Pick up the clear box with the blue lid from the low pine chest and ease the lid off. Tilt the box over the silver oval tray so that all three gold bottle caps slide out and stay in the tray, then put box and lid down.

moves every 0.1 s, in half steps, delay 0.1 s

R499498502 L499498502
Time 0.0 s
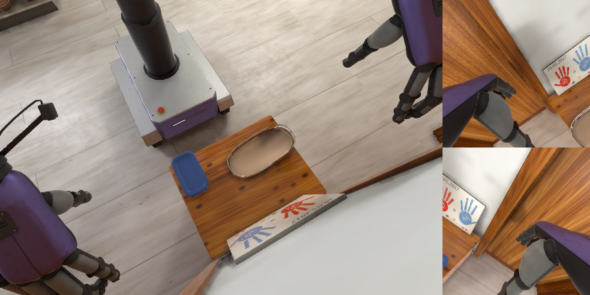C568 R420639256500600500548500412168t526482716i537682718m507683719r478684713l451681680e313620347 L595628350500600500452500588168t526518716i537318718m507317719r478316713l451319680e561620479

hold
Ri501500500m501500500r500482502l500496502
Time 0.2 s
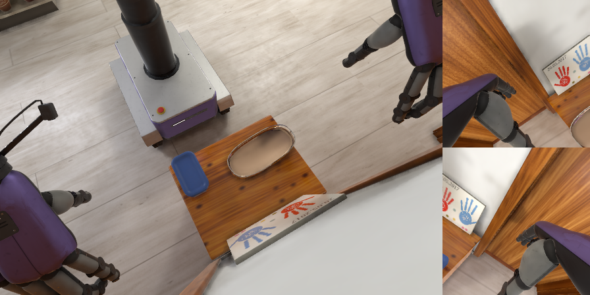C568 R420639256500600500548500412168t526482716i537682718m507683719r478684713l451681680e313620347 L595628349500600500452500588168t526518716i537318718m507317719r478316713l451319680e561620479

Ri503500500m502500500r501428488l503461511
Ri504500500m503500500r503399448l510407492
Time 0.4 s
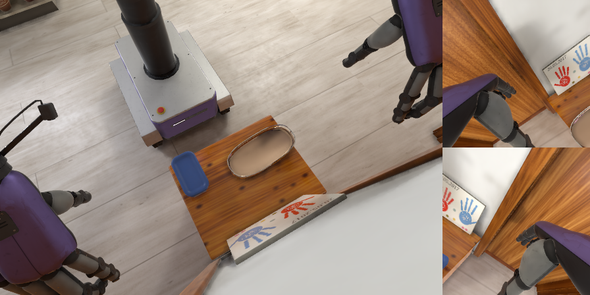C568 R420639256500600500548500412168t526482716i538682718m508683719r478650713l452666686e313620347 L595628349500600500452500588168t526518716i537318718m507317719r478316713l451319680e561620479

Rm503500500r504419408l513398442
Rr504465429l508440421
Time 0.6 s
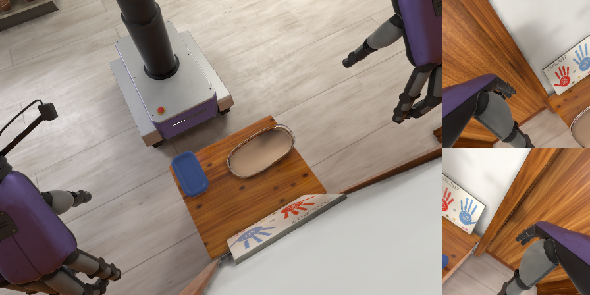C568 R420639256500600500548500412168t526481716i541682718m510683719r481575654l461580665e314620347 L595628349500600500452500588168t526518716i537318718m507317719r478316713l451319680e561620479

Rr501494469l502487442
Rr500500495l500501480
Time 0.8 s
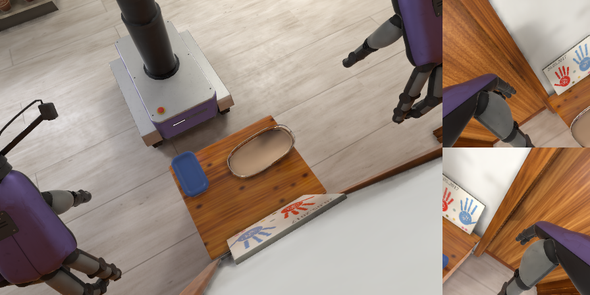C568 R420639256500600500548500412168t526481716i541682718m511683719r482569623l463566612e313620347 L595628350500600500452500588168t526518716i537318718m507317719r478316713l451319680e561620479

Rr500500496l501500496
Rl501501497
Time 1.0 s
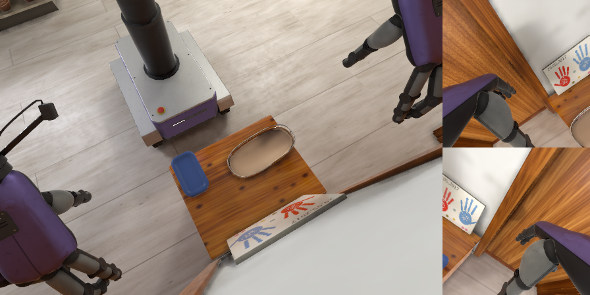C568 R420639256500600500548500412168t526481716i541682718m511683719r482569622l463567609e313620347 L595628349500600500452500588168t526518716i537318718m507317719r478316713l451319680e561620479

Rr500500496l501501497 Li501500500m501500500r500518502l500504502
Rr500500497 Li503500500m502500500r501572488l503539511
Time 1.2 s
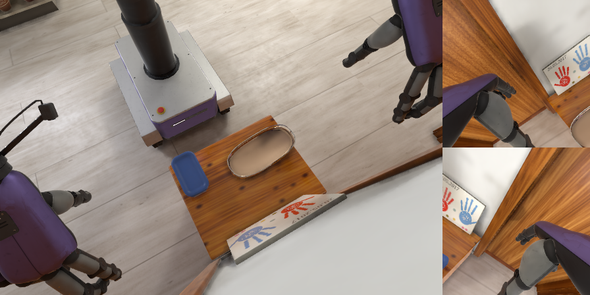C568 R420639256500600500548500412168t526481716i541682718m511683719r483569619l463568606e313620347 L595628349500600500452500588168t526518716i537318718m507317719r478322714l451321681e561620479

Rr500501497l500501498 Li504500500m503500500r503601448l510593492
Lm503500500r504581408l513602442
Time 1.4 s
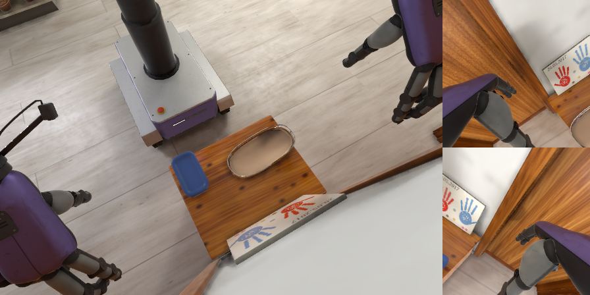C568 R420639256500600500548500412168t526481716i541682718m511683719r483569617l463568605e313620347 L595628350500600500452500587168t526518716i540318718m509317719r478396693l455373690e561620479

Rr500501498 Lr504535429l508560421
Lr501506469l502513442
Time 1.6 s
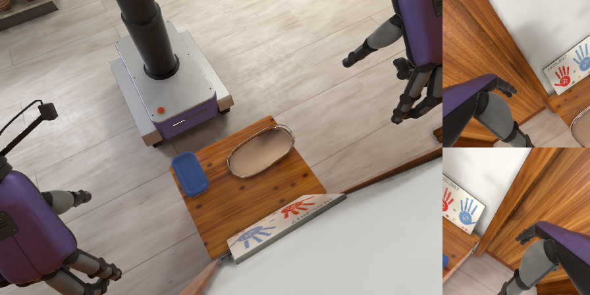C568 R420639256500600500548500412168t526481716i541682718m511683719r483570616l463569604e313620347 L595628350500600500451500587168t526519716i541318718m511317719r482431627l463435629e561620479

Lr500501495l500499480
Rt500501500i500498501m500499500 Lt500499500i500502501m500501500r500498492l501498492
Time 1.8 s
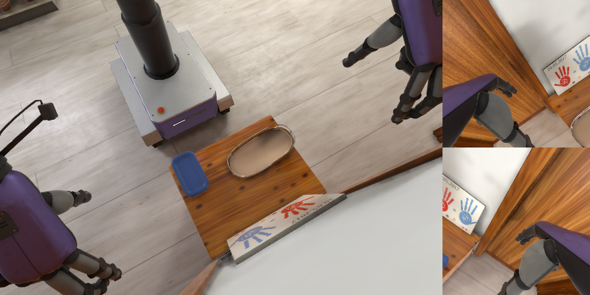C568 R420639256500600500548500412168t526481716i541682718m511683719r483570616l463569604e313620347 L595628349500600500452500587168t526519716i541318718m511317719r482431623l463433609e561620479

R502504511498502499500t500509502i500488501m500491500 L494500501t500491502i500512501m500509500r500498493
R505514523500504497500t500514502i500486501m500488500 L484502501499502502500t500486502i500514501m500512500l500499497
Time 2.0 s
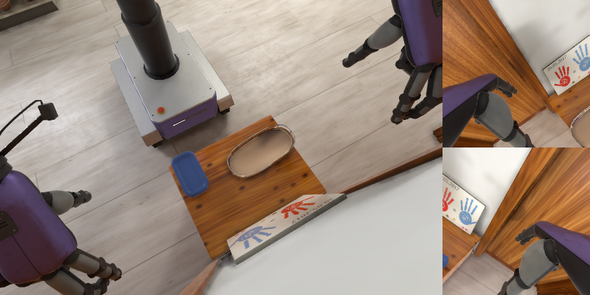C568 R420639256500600500548500412168t526483717i541677720m511680719r483570616l463569604e313621348 L595629349500600500452500588168t526517717i541323720m511320719r483430617l463432605e561620479

R510532544498510496500t500513501i501489500m500488500 L468508500t500487501i501511500m500512500
R515548562498518496500i501497500m500488500 L456514496499504502500i501510499m500512500
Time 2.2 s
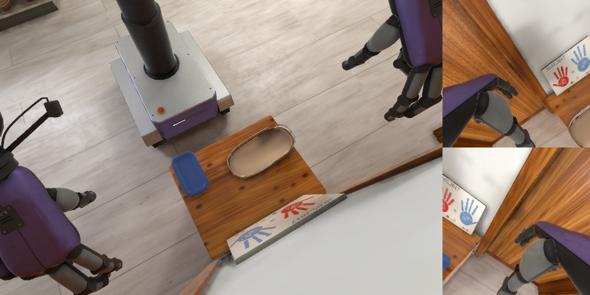C568 R421642260502600499545499411150t526493718i541667720m511671719r483570616l463569604e313624352 L592629349499600500452500588149t526507718i541333720m511329719r483430616l463432604e560621480

R521560578496524495500i500496500m500495500 L442520496498506503500i500504500m500511500
R524564583497530493500m500496500 L432524496499506504500i500504500m500505500
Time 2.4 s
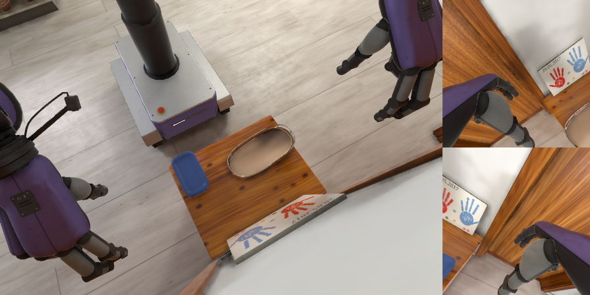C568 R423649268505600498536496407140t526499719i542666720m511665719r483570616l463569604e313630360 L586632348498600499454500589137t526501719i542338719m511337719r483430616l463432604e557624480

R526564585497534493500t500499499i500501500m500499500 L426524494498506506500t500496498i500503500m500503500
R525560579497534493500t500505501i500496500m500493500r500501498l500500498 L423524492498508506500t500499500i500503500m500503500r500500499
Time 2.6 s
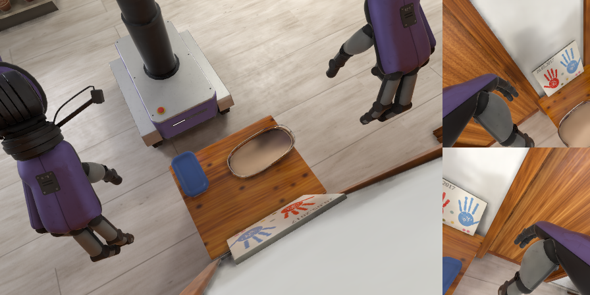C568 R426655277509600495523493403141t526497718i541665720m511664719r483570616l463569604e315637370 L578634347496600498456500590136t526501718i541340720m511339719r483430616l463432604e554626480

R523554575499534494500t500504500i500498500m500499500r500501500l501500500 L424526493499510509500t500486502i500508501m500509500r500500496l501499497
R524548571499534494500t500502499 L424524493499510509500t500497500i500501500m500501500r500500499l501500500
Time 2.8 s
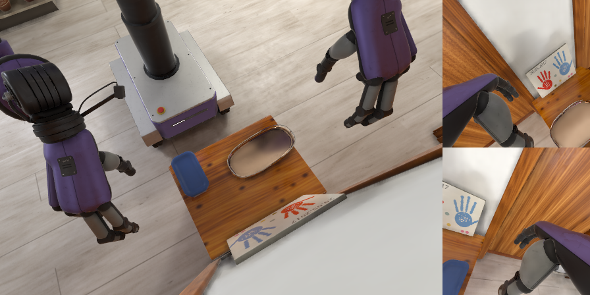C568 R428661284512599493510491401134t526501719i541662720m511660719r483571615l463569603e318642380 L570637346494600498459500591128t526498718i541343720m511343719r483430615l463431603e550629481

R523544565499536494500t500497499m500502500r500500501l500500501 L424526493499512509500t500488500i500504500m500503500r500500498l501500498
R522542562499536494500t500507501i500495500m500495500r500500497l500500498e549522552 L426526494497512508500t500504499i500496499m500496500r500500502l500501502
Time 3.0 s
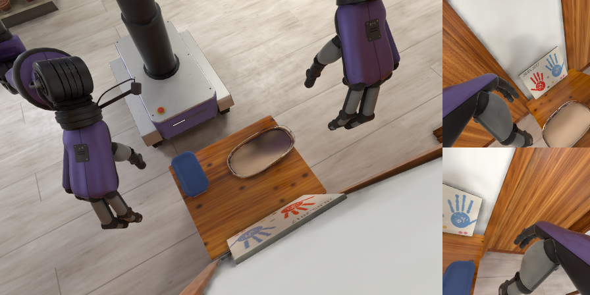C568 R431666291514598490495490401136t526500718i541662720m511662719r483571616l463569604e323646389 L562640345491600498463499593122t526492718i541344720m511344719r483430614l463431603e547631481

R522540559497534493500t500501500i500500499m500501500r500499500l500500501e529508521 L426524494496510509500t500503499
R522538555497534493500i500502500m500502500r500500501l501500501e521500495 L423526494497510510500l500500502
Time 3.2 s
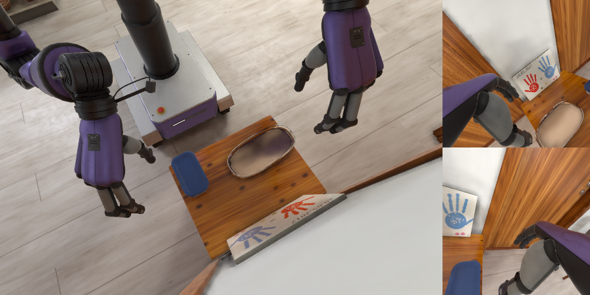C568 R433670297516598486481489402129t527504718i541659720m511660719r483570614l463569603e325648394 L554643344488599497467499594126t526494718i541342719m511342719r483430615l463432604e544633482

R522536552500534493500e534502500 L424526493497512510500i500499500
R522532552501534491500i500501500e554508524 L426526494497512510500
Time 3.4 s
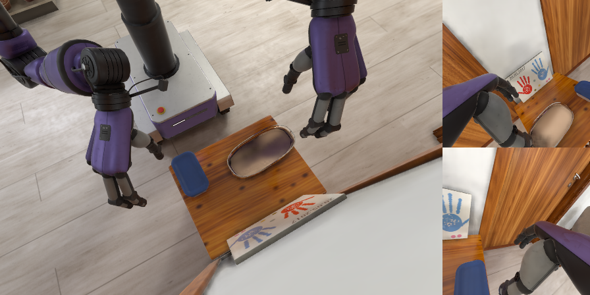C568 R435674302518597482467488406135t526501718i541663720m511663719r483570616l463569604e327648395 L545646343485599497471499596128t526495717i541341719m511341719r483430616l462432605e540635482

R522530552501534491500e568510543 L426524494496510509500
R522530552500534493500e573510549 L426524494496508509500
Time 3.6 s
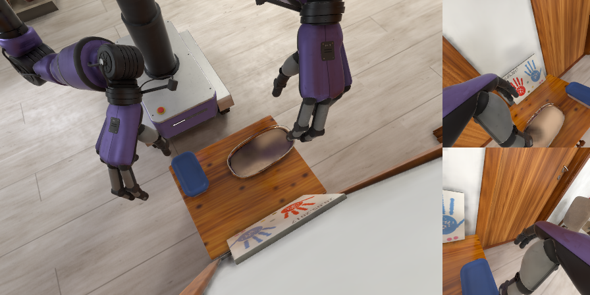C568 R437677308519596479455489412135t526501718i541663719m511663719r483570616l463569604e332650401 L537649342482598496475499597128t526495717i542341719m511341719r483430616l462432605e537637482

R526528550499534492500e576506549 L424526493497508508500
R527528551499536492500e579502548 L424526493497508508500
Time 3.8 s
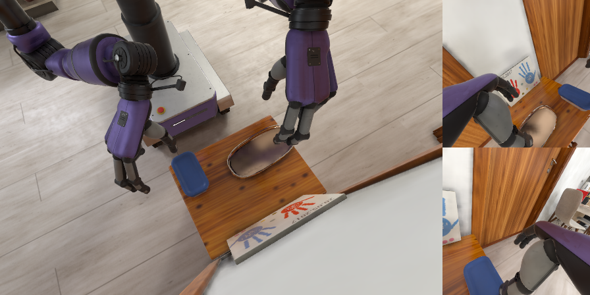C568 R440680313520595475443491418135t526501718i541663719m511663719r483570616l463569604e338651408 L529652341479598496478499598128t526495717i542341719m511341719r483430616l462432605e533639483

R527526551499536492500e579498541 L424524493497508508500e487504498
R529524552497536493500e568494514 L424526493497508508500e508498503
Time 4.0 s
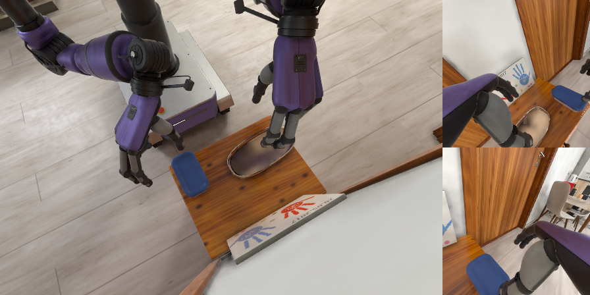C568 R442683318520594471432492427135t526501718i541663719m511663719r483570616l463569604e345651414 L520655340477597496481499598128t526495717i542341719m511341719r483430616l462432605e531640483

R532522552497534493500e558490484 L433524494497506505500
R533520550500532493500e554486469 L439518496497504505500
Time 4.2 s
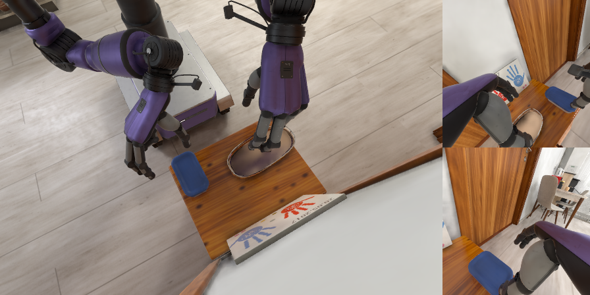C568 R446685323519592466422493438135t526501718i541663719m511663719r483570616l463569604e350650414 L513658338475597496483499599128t526495717i541341719m511341719r483430616l462432605e531640484

R530516544502524494500e547486465 L452512498e486504495
R526510533504514498500e536488467 L468508497e505496493
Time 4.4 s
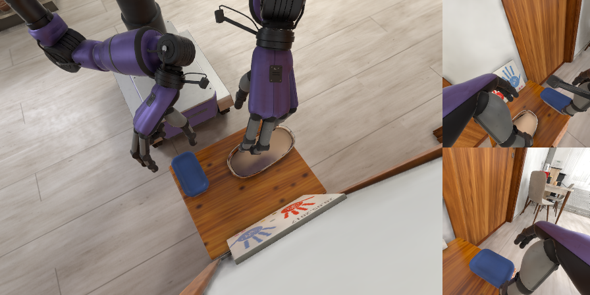C568 R449687328518591462416494447135t526501718i541663719m511663719r483570616l463569604e354649412 L507659338474597496484500599128t526495717i542341719m511341719r483430616l462432605e529641484

R515506520506504499500e525490476 L484504498499502502500e512494494
L492500501e506494492
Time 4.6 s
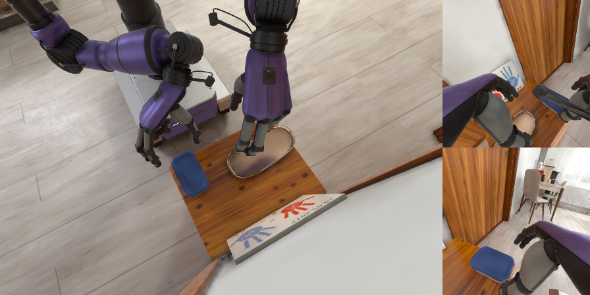C568 R451688330516591462414494449135t526501718i541663719m511663719r483570616l463569604e357649411 L505660338474597496484500599128t526495717i541341719m511341719r483430616l462432605e530640484

Le503496492
hold
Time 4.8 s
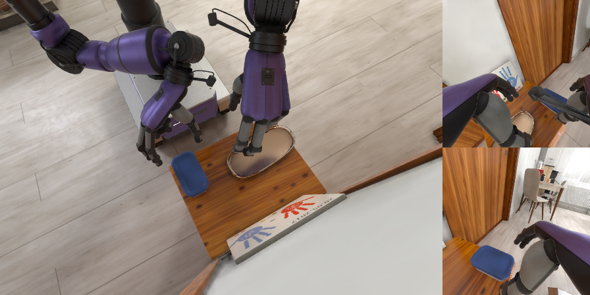C568 R451688331517592463414495449135t526501718i541663719m511663719r483570616l463569604e356648410 L505660338474596496485500599128t526495717i541341719m511341719r483430616l462432605e530640485

R499500502503500500500
R499498502
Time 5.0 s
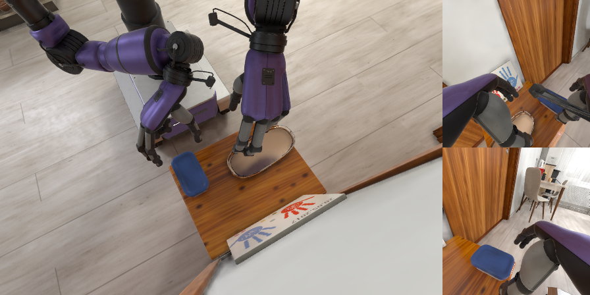C568 R451688331517592464414496448135t526501718i541663719m511663719r483570616l463569604e356649410 L505660338474596496485500599128t526495717i541341719m511341719r483430616l462432605e530640485

hold
R500498500 L500496503
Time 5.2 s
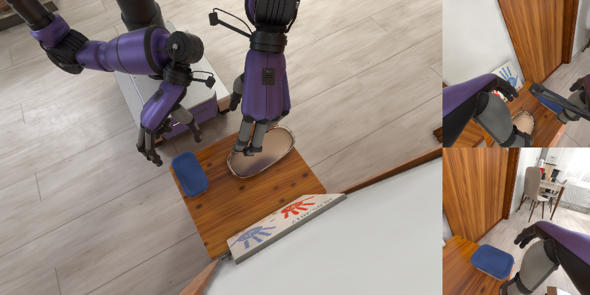C568 R451688331517592465414496449135t526501718i541663719m511663719r483570616l463569604e357648410 L505660338474596496485500599128t526495717i541341719m511341719r483430616l462432605e530640485

hold
hold
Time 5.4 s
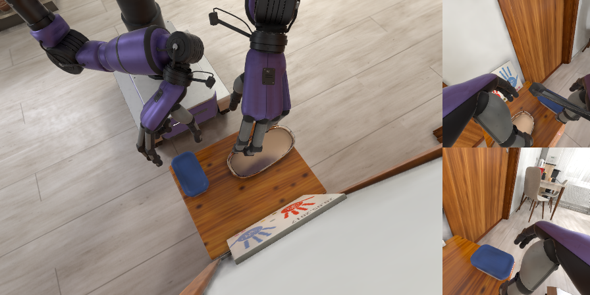C568 R451688331517592465414496448135t526501718i541663719m511663719r483570616l463569604e357648410 L505660338474596496485500599128t526495717i541341719m511341719r483430616l462432605e530640485

hold
R503518492t500505500i500495500m500495500e503494475
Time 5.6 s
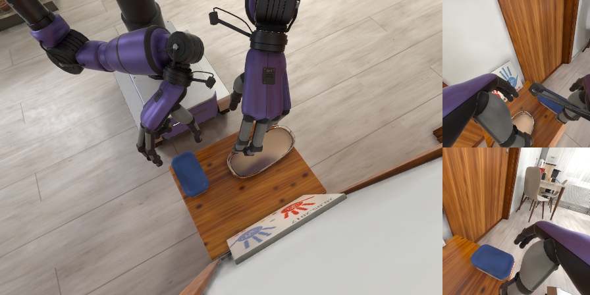C568 R451688331517592465414496448135t526501718i541663719m511663719r483570616l463569604e357648410 L505660338474596496485500599128t526495717i541341719m511341719r483430616l462432605e530640485

R507540480e497490452
R509568467t500505500i500495500m500495500e501490447
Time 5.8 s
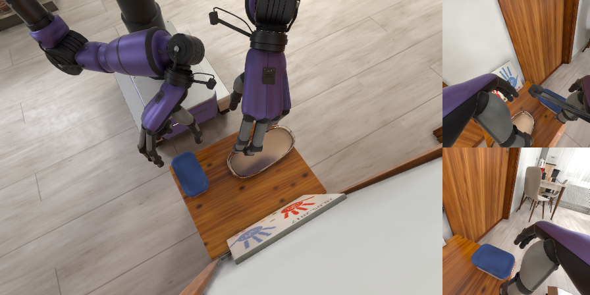C568 R452692329517592464414495449128t526505718i541659719m511659719r483570616l463569604e356648406 L505660338474596496485500599128t526495717i541341719m511341719r483430616l462432605e530640485

R512582462t500505500i500495500m500495500e509490460
R513578468t500505500i500494500m500495500e510490465
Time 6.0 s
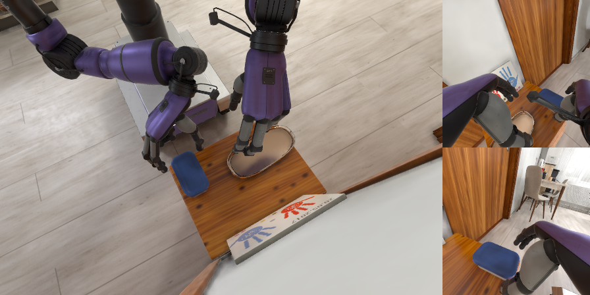C568 R453702325516592463414495449123t527507718i541656719m511656719r483570616l463569604e357647402 L505660338474596496485500599128t526495717i541341719m511341719r483430616l462432605e530640485

R510560475t500505500i500494500m500495500e510490473
R505536486t500505500i500495500m500495500
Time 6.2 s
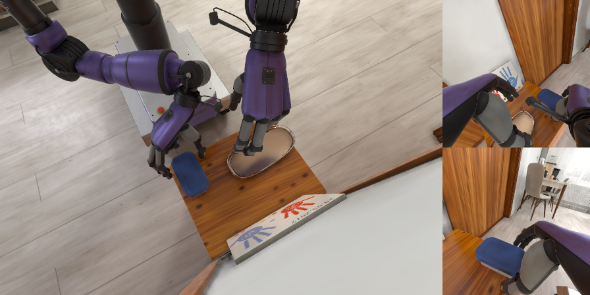C568 R455709322516592463414494449116t527511718i541652719m511653719r483570616l463569604e358646400 L505660338474596496485500599128t526495717i541341719m511341719r483430616l462432605e530640485

R502518494t500505500i500495500m500495500
R501504498t500504500i500495500m500495500
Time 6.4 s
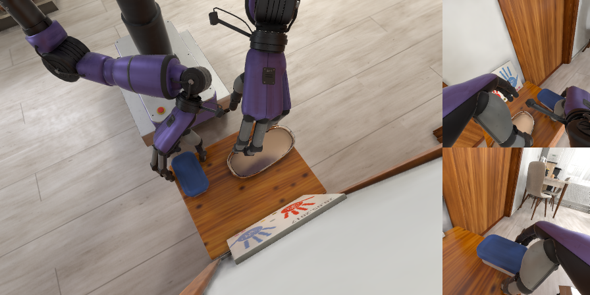C568 R455711321516592464414495449109t527514718i541649719m511649719r483570616l463569604e358646399 L505660338474596496485500599128t526495717i541341719m511341719r483430616l462432605e530640485

Rt500504500i500495500m500495500
Rt500504500i500495500m500495500
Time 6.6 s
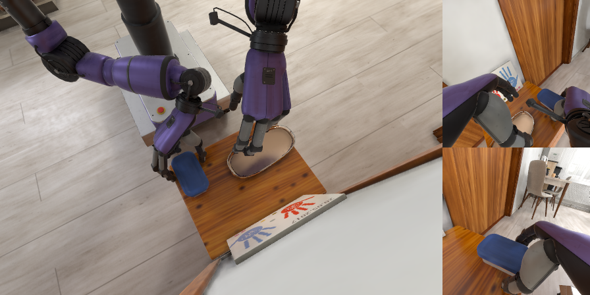C568 R455711321517592464414496449103t527516718i541645719m511646719r483570616l463569604e358646399 L505660338474596496485500599128t526495717i541341719m511341719r483430616l462432605e530640485

Rt500504500i500495500m500495500
Rt500504500i500495500m500495500
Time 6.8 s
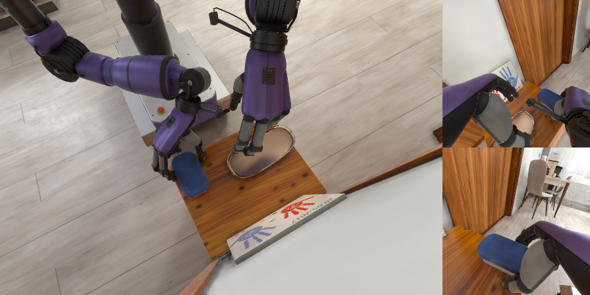C568 R455711321517592465414496449098t527519718i541642719m511643719r483570616l463569604e358646399 L505660338474596496485500599128t526495717i541341719m511341719r483430616l462432605e530640485

Rt500504500i500495500m500495500
Rt500504500i500495500m500495500
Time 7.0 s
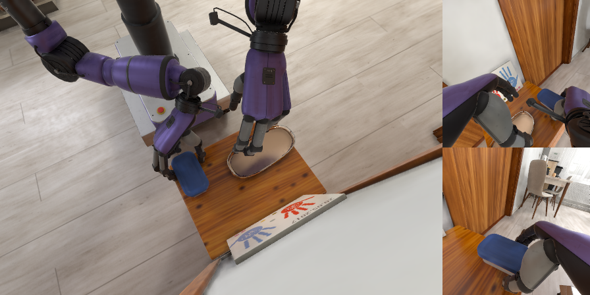C568 R455711321517592465414496448092t527521718i541639719m511640719r483570616l463569604e358646399 L505660338474596496485500599128t526495717i541341719m511341719r483430616l462432605e530640485

Rt500504500i500495500m500495500
Rt500504500i500495500m500495500
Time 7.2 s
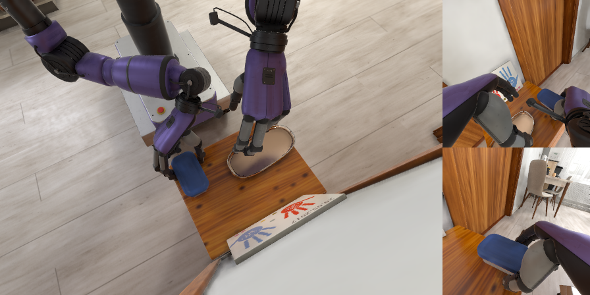C568 R455711321517592465414496448086t527524718i541635719m511636719r483570616l463569604e358646399 L505660338474596496485500599128t526495717i541341719m511341719r483430616l462432605e530640485

Rt500504500i500495500m500495500
Rt500504500i500495500m500495500
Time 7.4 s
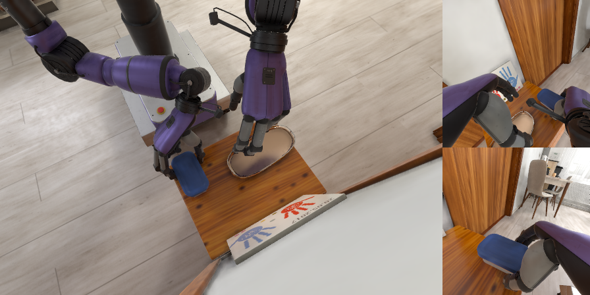C568 R455711321517592465414496448080t527526718i541632719m511633719r483570616l463569604e358646399 L505660338474596496485500599128t526495717i541341719m511341719r483430616l462432605e530640485

Rt500504500i500495500m501495500
Rt500505500i500501500m501495500
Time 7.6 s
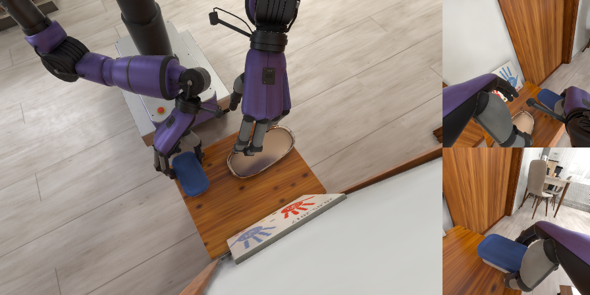C568 R455711321517592465414496448076t527528718i541630719m511630719r483570616l463569604e358646399 L505660338474596496485500599128t526495717i541341719m511341719r483430616l462432605e530640485

Rt499500500m500495500
Rt500499500m500495500
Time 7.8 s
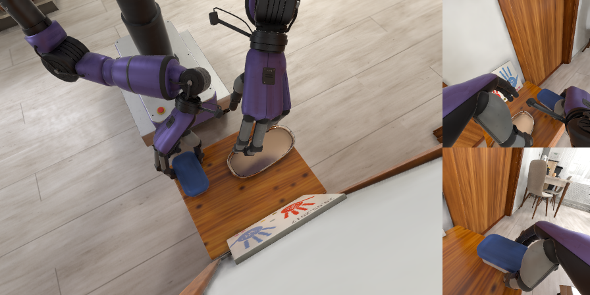C568 R455711321517592465414496448075t526529718i541631719m511628720r483570616l463569604e358646399 L505660338474596496485500599128t526495717i541341719m511341719r483430616l462432605e530640485

Rt500507499i500495500m500497499r500500498l500500499
Rt501517498i500492499m500495498r500500495l500500495
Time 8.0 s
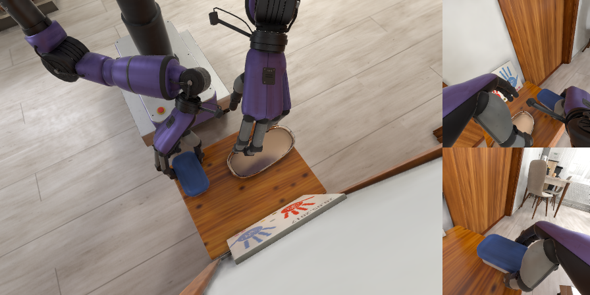C568 R455711321517592465414496448074t526528718i541630719m511626720r483570615l463569604e358646399 L505660338474596496485500599128t526495717i541341719m511341719r483430616l462432605e530640485

Rt501523497i499490498m499492497r500500495l501501495
Rr500500495l501501496
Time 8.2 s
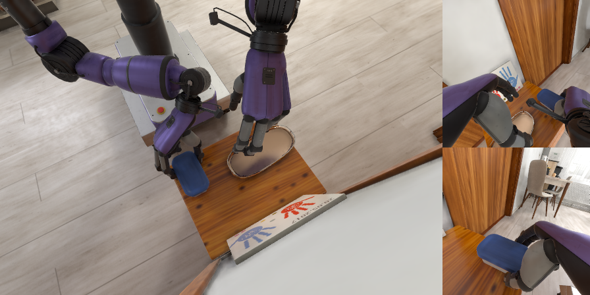C568 R455711321517592465414496448071t526531717i541629719m511627719r483570611l463569600e358646399 L505660338474596496485500599128t526495717i541341719m511341719r483430616l462432605e530640485

Rt502521497i499489498m499489497r500500495l501501496
Rr500501495l501501496
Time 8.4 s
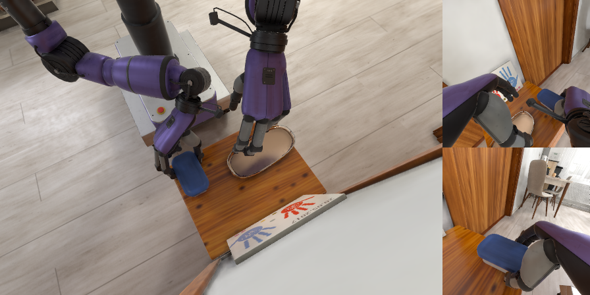C568 R455711321517592465414496448071t526531717i541629719m511627719r483570608l463570598e358646399 L505660338474596496485500599128t526495717i541341719m511341719r483430616l462432605e530640485

Rr500501495l501501496
R499496502r499501495l500501496
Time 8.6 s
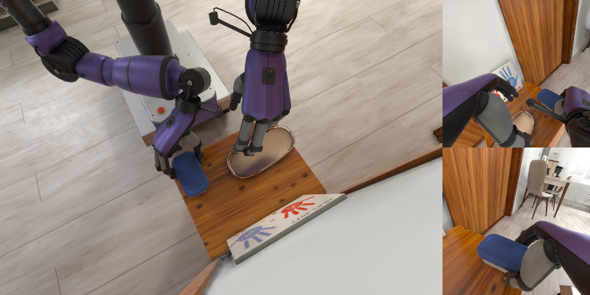C568 R455711321517592465414496448071t526531717i541629719m511626719r483571605l463571595e358646399 L505660338474596496485500599128t526495717i541341719m511341719r483430616l462432605e530640485

hold
R499496502r499501496l500501496
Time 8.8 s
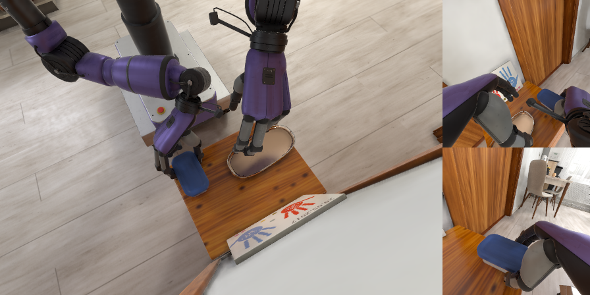C568 R455711321517592465414496448071t526531717i541629719m511626719r483571602l462571593e358646399 L505660338474596496485500599128t526495717i541341719m511341719r483430616l462432605e530640485

hold
Rr500502497l500501497
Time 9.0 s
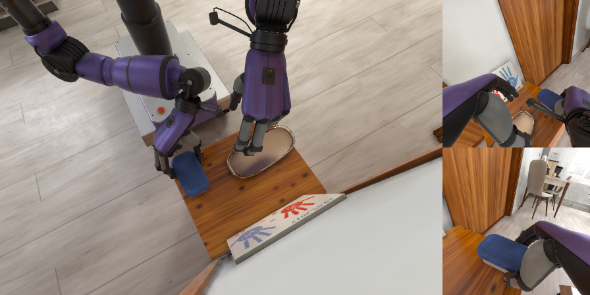C568 R455711321517592465414496448071t526531717i541629719m511626719r483572600l462572590e358646399 L505660338474596496485500599128t526495717i541341719m511341719r483430616l462432605e530640485

hold
R499494502m500490497r499503499l500501499
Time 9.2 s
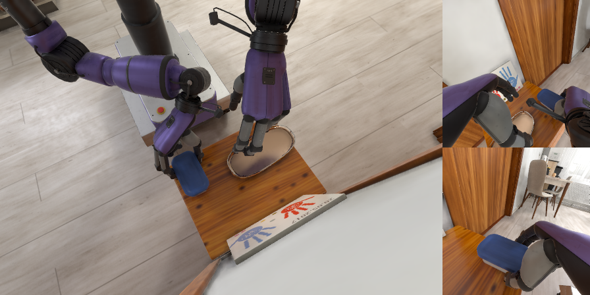C568 R455711321517592465414496448071t526531717i541629719m511626719r483573599l462573589e358646399 L505660338474596496485500599128t526495717i541341719m511341719r483430616l462432605e530640485

R499490502
R500480500498498499500
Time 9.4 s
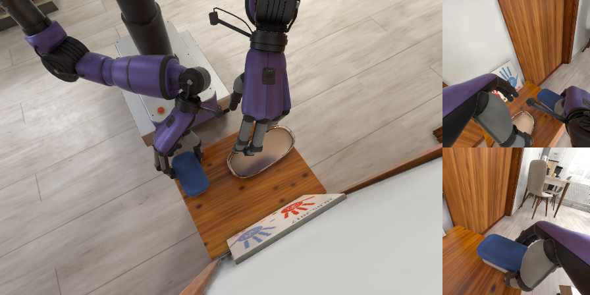C568 R455710321517592465414496448071t526531717i541629719m511626719r482574598l461573589e358646399 L505660338473596496485500599128t526495717i541341719m511341719r483430616l462432605e530640485

R502466501500494500500
R503458502500484500500 L500498497
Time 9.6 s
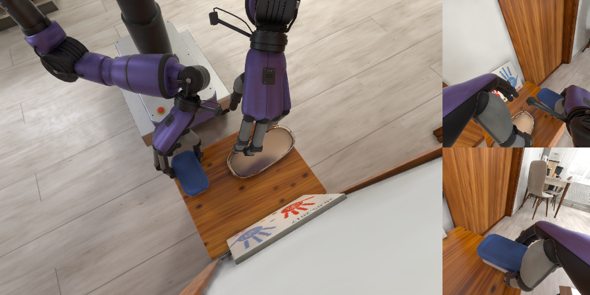C568 R455707321518592465416496447070t526531717i541629719m511627719r482574598l461573589e357646399 L505660338473596496485500599128t526495717i541341719m511341719r483430616l462432605e530640485

R506456502500474500500 L501498491
R506464502500468500500e452498464 L503498482500504500500
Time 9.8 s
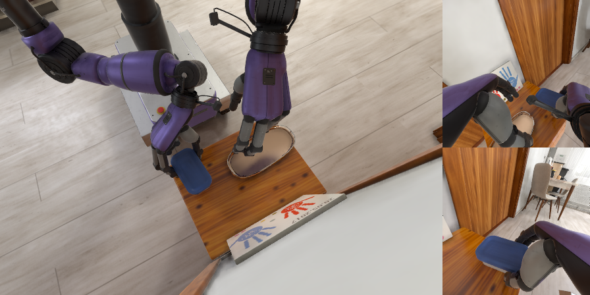C568 R456703321521592467421496439070t526531717i541628719m511627719r482574598l461573589e352646397 L505660337473596496485500599128t526495717i541341719m511341719r483430616l462432605e530640484

R507470500498464499500 L504498473500508500500
R510474500498464499500 L504500466500512500500
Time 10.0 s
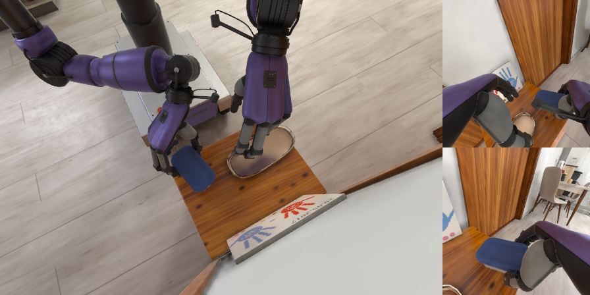C568 R457699321525592470430496429070t526531717i541628719m511627719r482574598l461573589e346646393 L506660334473596497488500599128t526495717i541341719m511341719r483430616l462432605e532639481

R515478503498464499500 L501502464498516499500
R519478504500464497500 L500506466498518499500
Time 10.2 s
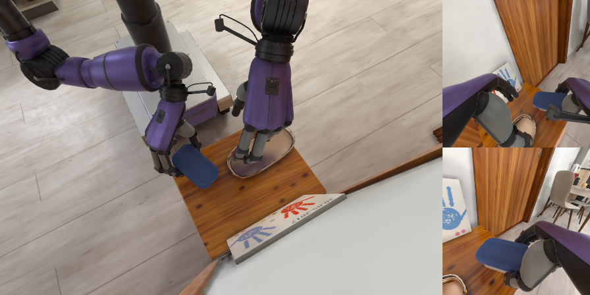C568 R459697322528592473440495420070t526531717i541628719m511627719r482574598l461573589e341646390 L506661330473596500495499600128t526495717i541341719m511341719r483430616l462432605e534636476

R523482506501464498500e461488462 L495508469497518500500
R525482506500464497500e467486460 L489510475497518500500
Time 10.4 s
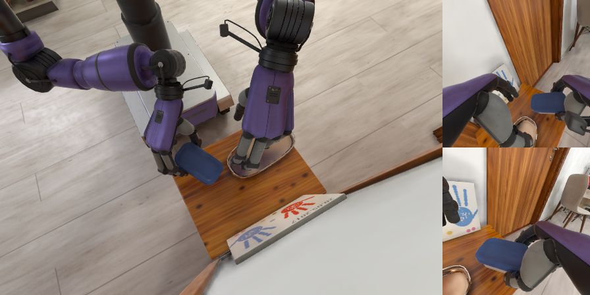C568 R462695323532592478452496413070t526531717i541628719m511627719r482574598l461573589e336645386 L506662327473596502503498600128t526495717i541341719m511341719r483430616l462432605e535634472

R531484508500464497500e473486462 L483514483496518499500
R538486512500466497500e483486466 L480518491496516499500e508488481
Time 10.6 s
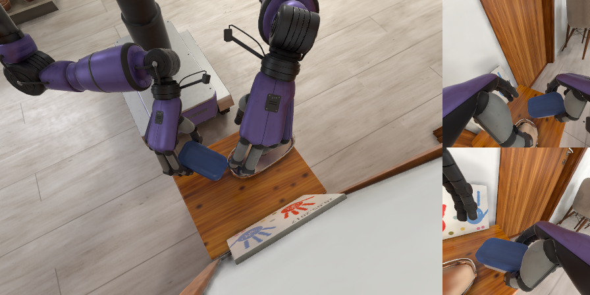C568 R466694324534592482464495407070t526531717i541628719m511627719r482574598l461573589e332644382 L504664325474596505511498599128t526495717i541341719m511341719r483430616l462432605e536632469

R547486514500468497500e494484467 L478518497496512502500e523482489
R544490517501474498500e504488473 L481516499496508502500e523484495
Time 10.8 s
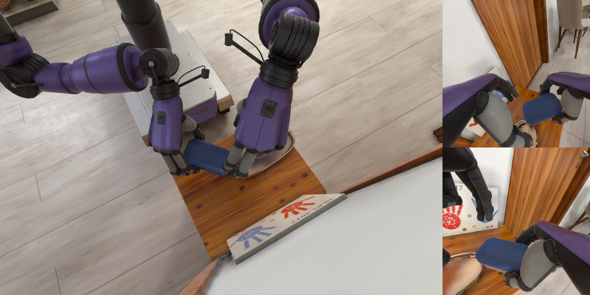C568 R471693326536592486475495403070t526531717i541628719m511627719r482574598l461573589e331642379 L502666324474596506516499599128t526495717i541341719m511341719r483430616l462432605e539630468

R538492515501482498500e512492484 L485512504497504500500e510494497
R524494512501490496500e511496491 L489506505497502500500
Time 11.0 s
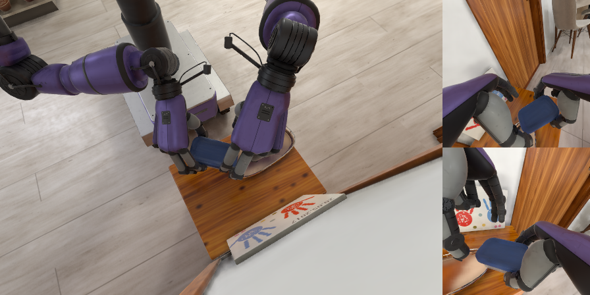C568 R475693327536593489483495402070t526531717i541628719m511627719r482574598l461573589e332641377 L500668324475597506519499598128t526495717i541341719m511341719r483430616l462432605e540629468

R511496505 L495500504
hold
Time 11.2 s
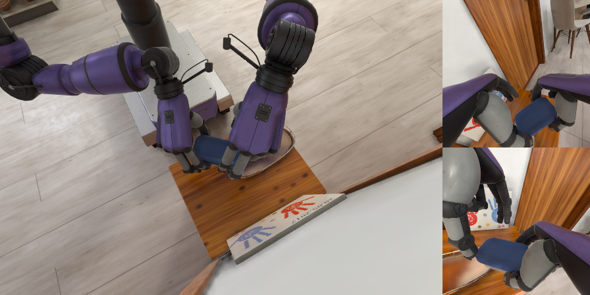C568 R476692328537592490484495401070t526531717i541628719m511627719r482574598l461573589e333641377 L500668324474597506519499598128t526495717i541341719m511341719r483430616l462432605e540629468

R499498502 L499498502
hold
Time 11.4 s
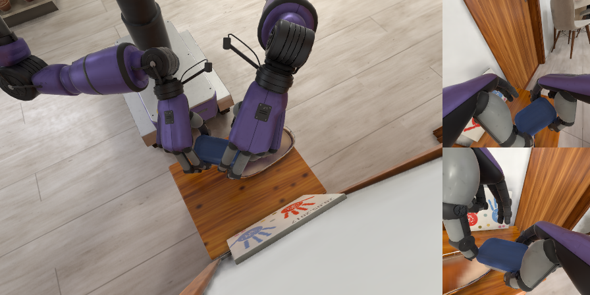C568 R476692328538592490484496401070t526531717i541628719m511627719r482574598l461573589e332641377 L500668324474596505519500598128t526495717i541341719m511341719r483430616l462432605e540630469

hold
L494512505501498506500t500494500i500505500m500504500
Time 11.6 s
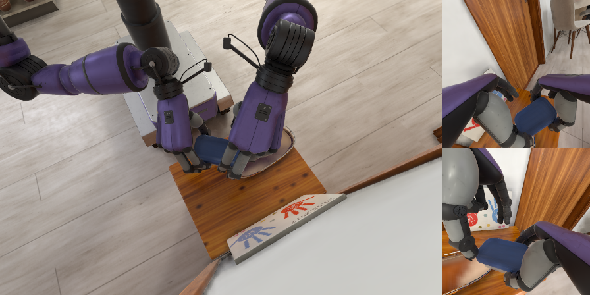C568 R476692328538592490484496401070t526531717i541628719m511627719r482574598l461573589e332641377 L500668324474596505519500598128t526495717i541341719m511341719r483430616l462432605e540630469

L487530511503494510500i500506500m500505500
L485552514504490515500t500494500i500506500m500505500
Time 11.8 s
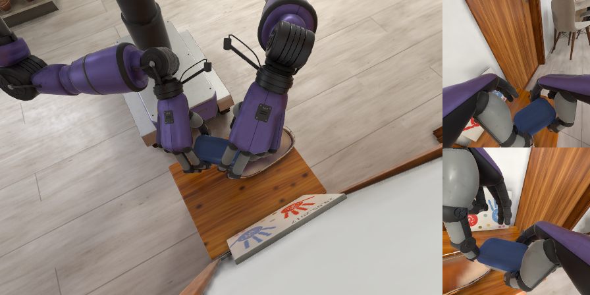C568 R476692328538592490484496401070t526531717i541628719m511627719r482574598l461573589e332641377 L498671325471595506517499599119t527490717i541345719m511344719r483430616l462432605e539631470

L485562514504488518500t500494500i500506500m500505500
L489558512502492514500i500506500m500505500
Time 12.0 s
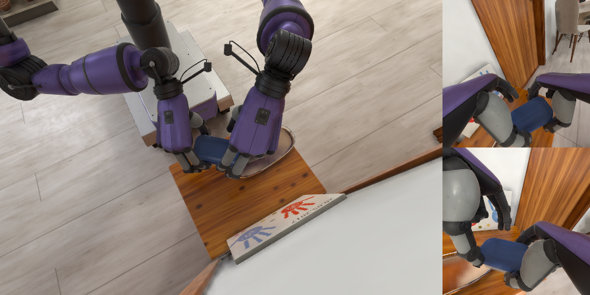C568 R476692328538592490484496401070t526531717i541628719m511627719r482574598l461573589e332641377 L496677326464593506513498599113t527487717i541349719m511347719r483430616l462432605e536634473

L493546507t500495500i500506500m500505500
L496526502t500495500i500506500m500505500
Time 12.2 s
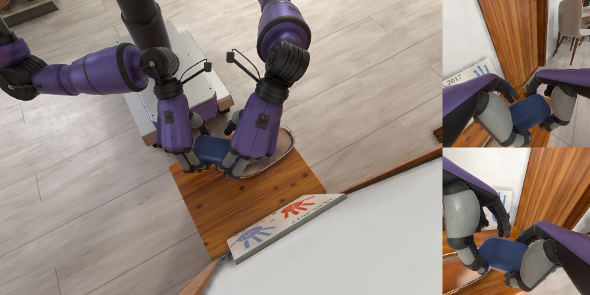C568 R476692328538592490484496401070t526531717i541628719m511627719r482574598l461573589e332641377 L495683327461592506512499599106t527484717i541353719m511351719r483430616l462432605e535635475

L496514502t500495500i500505500m500505500
Lt500496500i500505500m500505500
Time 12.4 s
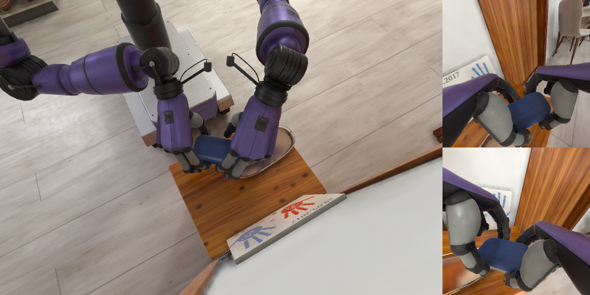C568 R476692328538592490484496401070t526531717i541628719m511627719r482574598l461573589e332641377 L495685327461592506512499599100t527481717i541356719m511354719r483430616l462432605e534635475

Lt500496500i500500501m500505500
Lt500496500i500499500m500505500
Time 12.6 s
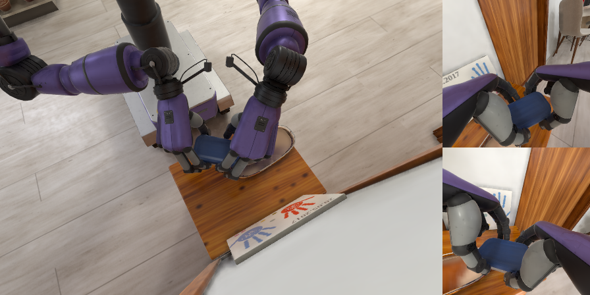C568 R476692328538592490484496401070t526531717i541628719m511627719r482574598l461573589e332641377 L495685326461592506512499599096t527479717i541357720m511356719r483430616l462432605e534636475

Lt499500500i500501500m501500500
Lt500490500i500507500m500505499r500500497l501500497
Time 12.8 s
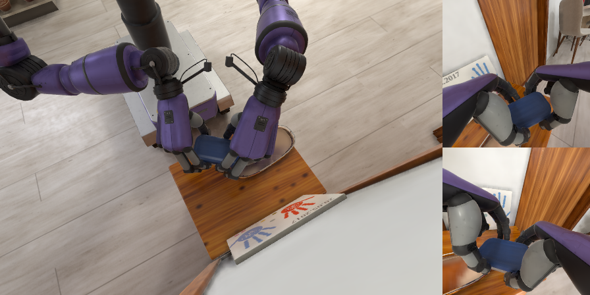C568 R476692328538592490484496401070t526531717i541628719m511627719r482574598l461573589e332641377 L495685327461592506512499599096t527479717i541357719m511357720r483430616l462432605e534636475

L499498502t501479498i499512499m500510498r500500495l501499495
Lt502472497i499514499m500514497r500500495
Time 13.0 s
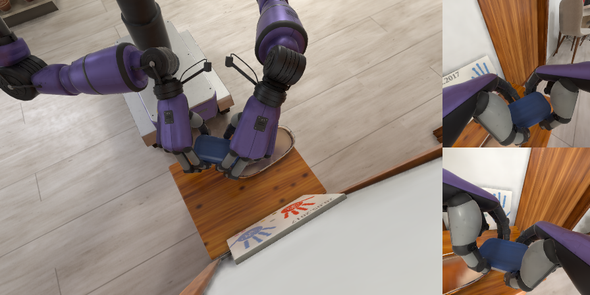C568 R476692328538592490484496401070t526531717i541628719m511627719r482574598l461573589e332641377 L495685327462592506512499599093t526477718i542358720m511357719r483430613l463431602e534636475

Lr500500495l501499496
Lt502472496i499516498m500516497r500499495l501499496
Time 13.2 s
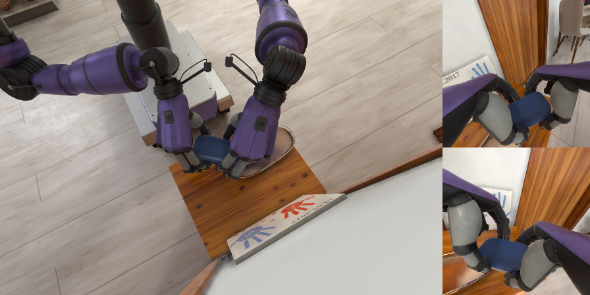C568 R476692328538592490484496401070t526531717i541628719m511627719r482574598l461573589e332641377 L495685327462592506512499599092t527476718i542359720m511358719r483430610l463431599e534636475

Lr500499495l501499496
Lr500499495l501499496
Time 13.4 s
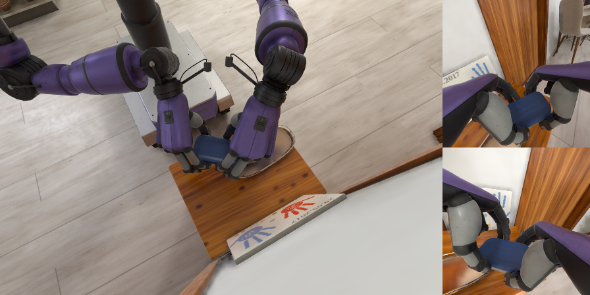C568 R476692328538592490484496401070t526531717i541628719m511627719r482574598l461573589e332641377 L495685327462592506512499599092t527476717i542359719m511358719r483429607l463430596e534636475

Lt502471496r499499495l500499496
Lr499499495l500499496
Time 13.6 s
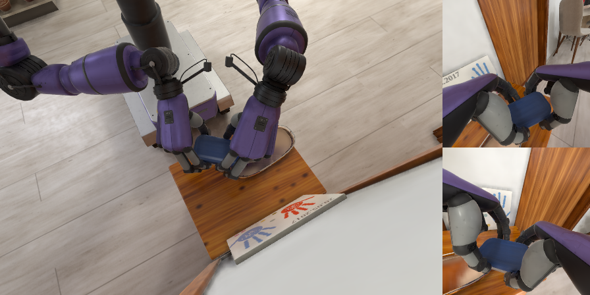C568 R476692328538592490484496401070t526531717i541628719m511627719r482574598l461573589e332641377 L495685326462592506512499599092t527477717i542359719m511358719r483429603l463429593e534636475

hold
L499496502r500498497l500499497
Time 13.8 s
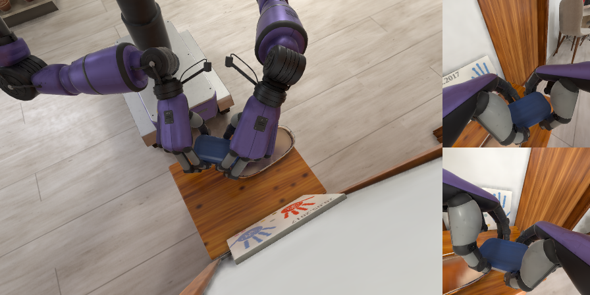C568 R476692328538592490484496401070t526531717i541628719m511627719r482574598l461573589e332641377 L495685326462592506512499599092t527476717i542359719m511358719r483429601l462428591e534636475

L500492503
L500486503r500498498l500499499
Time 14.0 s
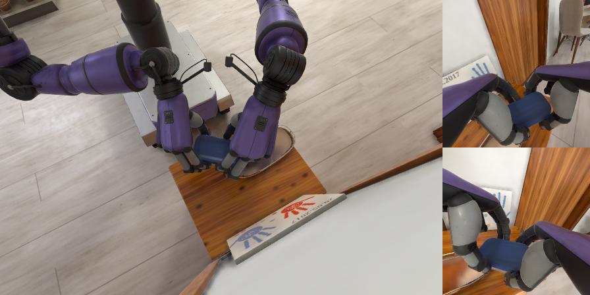C568 R476692328538592490484496401070t526531717i541628719m511627719r482574598l461573589e332641377 L495684327462592506512499599092t527476717i542359719m511358719r483427599l462427589e534636475

L502478501r499497498
L503470500
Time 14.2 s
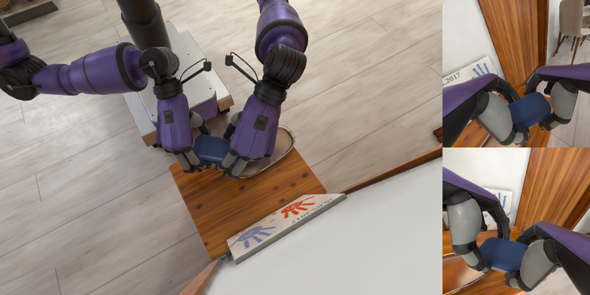C568 R476692328538592490484496401070t526531717i541628719m511627719r482574598l461573589e332641377 L495683327462592505511499599092t527477718i542359719m511358719r483426598l461427589e534635475

L503466500
L503468500
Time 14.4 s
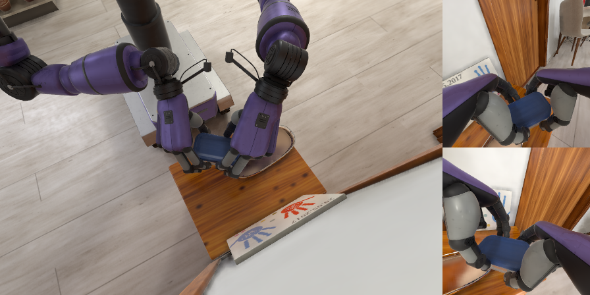C568 R476692328538592490484496401070t526531717i541628719m511627719r482574598l461573589e332641377 L496679326462592505512499599092t527477718i542359719m511358719r482425598l461427589e535635475

L502480501
hold
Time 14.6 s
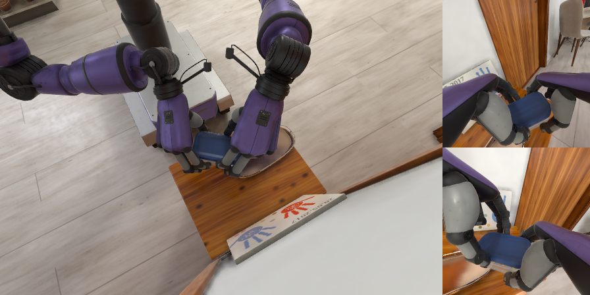C568 R476692328538592490484496401070t526531717i541628719m511627719r482574598l461573589e332641377 L496677326462592505512499599092t527477718i542359719m511358719r482425598l461427589e536634474

hold
hold
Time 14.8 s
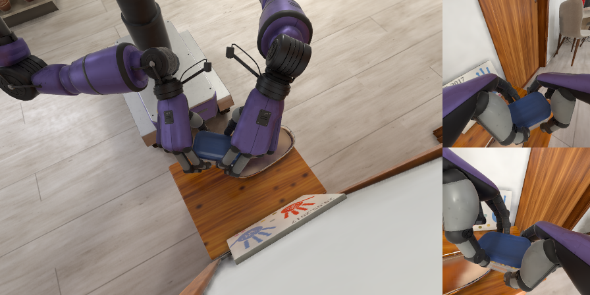C568 R476692328538592490484496401070t526531717i541628719m511627719r482574598l461573589e332641377 L496677326462592506512499599092t527477718i542359719m511358719r482425598l461427589e536634474

hold
L516496502
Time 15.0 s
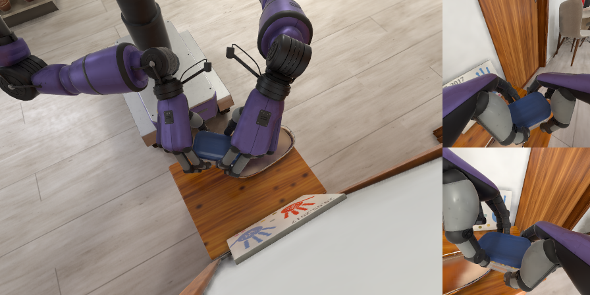C568 R476692328538592490484496401070t526531717i541628719m511627719r482574598l461573589e332641377 L496677326462592506512499599092t527477718i542359719m511358719r482425598l461427589e536634474

L535492503
L561486511500500500500
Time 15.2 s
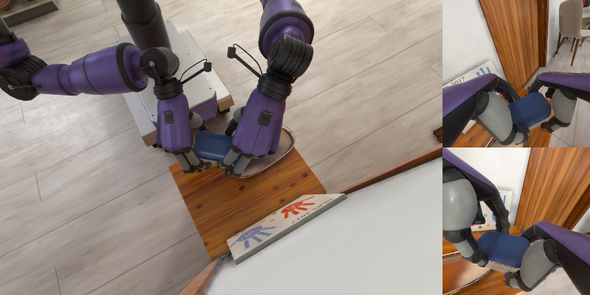C568 R476692328538592490484496401070t526531717i541628719m511627719r482574598l461573589e332641377 L499676326462592506512499599092t527477718i542359719m511358719r482425598l461427589e538633474

R499496502499500502500 L579482524500500497500
R501492498501498506500 L589476536498500496500
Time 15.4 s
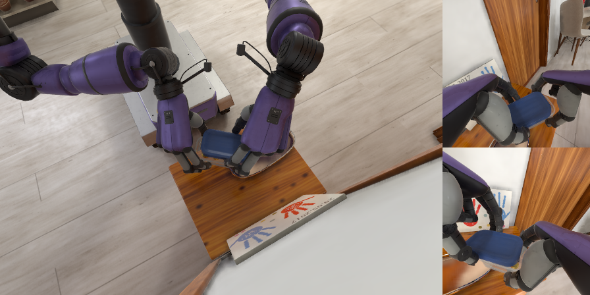C568 R476692328538592490484496401070t526531717i541628719m511627719r482574598l461573589e332641377 L508675329463593505512499599092t527477718i542359719m511358719r482425598l461427589e542632476

R505486496502494511500 L591474548499500494500
R508476489502488518500 L588474555501500496500
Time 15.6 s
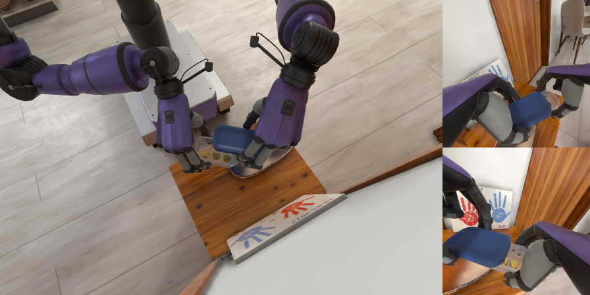C568 R477691328535593491486496401070t527531717i541628719m511627719r482574598l461573589e334640375 L518672334465594504512500599092t527477718i542359719m511358719r482425598l461427589e547631482

R513470485501482526500 L588472560501500496500
R519470479502478528500 L586472561502502497500
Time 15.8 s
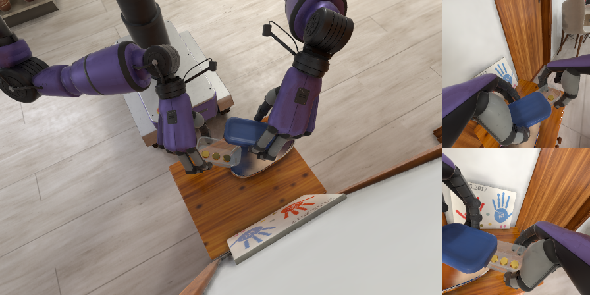C568 R477689326527596493493495400070t527531717i541628719m511627719r482574598l461573589e339638371 L527669340467594503511501599092t527477718i542359719m511358719r482425598l461427589e553630489

R525474479500476527500 L585472563503502495500
R529476476499474526500e555458443 L583472563
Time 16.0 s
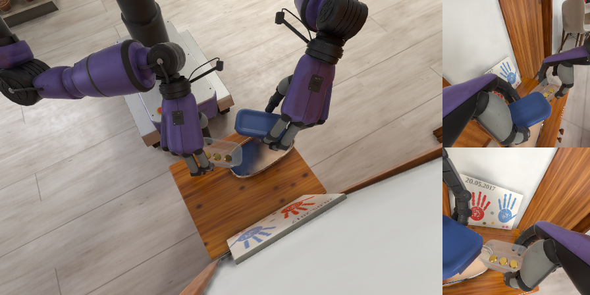C568 R480687324517598495502494400070t527531717i541628719m511627719r482574598l461573589e345634366 L536666347469595502511501599092t527477718i542359719m511358719r482425598l461427589e558627495

R533478477497472525500e553456447 L581472565504502498500e537478531
R536480477495470521500e551458453 L584472565502502497500e535476530
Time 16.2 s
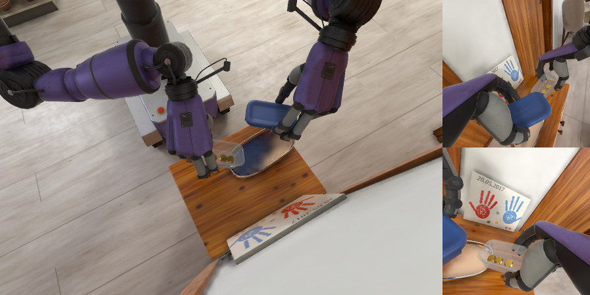C568 R483685321507600495513494401070t527531717i541628719m511627719r482574598l461573589e350629360 L545663354470595502511502599092t527477718i542359719m511358719r482425598l461427589e562626501

R538484481495470521500 L583472566
R542486483493472520500 L580472567506502499500
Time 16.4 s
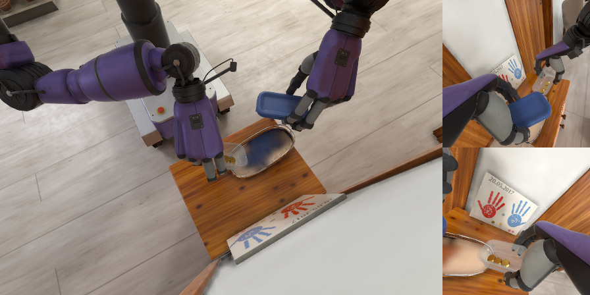C568 R486684319498600493525494403070t527531717i541628719m511627719r482574598l461573589e356625356 L554660361471596501511502599092t527477718i542359719m511358719r482425598l461427589e565623508

R543486484492472519500 L582470568506502499500
R543488488490472517500 L579470568
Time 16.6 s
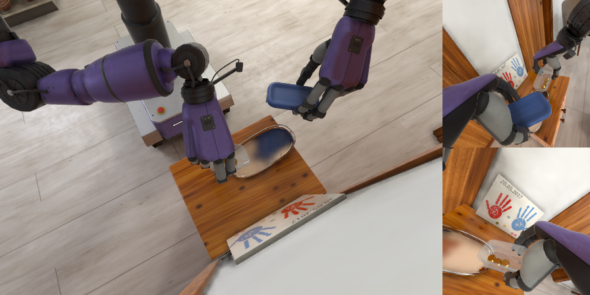C568 R490683317490599490536494407070t527531717i541628719m511627719r482574598l461573589e362621353 L562657368472596502512502599092t527477718i542359719m511358719r482425598l461427589e570620514

R543490491490472517500 L580468567503500500500
R545492495488472516500 L577472564
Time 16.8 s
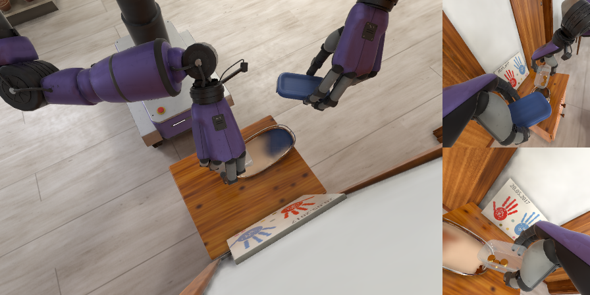C568 R495682316483597485546495411070t527531717i541628719m511627719r482574598l461573589e368617351 L571654375473596501511502599092t527477718i542359719m511358719r482425598l461427589e573617521

R547494496487472515500e551466487 L571474563
R548496502487472515500 L556480549506502499500
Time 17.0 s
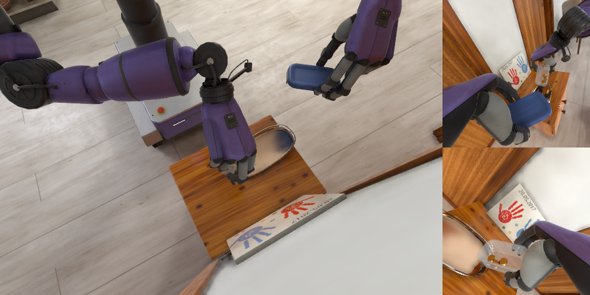C568 R499681315477595479555495417070t527531717i541628719m511627719r482574598l461573589e374613350 L579651382473596500511503599092t527477718i542359719m511358719r482425598l461427589e575614527

R548496502484472516500 L539486535
R547496506484472513500 L518494520
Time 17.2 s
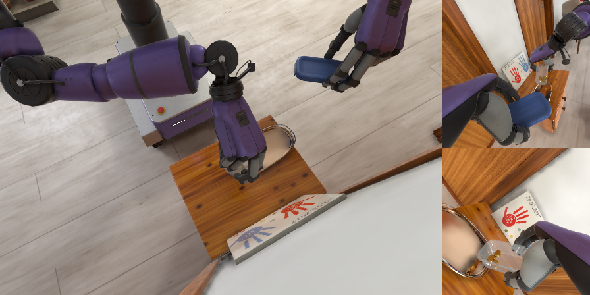C568 R504681314472591471564495423070t527531717i541628719m511627719r482575598l461573589e380610350 L583649386473596501512502599092t527477718i542359719m511358719r482425598l461427589e577611529

R545500510484472513500 L507496507
R544500514482470512500e539474501 Lt503471496i499514499m499514498
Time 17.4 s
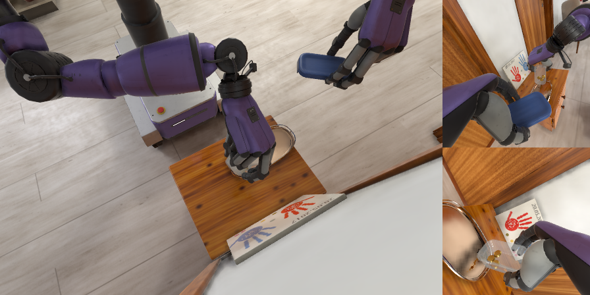C568 R509681314469587462571495430070t527531717i541628719m511627719r482575598l461573589e386607351 L584649387473596502512501599092t527477718i542359719m511358719r482425598l461427589e578611529

R544502517482470512500e541460490
R541502519480472511500e538464495
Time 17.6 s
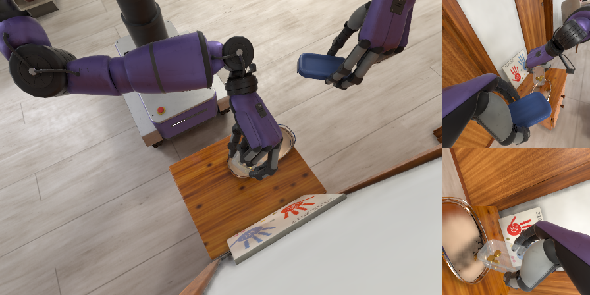C568 R514681315468582452579495439070t527531717i541628719m511627719r482575598l461573589e390603350 L584649386473596503512500599092t528477718i542359719m511358719r482425598l461427589e578611529

R538504522480472511500e532484510
R534506524480472511500e523506523 Le495508477
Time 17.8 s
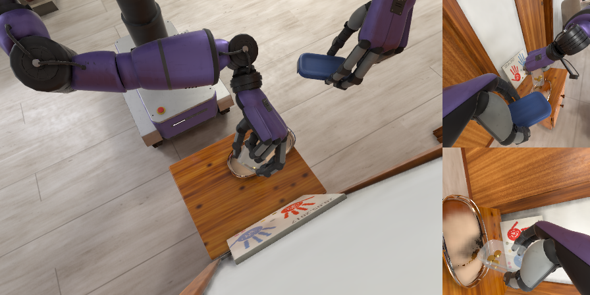C568 R518681316469576443585495447070t527531717i541628719m511627719r482575598l461573589e395600351 L584649386473596503512500599092t528476718i542359719m511358719r482425598l461427589e578610529

R533506526480472511500
R526508528479474509500
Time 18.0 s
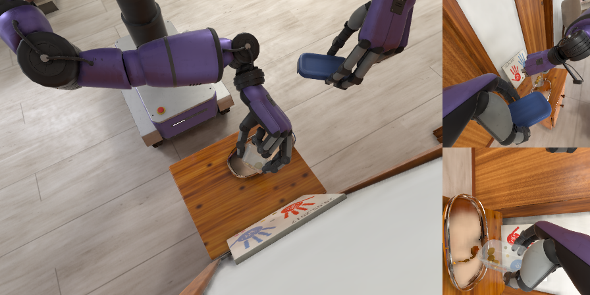C568 R522681318471569434590496456070t527531717i541628719m511627719r482575598l461573589e397601354 L584649386473596503512500599092t528476718i542359719m511358719r482425598l461427589e577611528

R522504531478476507500e507518522
R515500530478478507500e495532528
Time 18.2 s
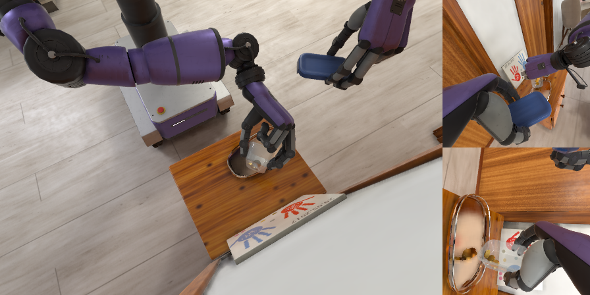C568 R525681321474562426593495464070t527531717i541628719m511627719r482575598l461573589e398602356 L584649386473596503512500599092t528476718i542359719m511358719r482425598l461427589e577611528

R512498528480478508500e491538530
R509498529478480507500e490538532
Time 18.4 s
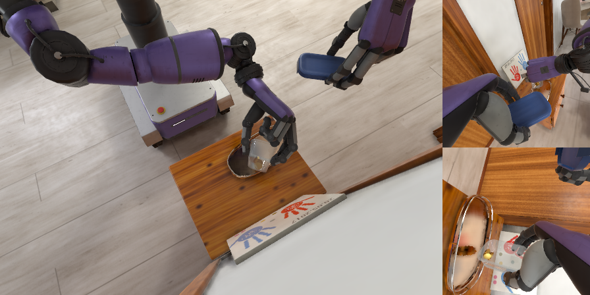C568 R526681323478555419596496472070t527531717i541628719m511627719r482575598l461573589e397605359 L584649386473596503512500599092t528476718i542359719m511358719r482425598l461427589e577611528

R508500530478482507500e491538533
R505502531478484504500e492538536
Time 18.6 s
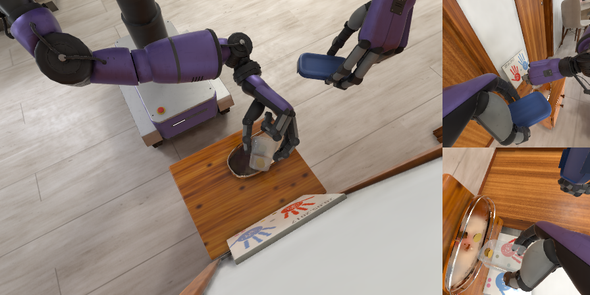C568 R528680325482548414598496478070t527531717i541628719m511627719r482575598l461573589e396609362 L584649386473596503512500599092t528476718i542359719m511358719r482425598l461427589e578611528

R505500528478486504500e492536539
R505500528477490505500e498536545
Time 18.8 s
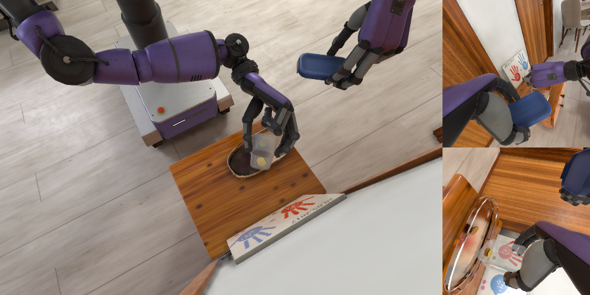C568 R529680328486540410599496483070t527531717i541628719m511627719r482575598l461573589e394613365 L584649386473596503512500599092t528476718i542359719m511358719r482425598l461427589e577611528

R504502530477494505500e505536552
R502506531475496504500e510534561
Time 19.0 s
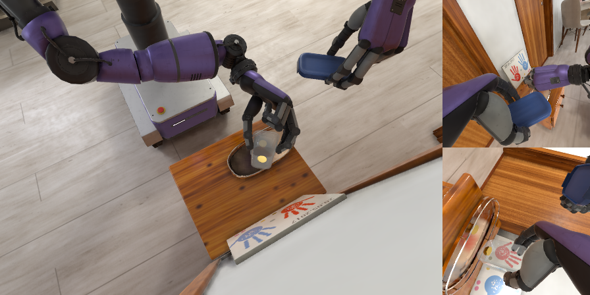C568 R529679331487533406599497486070t527531717i541628719m511627719r482575598l461573589e394617370 L584649386473596503512500599092t528476718i542359719m511358719r482425598l461427589e578611528

R502506531475498504500e517528566
R505508531475498504500e523520561 Lt501471496
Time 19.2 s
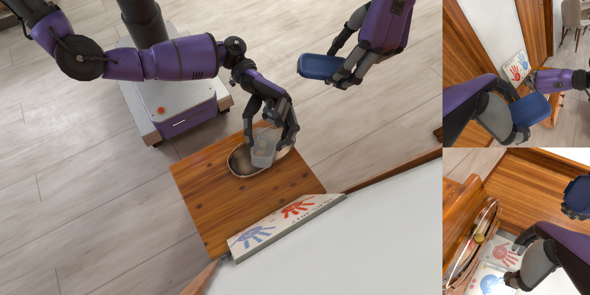C568 R530679333487524404599497486070t527531717i541628719m511627719r482575598l461573589e396620377 L584649386473596503512500599092t528476718i542359719m511358719r482425598l461427589e578611528

R505508528477498505500e521516557
R502506521482498504500e515514548
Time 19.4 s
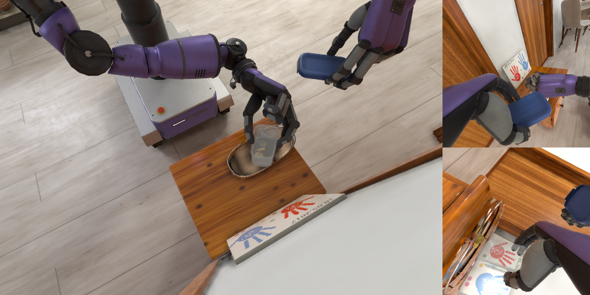C568 R530680336487515402599498486070t527531717i541628719m511627719r482575598l461573589e398622383 L584649386473596503512500599092t528476718i542359719m511358719r482425598l461427589e578611528

R500502517489498502500e509508536
Re503504517
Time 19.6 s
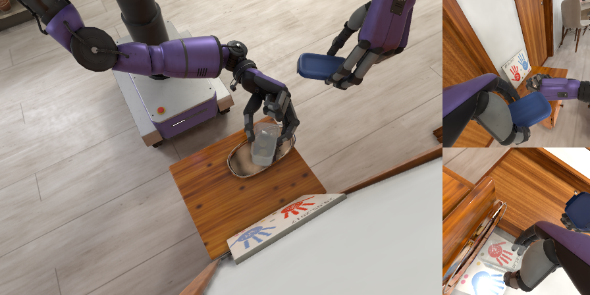C568 R530680338486510401599498486070t527531717i541628719m511627719r482575598l461573589e399623387 L584649386473596503512500599092t528476718i542359719m511358719r482425598l461427589e578611528

R499500504499496502500
hold
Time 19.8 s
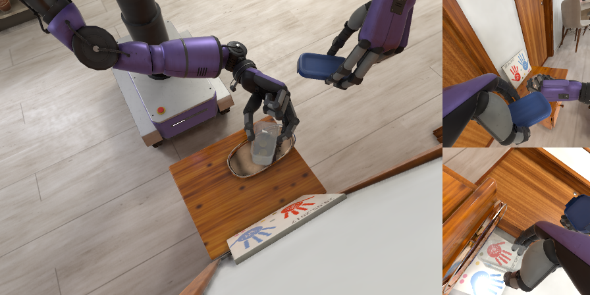C568 R531680338487509401599498487070t527531717i541628719m511627719r482575598l461573589e398624387 L584649386473596503512500599092t528476718i542359719m511358719r482425598l461427589e577611528

Rt500521497i499491499r500501499
hold
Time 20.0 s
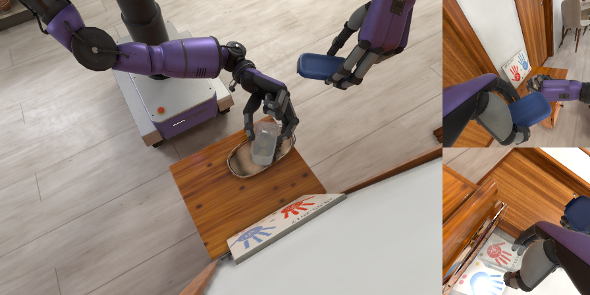C568 R531680338488509401599499488070t527531717i541628719m511627719r482575598l461573589e398624387 L584649386473596503512500599092t528476718i542359719m511358719r482425598l461427589e577611528

R500494497506504499500
R499490494512506501500
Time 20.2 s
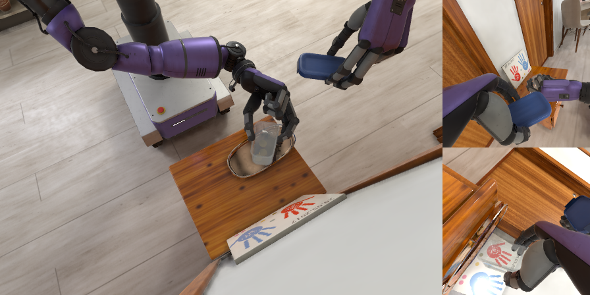C568 R531680338487510401599499487070t527531717i541628719m511627719r482575598l461573589e398624387 L584649386473596503512500599092t528476718i542359719m511358719r482425598l461427589e577611528

R500482493521508498500
R498476489529510494500
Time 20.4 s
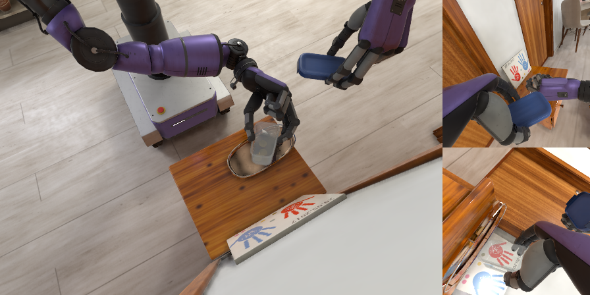C568 R530679337484518403599500484070t526531717i541628719m511627719r482575598l461573589e398623386 L584649386473596503512500599092t528476718i542359719m511358719r482425598l461427589e578611528

R489472485531514490500e496490475 Lt500471496
R477474481533514489500e495478452
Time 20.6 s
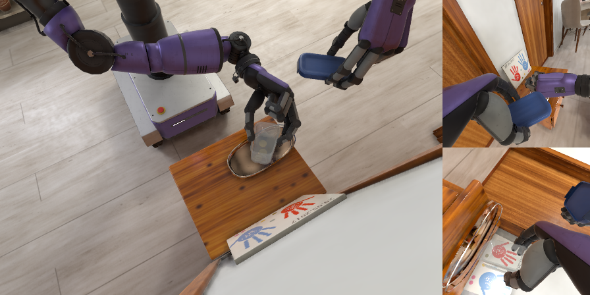C568 R529678336481530407598500480070t526531717i541628719m511627719r482575598l461573589e396623383 L584649386473596503512500599092t527476718i542359719m511358719r482425598l461427589e577611528

R469478478533514489500e492468435
R465480473531516488500e493462431 L496498499
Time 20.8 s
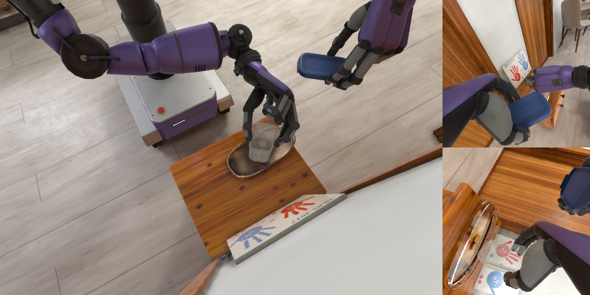C568 R526676334479543412597498476070t526531717i541628719m511627719r482575598l461573589e394620375 L584649386473596503512500599092t527476717i542359719m511358719r482425598l461427589e577611528

R464484475531518488500e494460432 L487498491500498500500
R461488475534520487500e491458433 L479498478
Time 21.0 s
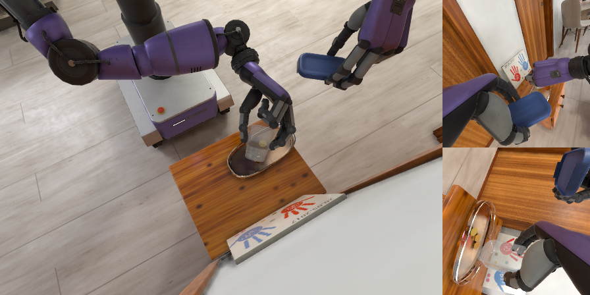C568 R522676332478554419596497471070t526531717i541628719m511627719r482575598l461573589e391616366 L583649386473596503511500599092t527476717i542359719m511358719r482425598l461427589e577612528

R458488473534520487500e484456432 L466498461501496498500
R458490473534518487500e473470444 L453500449501494498500
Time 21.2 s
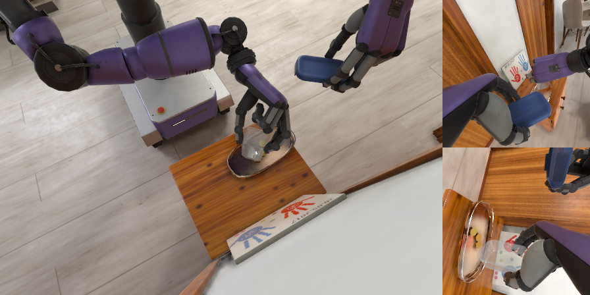C568 R518675329477565428594496465070t526531717i541628719m511627719r482575598l461573589e388612358 L580649381473596503510500599092t527476717i542359719m511358719r482425598l461427589e577613524

R455490473532518486500e462492463 L442502440498492499500
R451490475532520486500e453508476 L440502436497492498500
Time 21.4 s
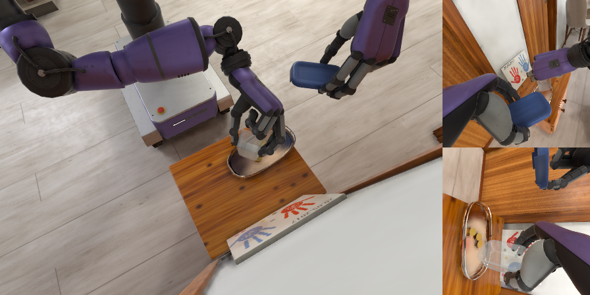C568 R513675327477575438592495460070t526531717i541628719m511627719r482575598l461573589e382611353 L574650375472596504507498600092t527476717i542359719m511358719r482425598l461427589e575615518

R451492475530518485500e448512483 L438502432497490498500
R450498474530518485500e444516485 L435504432497490498500
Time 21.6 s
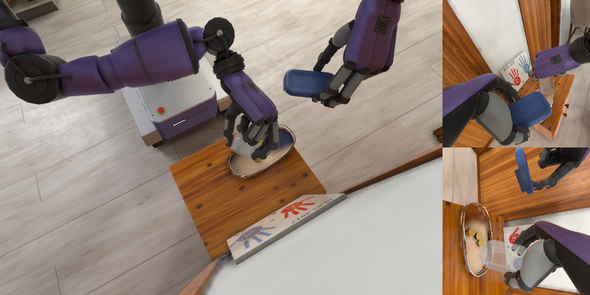C568 R508675326479584449589495454070t526531717i541628719m511627719r482575598l461573589e375613350 L568651367473596503504498600092t527476717i542359719m511358719r482425598l461427589e573617512

R447502475529518484500e439518489 L437508433497488498500
R446506476527518482500e434520493 L436512435497488498500
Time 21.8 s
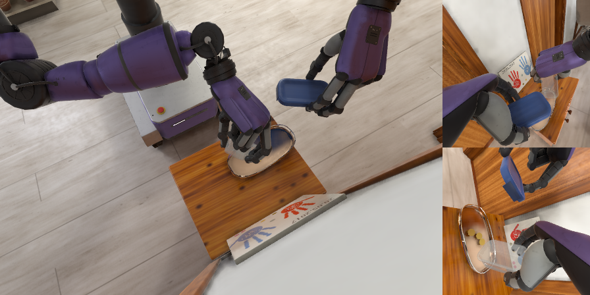C568 R503675324482590461586495449070t526531717i541628719m511627719r482575598l461573589e367615348 L562652360473596503500497600092t527476717i542359719m511358719r482425598l461427589e570619505

R446510476526516481500e429520496 L437510433495486497500
R445514478526516481500e426524504 L436512435495484497500
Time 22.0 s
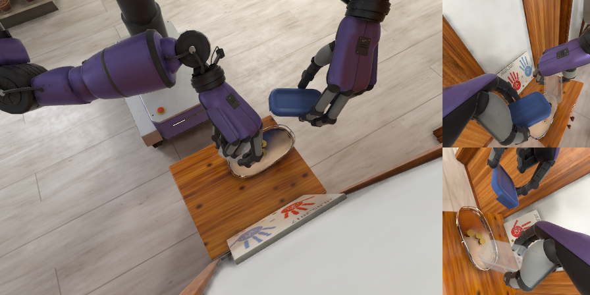C568 R498676322487595472583494444070t526531717i541628719m511627719r482575598l461573589e358617347 L556653352473596502495497600092t527476717i542359719m511358719r482425598l461427589e566621499

R443516480527516480500e425536520 L436516435494484498500
R442518481527518480500e422534523 L436520435494484498500
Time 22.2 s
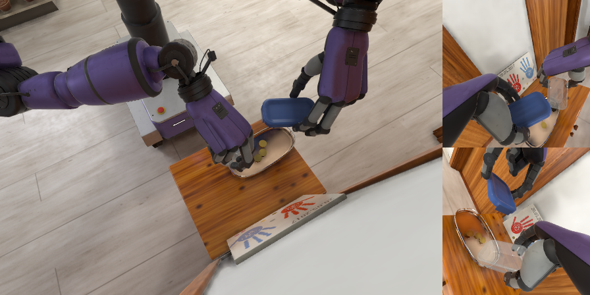C568 R493678320493598483579494439070t526531717i541628719m511627719r482575598l461573589e348621349 L549655345473596500489497599092t527476717i542359719m511358719r482425598l461427589e561624493

R439522482525518479500e420526519 L437522436495482497500
R439524482523516477500e416522519 L436522438495480497500
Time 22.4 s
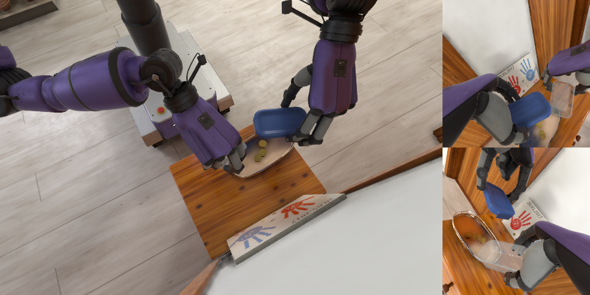C568 R487680319501600493575495434070t526531717i541628719m511627719r482575598l461573589e338624350 L543658337474596498482497598092t527476717i542359719m511358719r482425598l461427589e556627488

R440526484522516476500e413520522 L436526438497478498500
R440526484523516475500 L438528439498478496500
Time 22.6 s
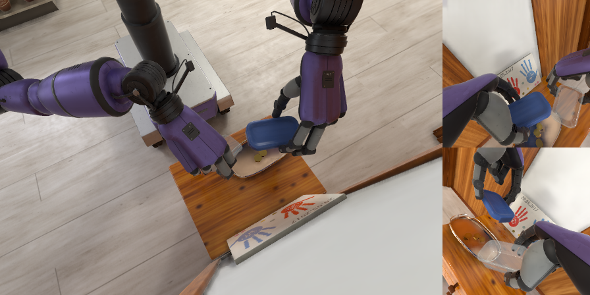C568 R482683317510599502571494429070t526531717i541628719m511627719r482575598l461573589e328626353 L537661330474597496474497597092t527476717i542359719m511358719r482425598l461427589e550629482

R439530486523518475500 L437530440496476495500
R438532488521518473500 L437532443496474495500
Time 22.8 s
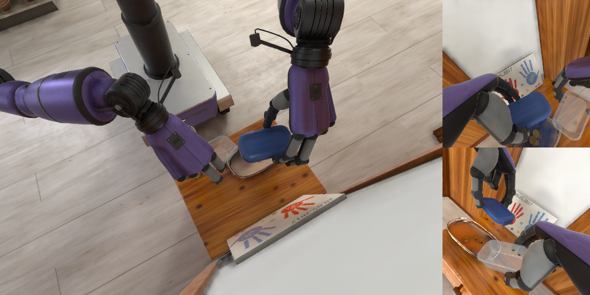C568 R476686316520597510566495425070t526531717i541628719m511627719r482575598l461573589e317628356 L531664323475597494466497594092t527476717i542359719m511358719r482425598l461427589e543631476

R440536492520516472500 L436538445496474495500e439512452
R438540490520516472500 L437540443496472495500e476492451
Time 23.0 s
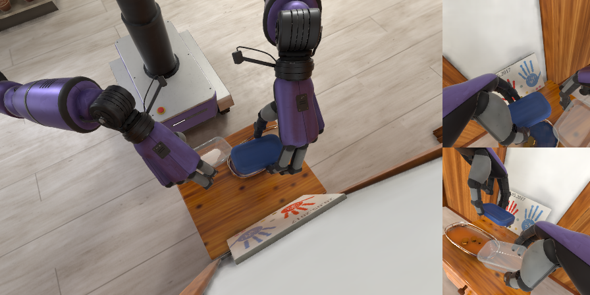C568 R470689315531594517561494421070t526531717i541628719m511627719r482575598l461573589e307629361 L524669317477597492457497590092t527476717i542359719m511358719r482425598l461427589e536633471

R437558492520518472500 L439542444496470495500e498476447
R439574493517518473500 L441544448496470495500e483478444
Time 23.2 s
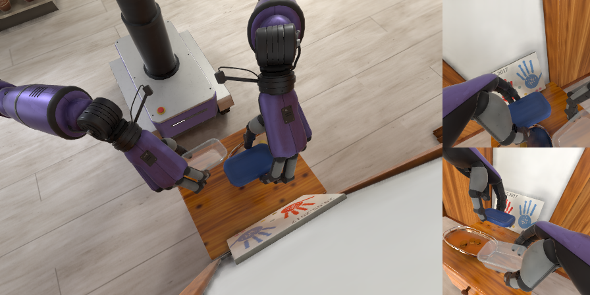C568 R465694314541589522556495417070t526531717i541628719m511627719r482575598l461573589e298630366 L518673310479597490446497584092t527476717i542359719m511358719r482425598l461427589e536630465

R446580496511518481500 L443546452497470498500e446494445
R455574498504516491500 L445548456497470498500
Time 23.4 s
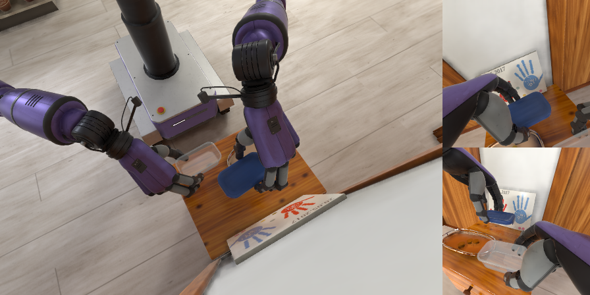C568 R459703314550583524550495414070t526531717i541628719m511627719r482575598l461573589e291631371 L513679305481597488437497578092t527476717i542359719m511358719r482425598l461427589e531630460

R476554503501510498500 L448550459497470498500
R493536503 L452552461498468496500
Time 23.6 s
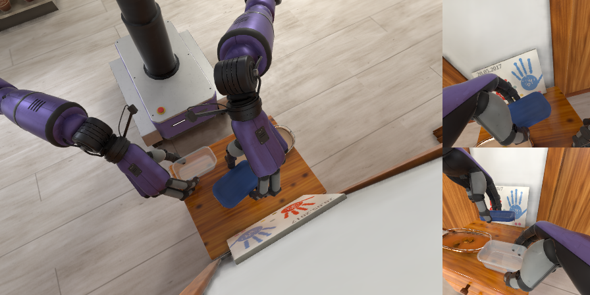C568 R456709313552582523547495412070t526531717i541628719m511627719r482575598l461573589e290633376 L508684299483597486429497570092t527476717i542359719m511358719r482425598l461427589e522630454

R502518504 L453556466498468496500e422488444
R502510504 L455560470497470493500t502471496e450472440
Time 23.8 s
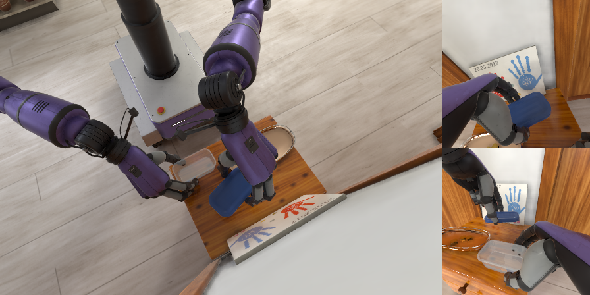C568 R456711314552582523547495412070t526531717i541628719m511627719r482575598l461573589e291634377 L503691295484598485421497561092t527476717i542359719m511358719r482425598l461427589e513630449

L462566473497476493500e481460437
L471572475498486496500e498454440
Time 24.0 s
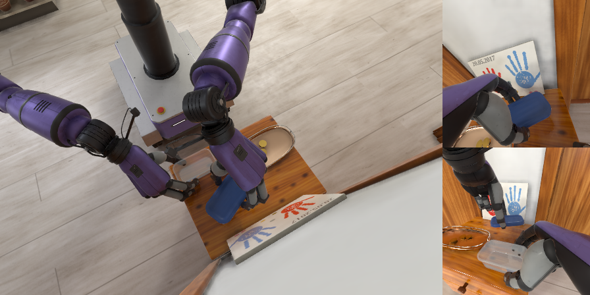C568 R456711313552583522547495412070t526531717i541628719m511627719r482575598l461573589e291634377 L499698292489598483415499553092t527476717i542359719m511358719r482425598l461427589e511626442

L488566486498494499500e508462454
L497550498e511472471
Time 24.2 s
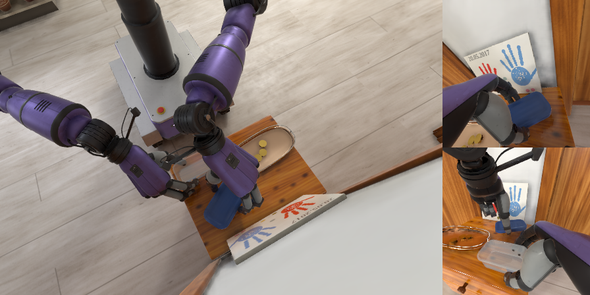C568 R456711313552583522547495412070t526531717i541628719m511627719r482575598l461573589e291635377 L497706289491598483413500550092t527476717i542359719m511358719r482425598l461427589e511622437

L499532502e510480483
L500522503e508484486
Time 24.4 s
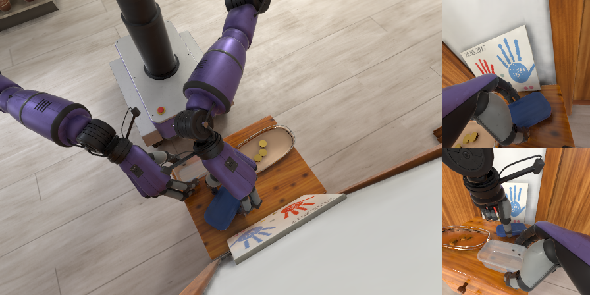C568 R456711313551583522547495412070t526531717i541628719m511627719r482575598l461573589e291634377 L497710289491598482413501550092t527476717i542359719m511358719r482425598l461427589e513620436

Rt502522497i498491499m500490498 L503510502e506484485
L502506504e503484485
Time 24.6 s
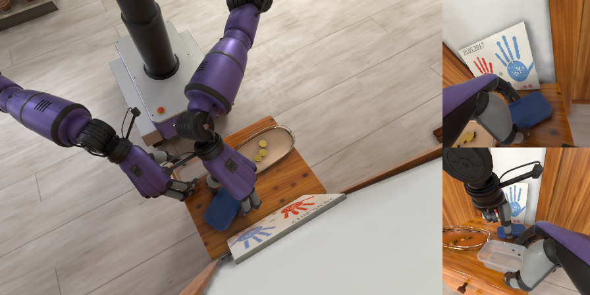C568 R456711313551583522547495412070t526531717i541628719m511627719r482575598l461573589e291634377 L497711289490598482413500550092t527476717i542359719m511358719r482425598l461427589e515619436

Le498488486
hold
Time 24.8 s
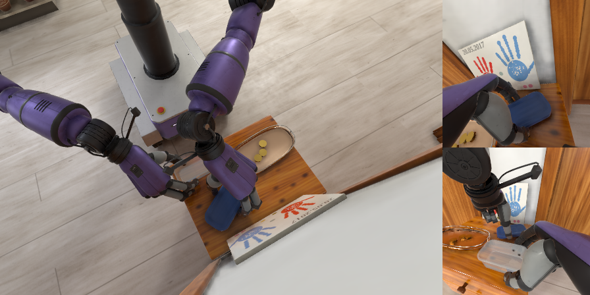C568 R456711313551583522547495412070t526531718i540628719m511627719r482575598l461573589e291634377 L497711289490598482413500550092t527476717i542359719m511358719r482425598l461427589e516619436

hold
hold
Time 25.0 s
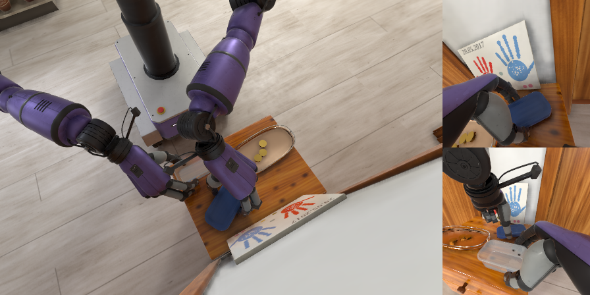C568 R456711313551583522547495412070t526531718i540628719m511627719r482575598l461573589e291635377 L497711289489598482414500550092t527476717i542359719m511358719r482425598l461427589e516619435

R499504502t501511499i500495499m500495499 L499502502t501486499i499508500m500508499e492488487
R497502500t499500500i500499500m500499500l500500501 L499500502t499500500i500501500m500501500l500500501e497484483
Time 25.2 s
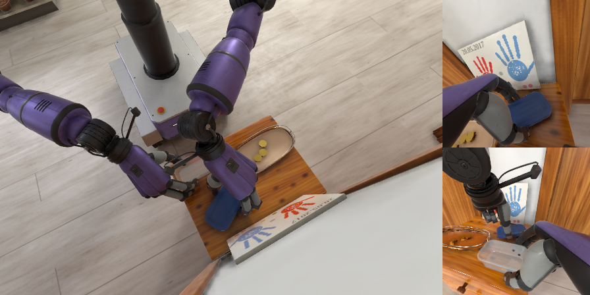C568 R456711313551583522547495412071t527530718i541628719m511627719r482575598l461573589e291635377 L497711289489598482414500550092t527476717i542359720m511358719r482425598l461427589e516618435

Rt500499500i500502500m500502500l500500501 Lt500501500i500499500m500499500l500500501e500482483
R496500502t500498500i500503500m500503500l501500500 L499498502500500500500t500502500i500497500m500497500l501500500e498482482
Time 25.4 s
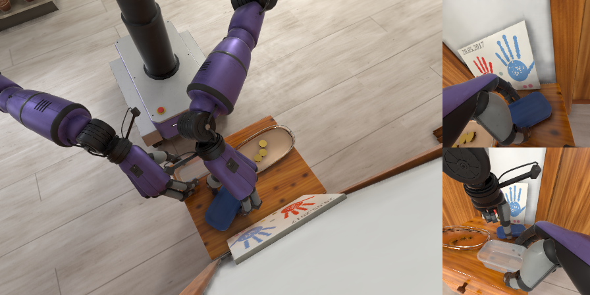C568 R456711313551583522547495412073t526528718i541629719m512627719r482575598l461573589e291634377 L497711289489598482413500550095t527478718i542358720m511357719r482425598l461427590e518617435

R496500502t500497500i500504500m500504500l501500500 L500496503t500503500i500496500m500496500l501500500
R496498499t500493500i500508500m500511500r500499503l501499503 L502492501t500508500i500492500m500492500r500501503l501501503
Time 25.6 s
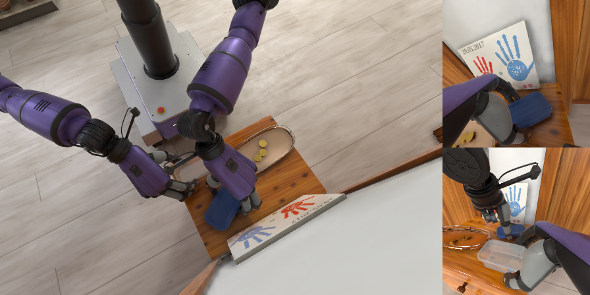C568 R456711313551583522547495412077t527527718i541631719m512629719r482575598l461573589e291634377 L497711289490598482413500550098t527480718i542355720m511355719r482425598l461427589e519616434

R494494498500500500500t500486500i500516500m499522500r500499506l502496508 L500488503t500511500i500491500m500492500r500500506l502505505
R490486497t500486500i500518500m499526499r500498506l501498505 L500482500t499508500r500502506l501502505
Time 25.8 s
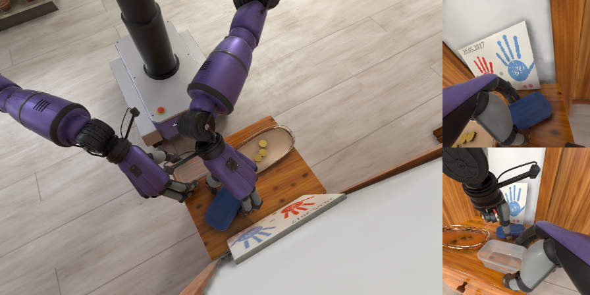C568 R455711313551583522546495412094t526520718i541639720m511641719r482574602l461571593e290634377 L497710289490598482413500550111t527486718i542349720m511349719r482426601l461429592e519616434

R482472494t500492500m500512500r500495507l502496506 L500468503r500503511l501502508
R473456490m500501500r500496507l502497505 L503452507l501501507
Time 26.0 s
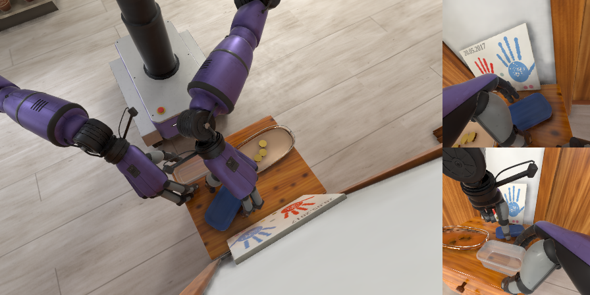C568 R453709312551583522546495411114t526512718i541650720m511655719r483572606l462569596e288633377 L497708289490598482413500550117t526490718i542347720m511347719r482428607l462430597e520616435

R463436486i501501500r500497506l502497505e468464462 L507432515r500499505l501501507e522486496
R457420484m500498500r500500504l501500503e460456457 L509418521r500500503l501500503e533484499
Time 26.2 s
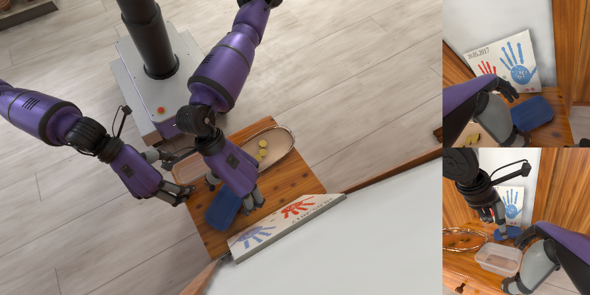C568 R449703311552583521546494411113t526512718i541651719m511652719r483569611l463567600e283630375 L498701291490598481413501550117t526490718i542347720m511347719r482428612l462432602e524616436

R459416486r500500503l500501502e462454453 L514418525r500501503l501500503e533486502
R465424490r500501503l500501502 L514432529e529488504
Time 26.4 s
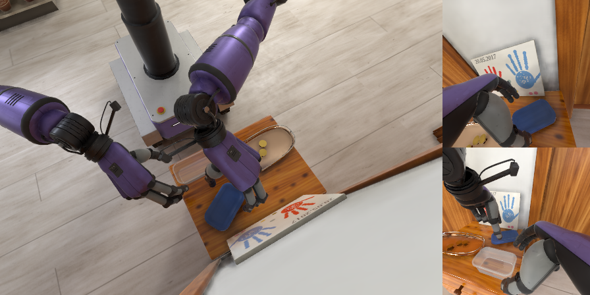C568 R445693309552583521545494411113t526512718i542651720m511652719r483569613l463567602e278626372 L499691293490597480413502550117t526490718i542347720m511347719r483429614l463432603e529615438

R475444490r500501503l500501502 L511454525r500501502
R485462494l500501502 L510470517
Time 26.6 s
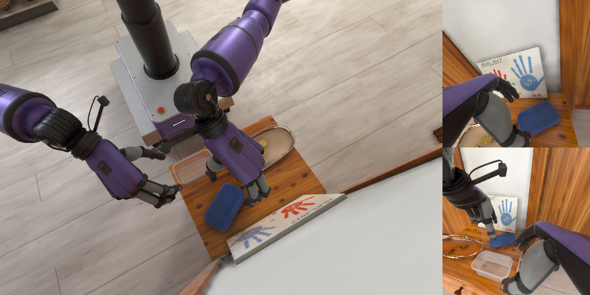C568 R442687307552583521545494411113t526512718i542651720m511652719r483570615l463568603e274622370 L501686296490597480413501550117t526490718i542347720m511347719r483429615l463432604e532615440

R493482500 L503486510
hold
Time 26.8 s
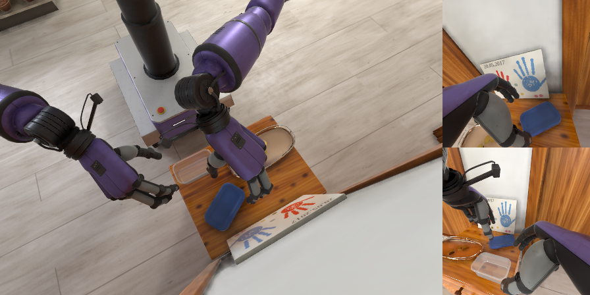C568 R441685307551583522546495411113t526512718i542651720m511652719r483570616l462568604e273621369 L501684297490598481413500550117t526490718i542347720m511347719r483429616l463432605e533615440

Rl501500500
hold
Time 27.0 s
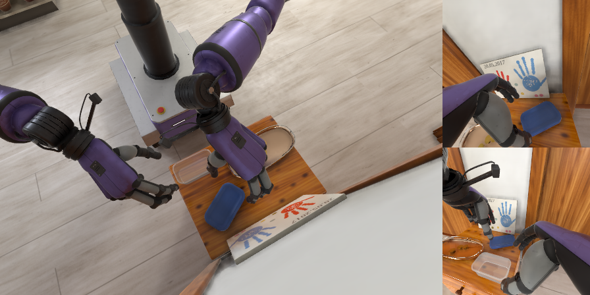C568 R441685307551583522546495412113t526512718i542651720m511652719r483570616l462568604e273621368 L501684297489598482413500550117t526490718i542347720m511347719r483429616l463432605e533614440

hold
R499498502
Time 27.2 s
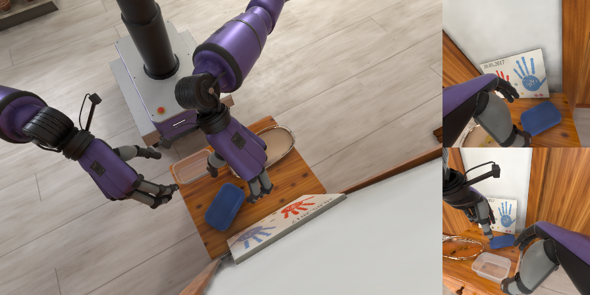C568 R441685307551583522547495412113t526512718i542651720m511652719r483570616l463568604e273620368 L501684297489598482413500550117t526490718i542347720m511347719r483429616l463432605e533614440

hold
hold
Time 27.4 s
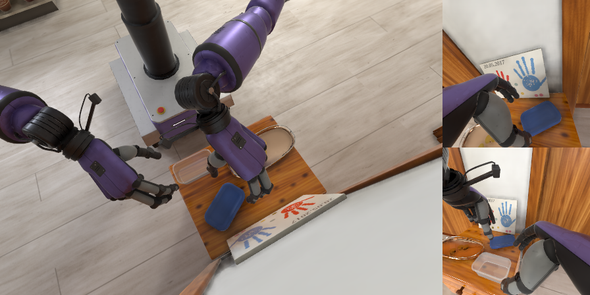C568 R441685307551583522547495412113t526512718i542651720m511652719r483570616l463568604e273620368 L501684297489598482413500550117t526490718i542347720m511347719r483429616l463432605e533614439

hold
hold
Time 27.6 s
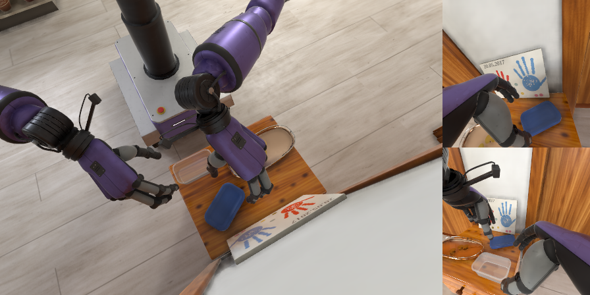C568 R441685307551583522547495412113t526512718i542651720m511652719r483570616l463568604e273620368 L501684297489598482414500550117t526490718i542347720m511347719r483429616l463432605e533614439

hold
hold
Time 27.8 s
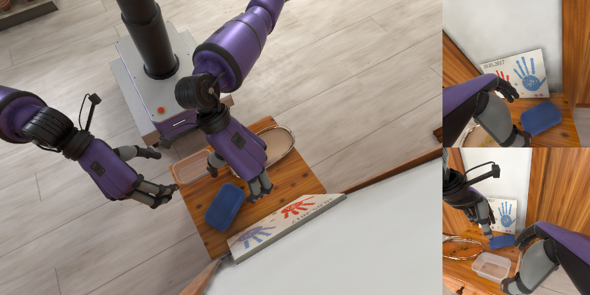C568 R441685307551583522547495412113t526512718i542651720m511652719r483570616l463568604e273620368 L501684297489598482414500550117t526490718i542347720m511347719r483429616l463432605e533614439

done
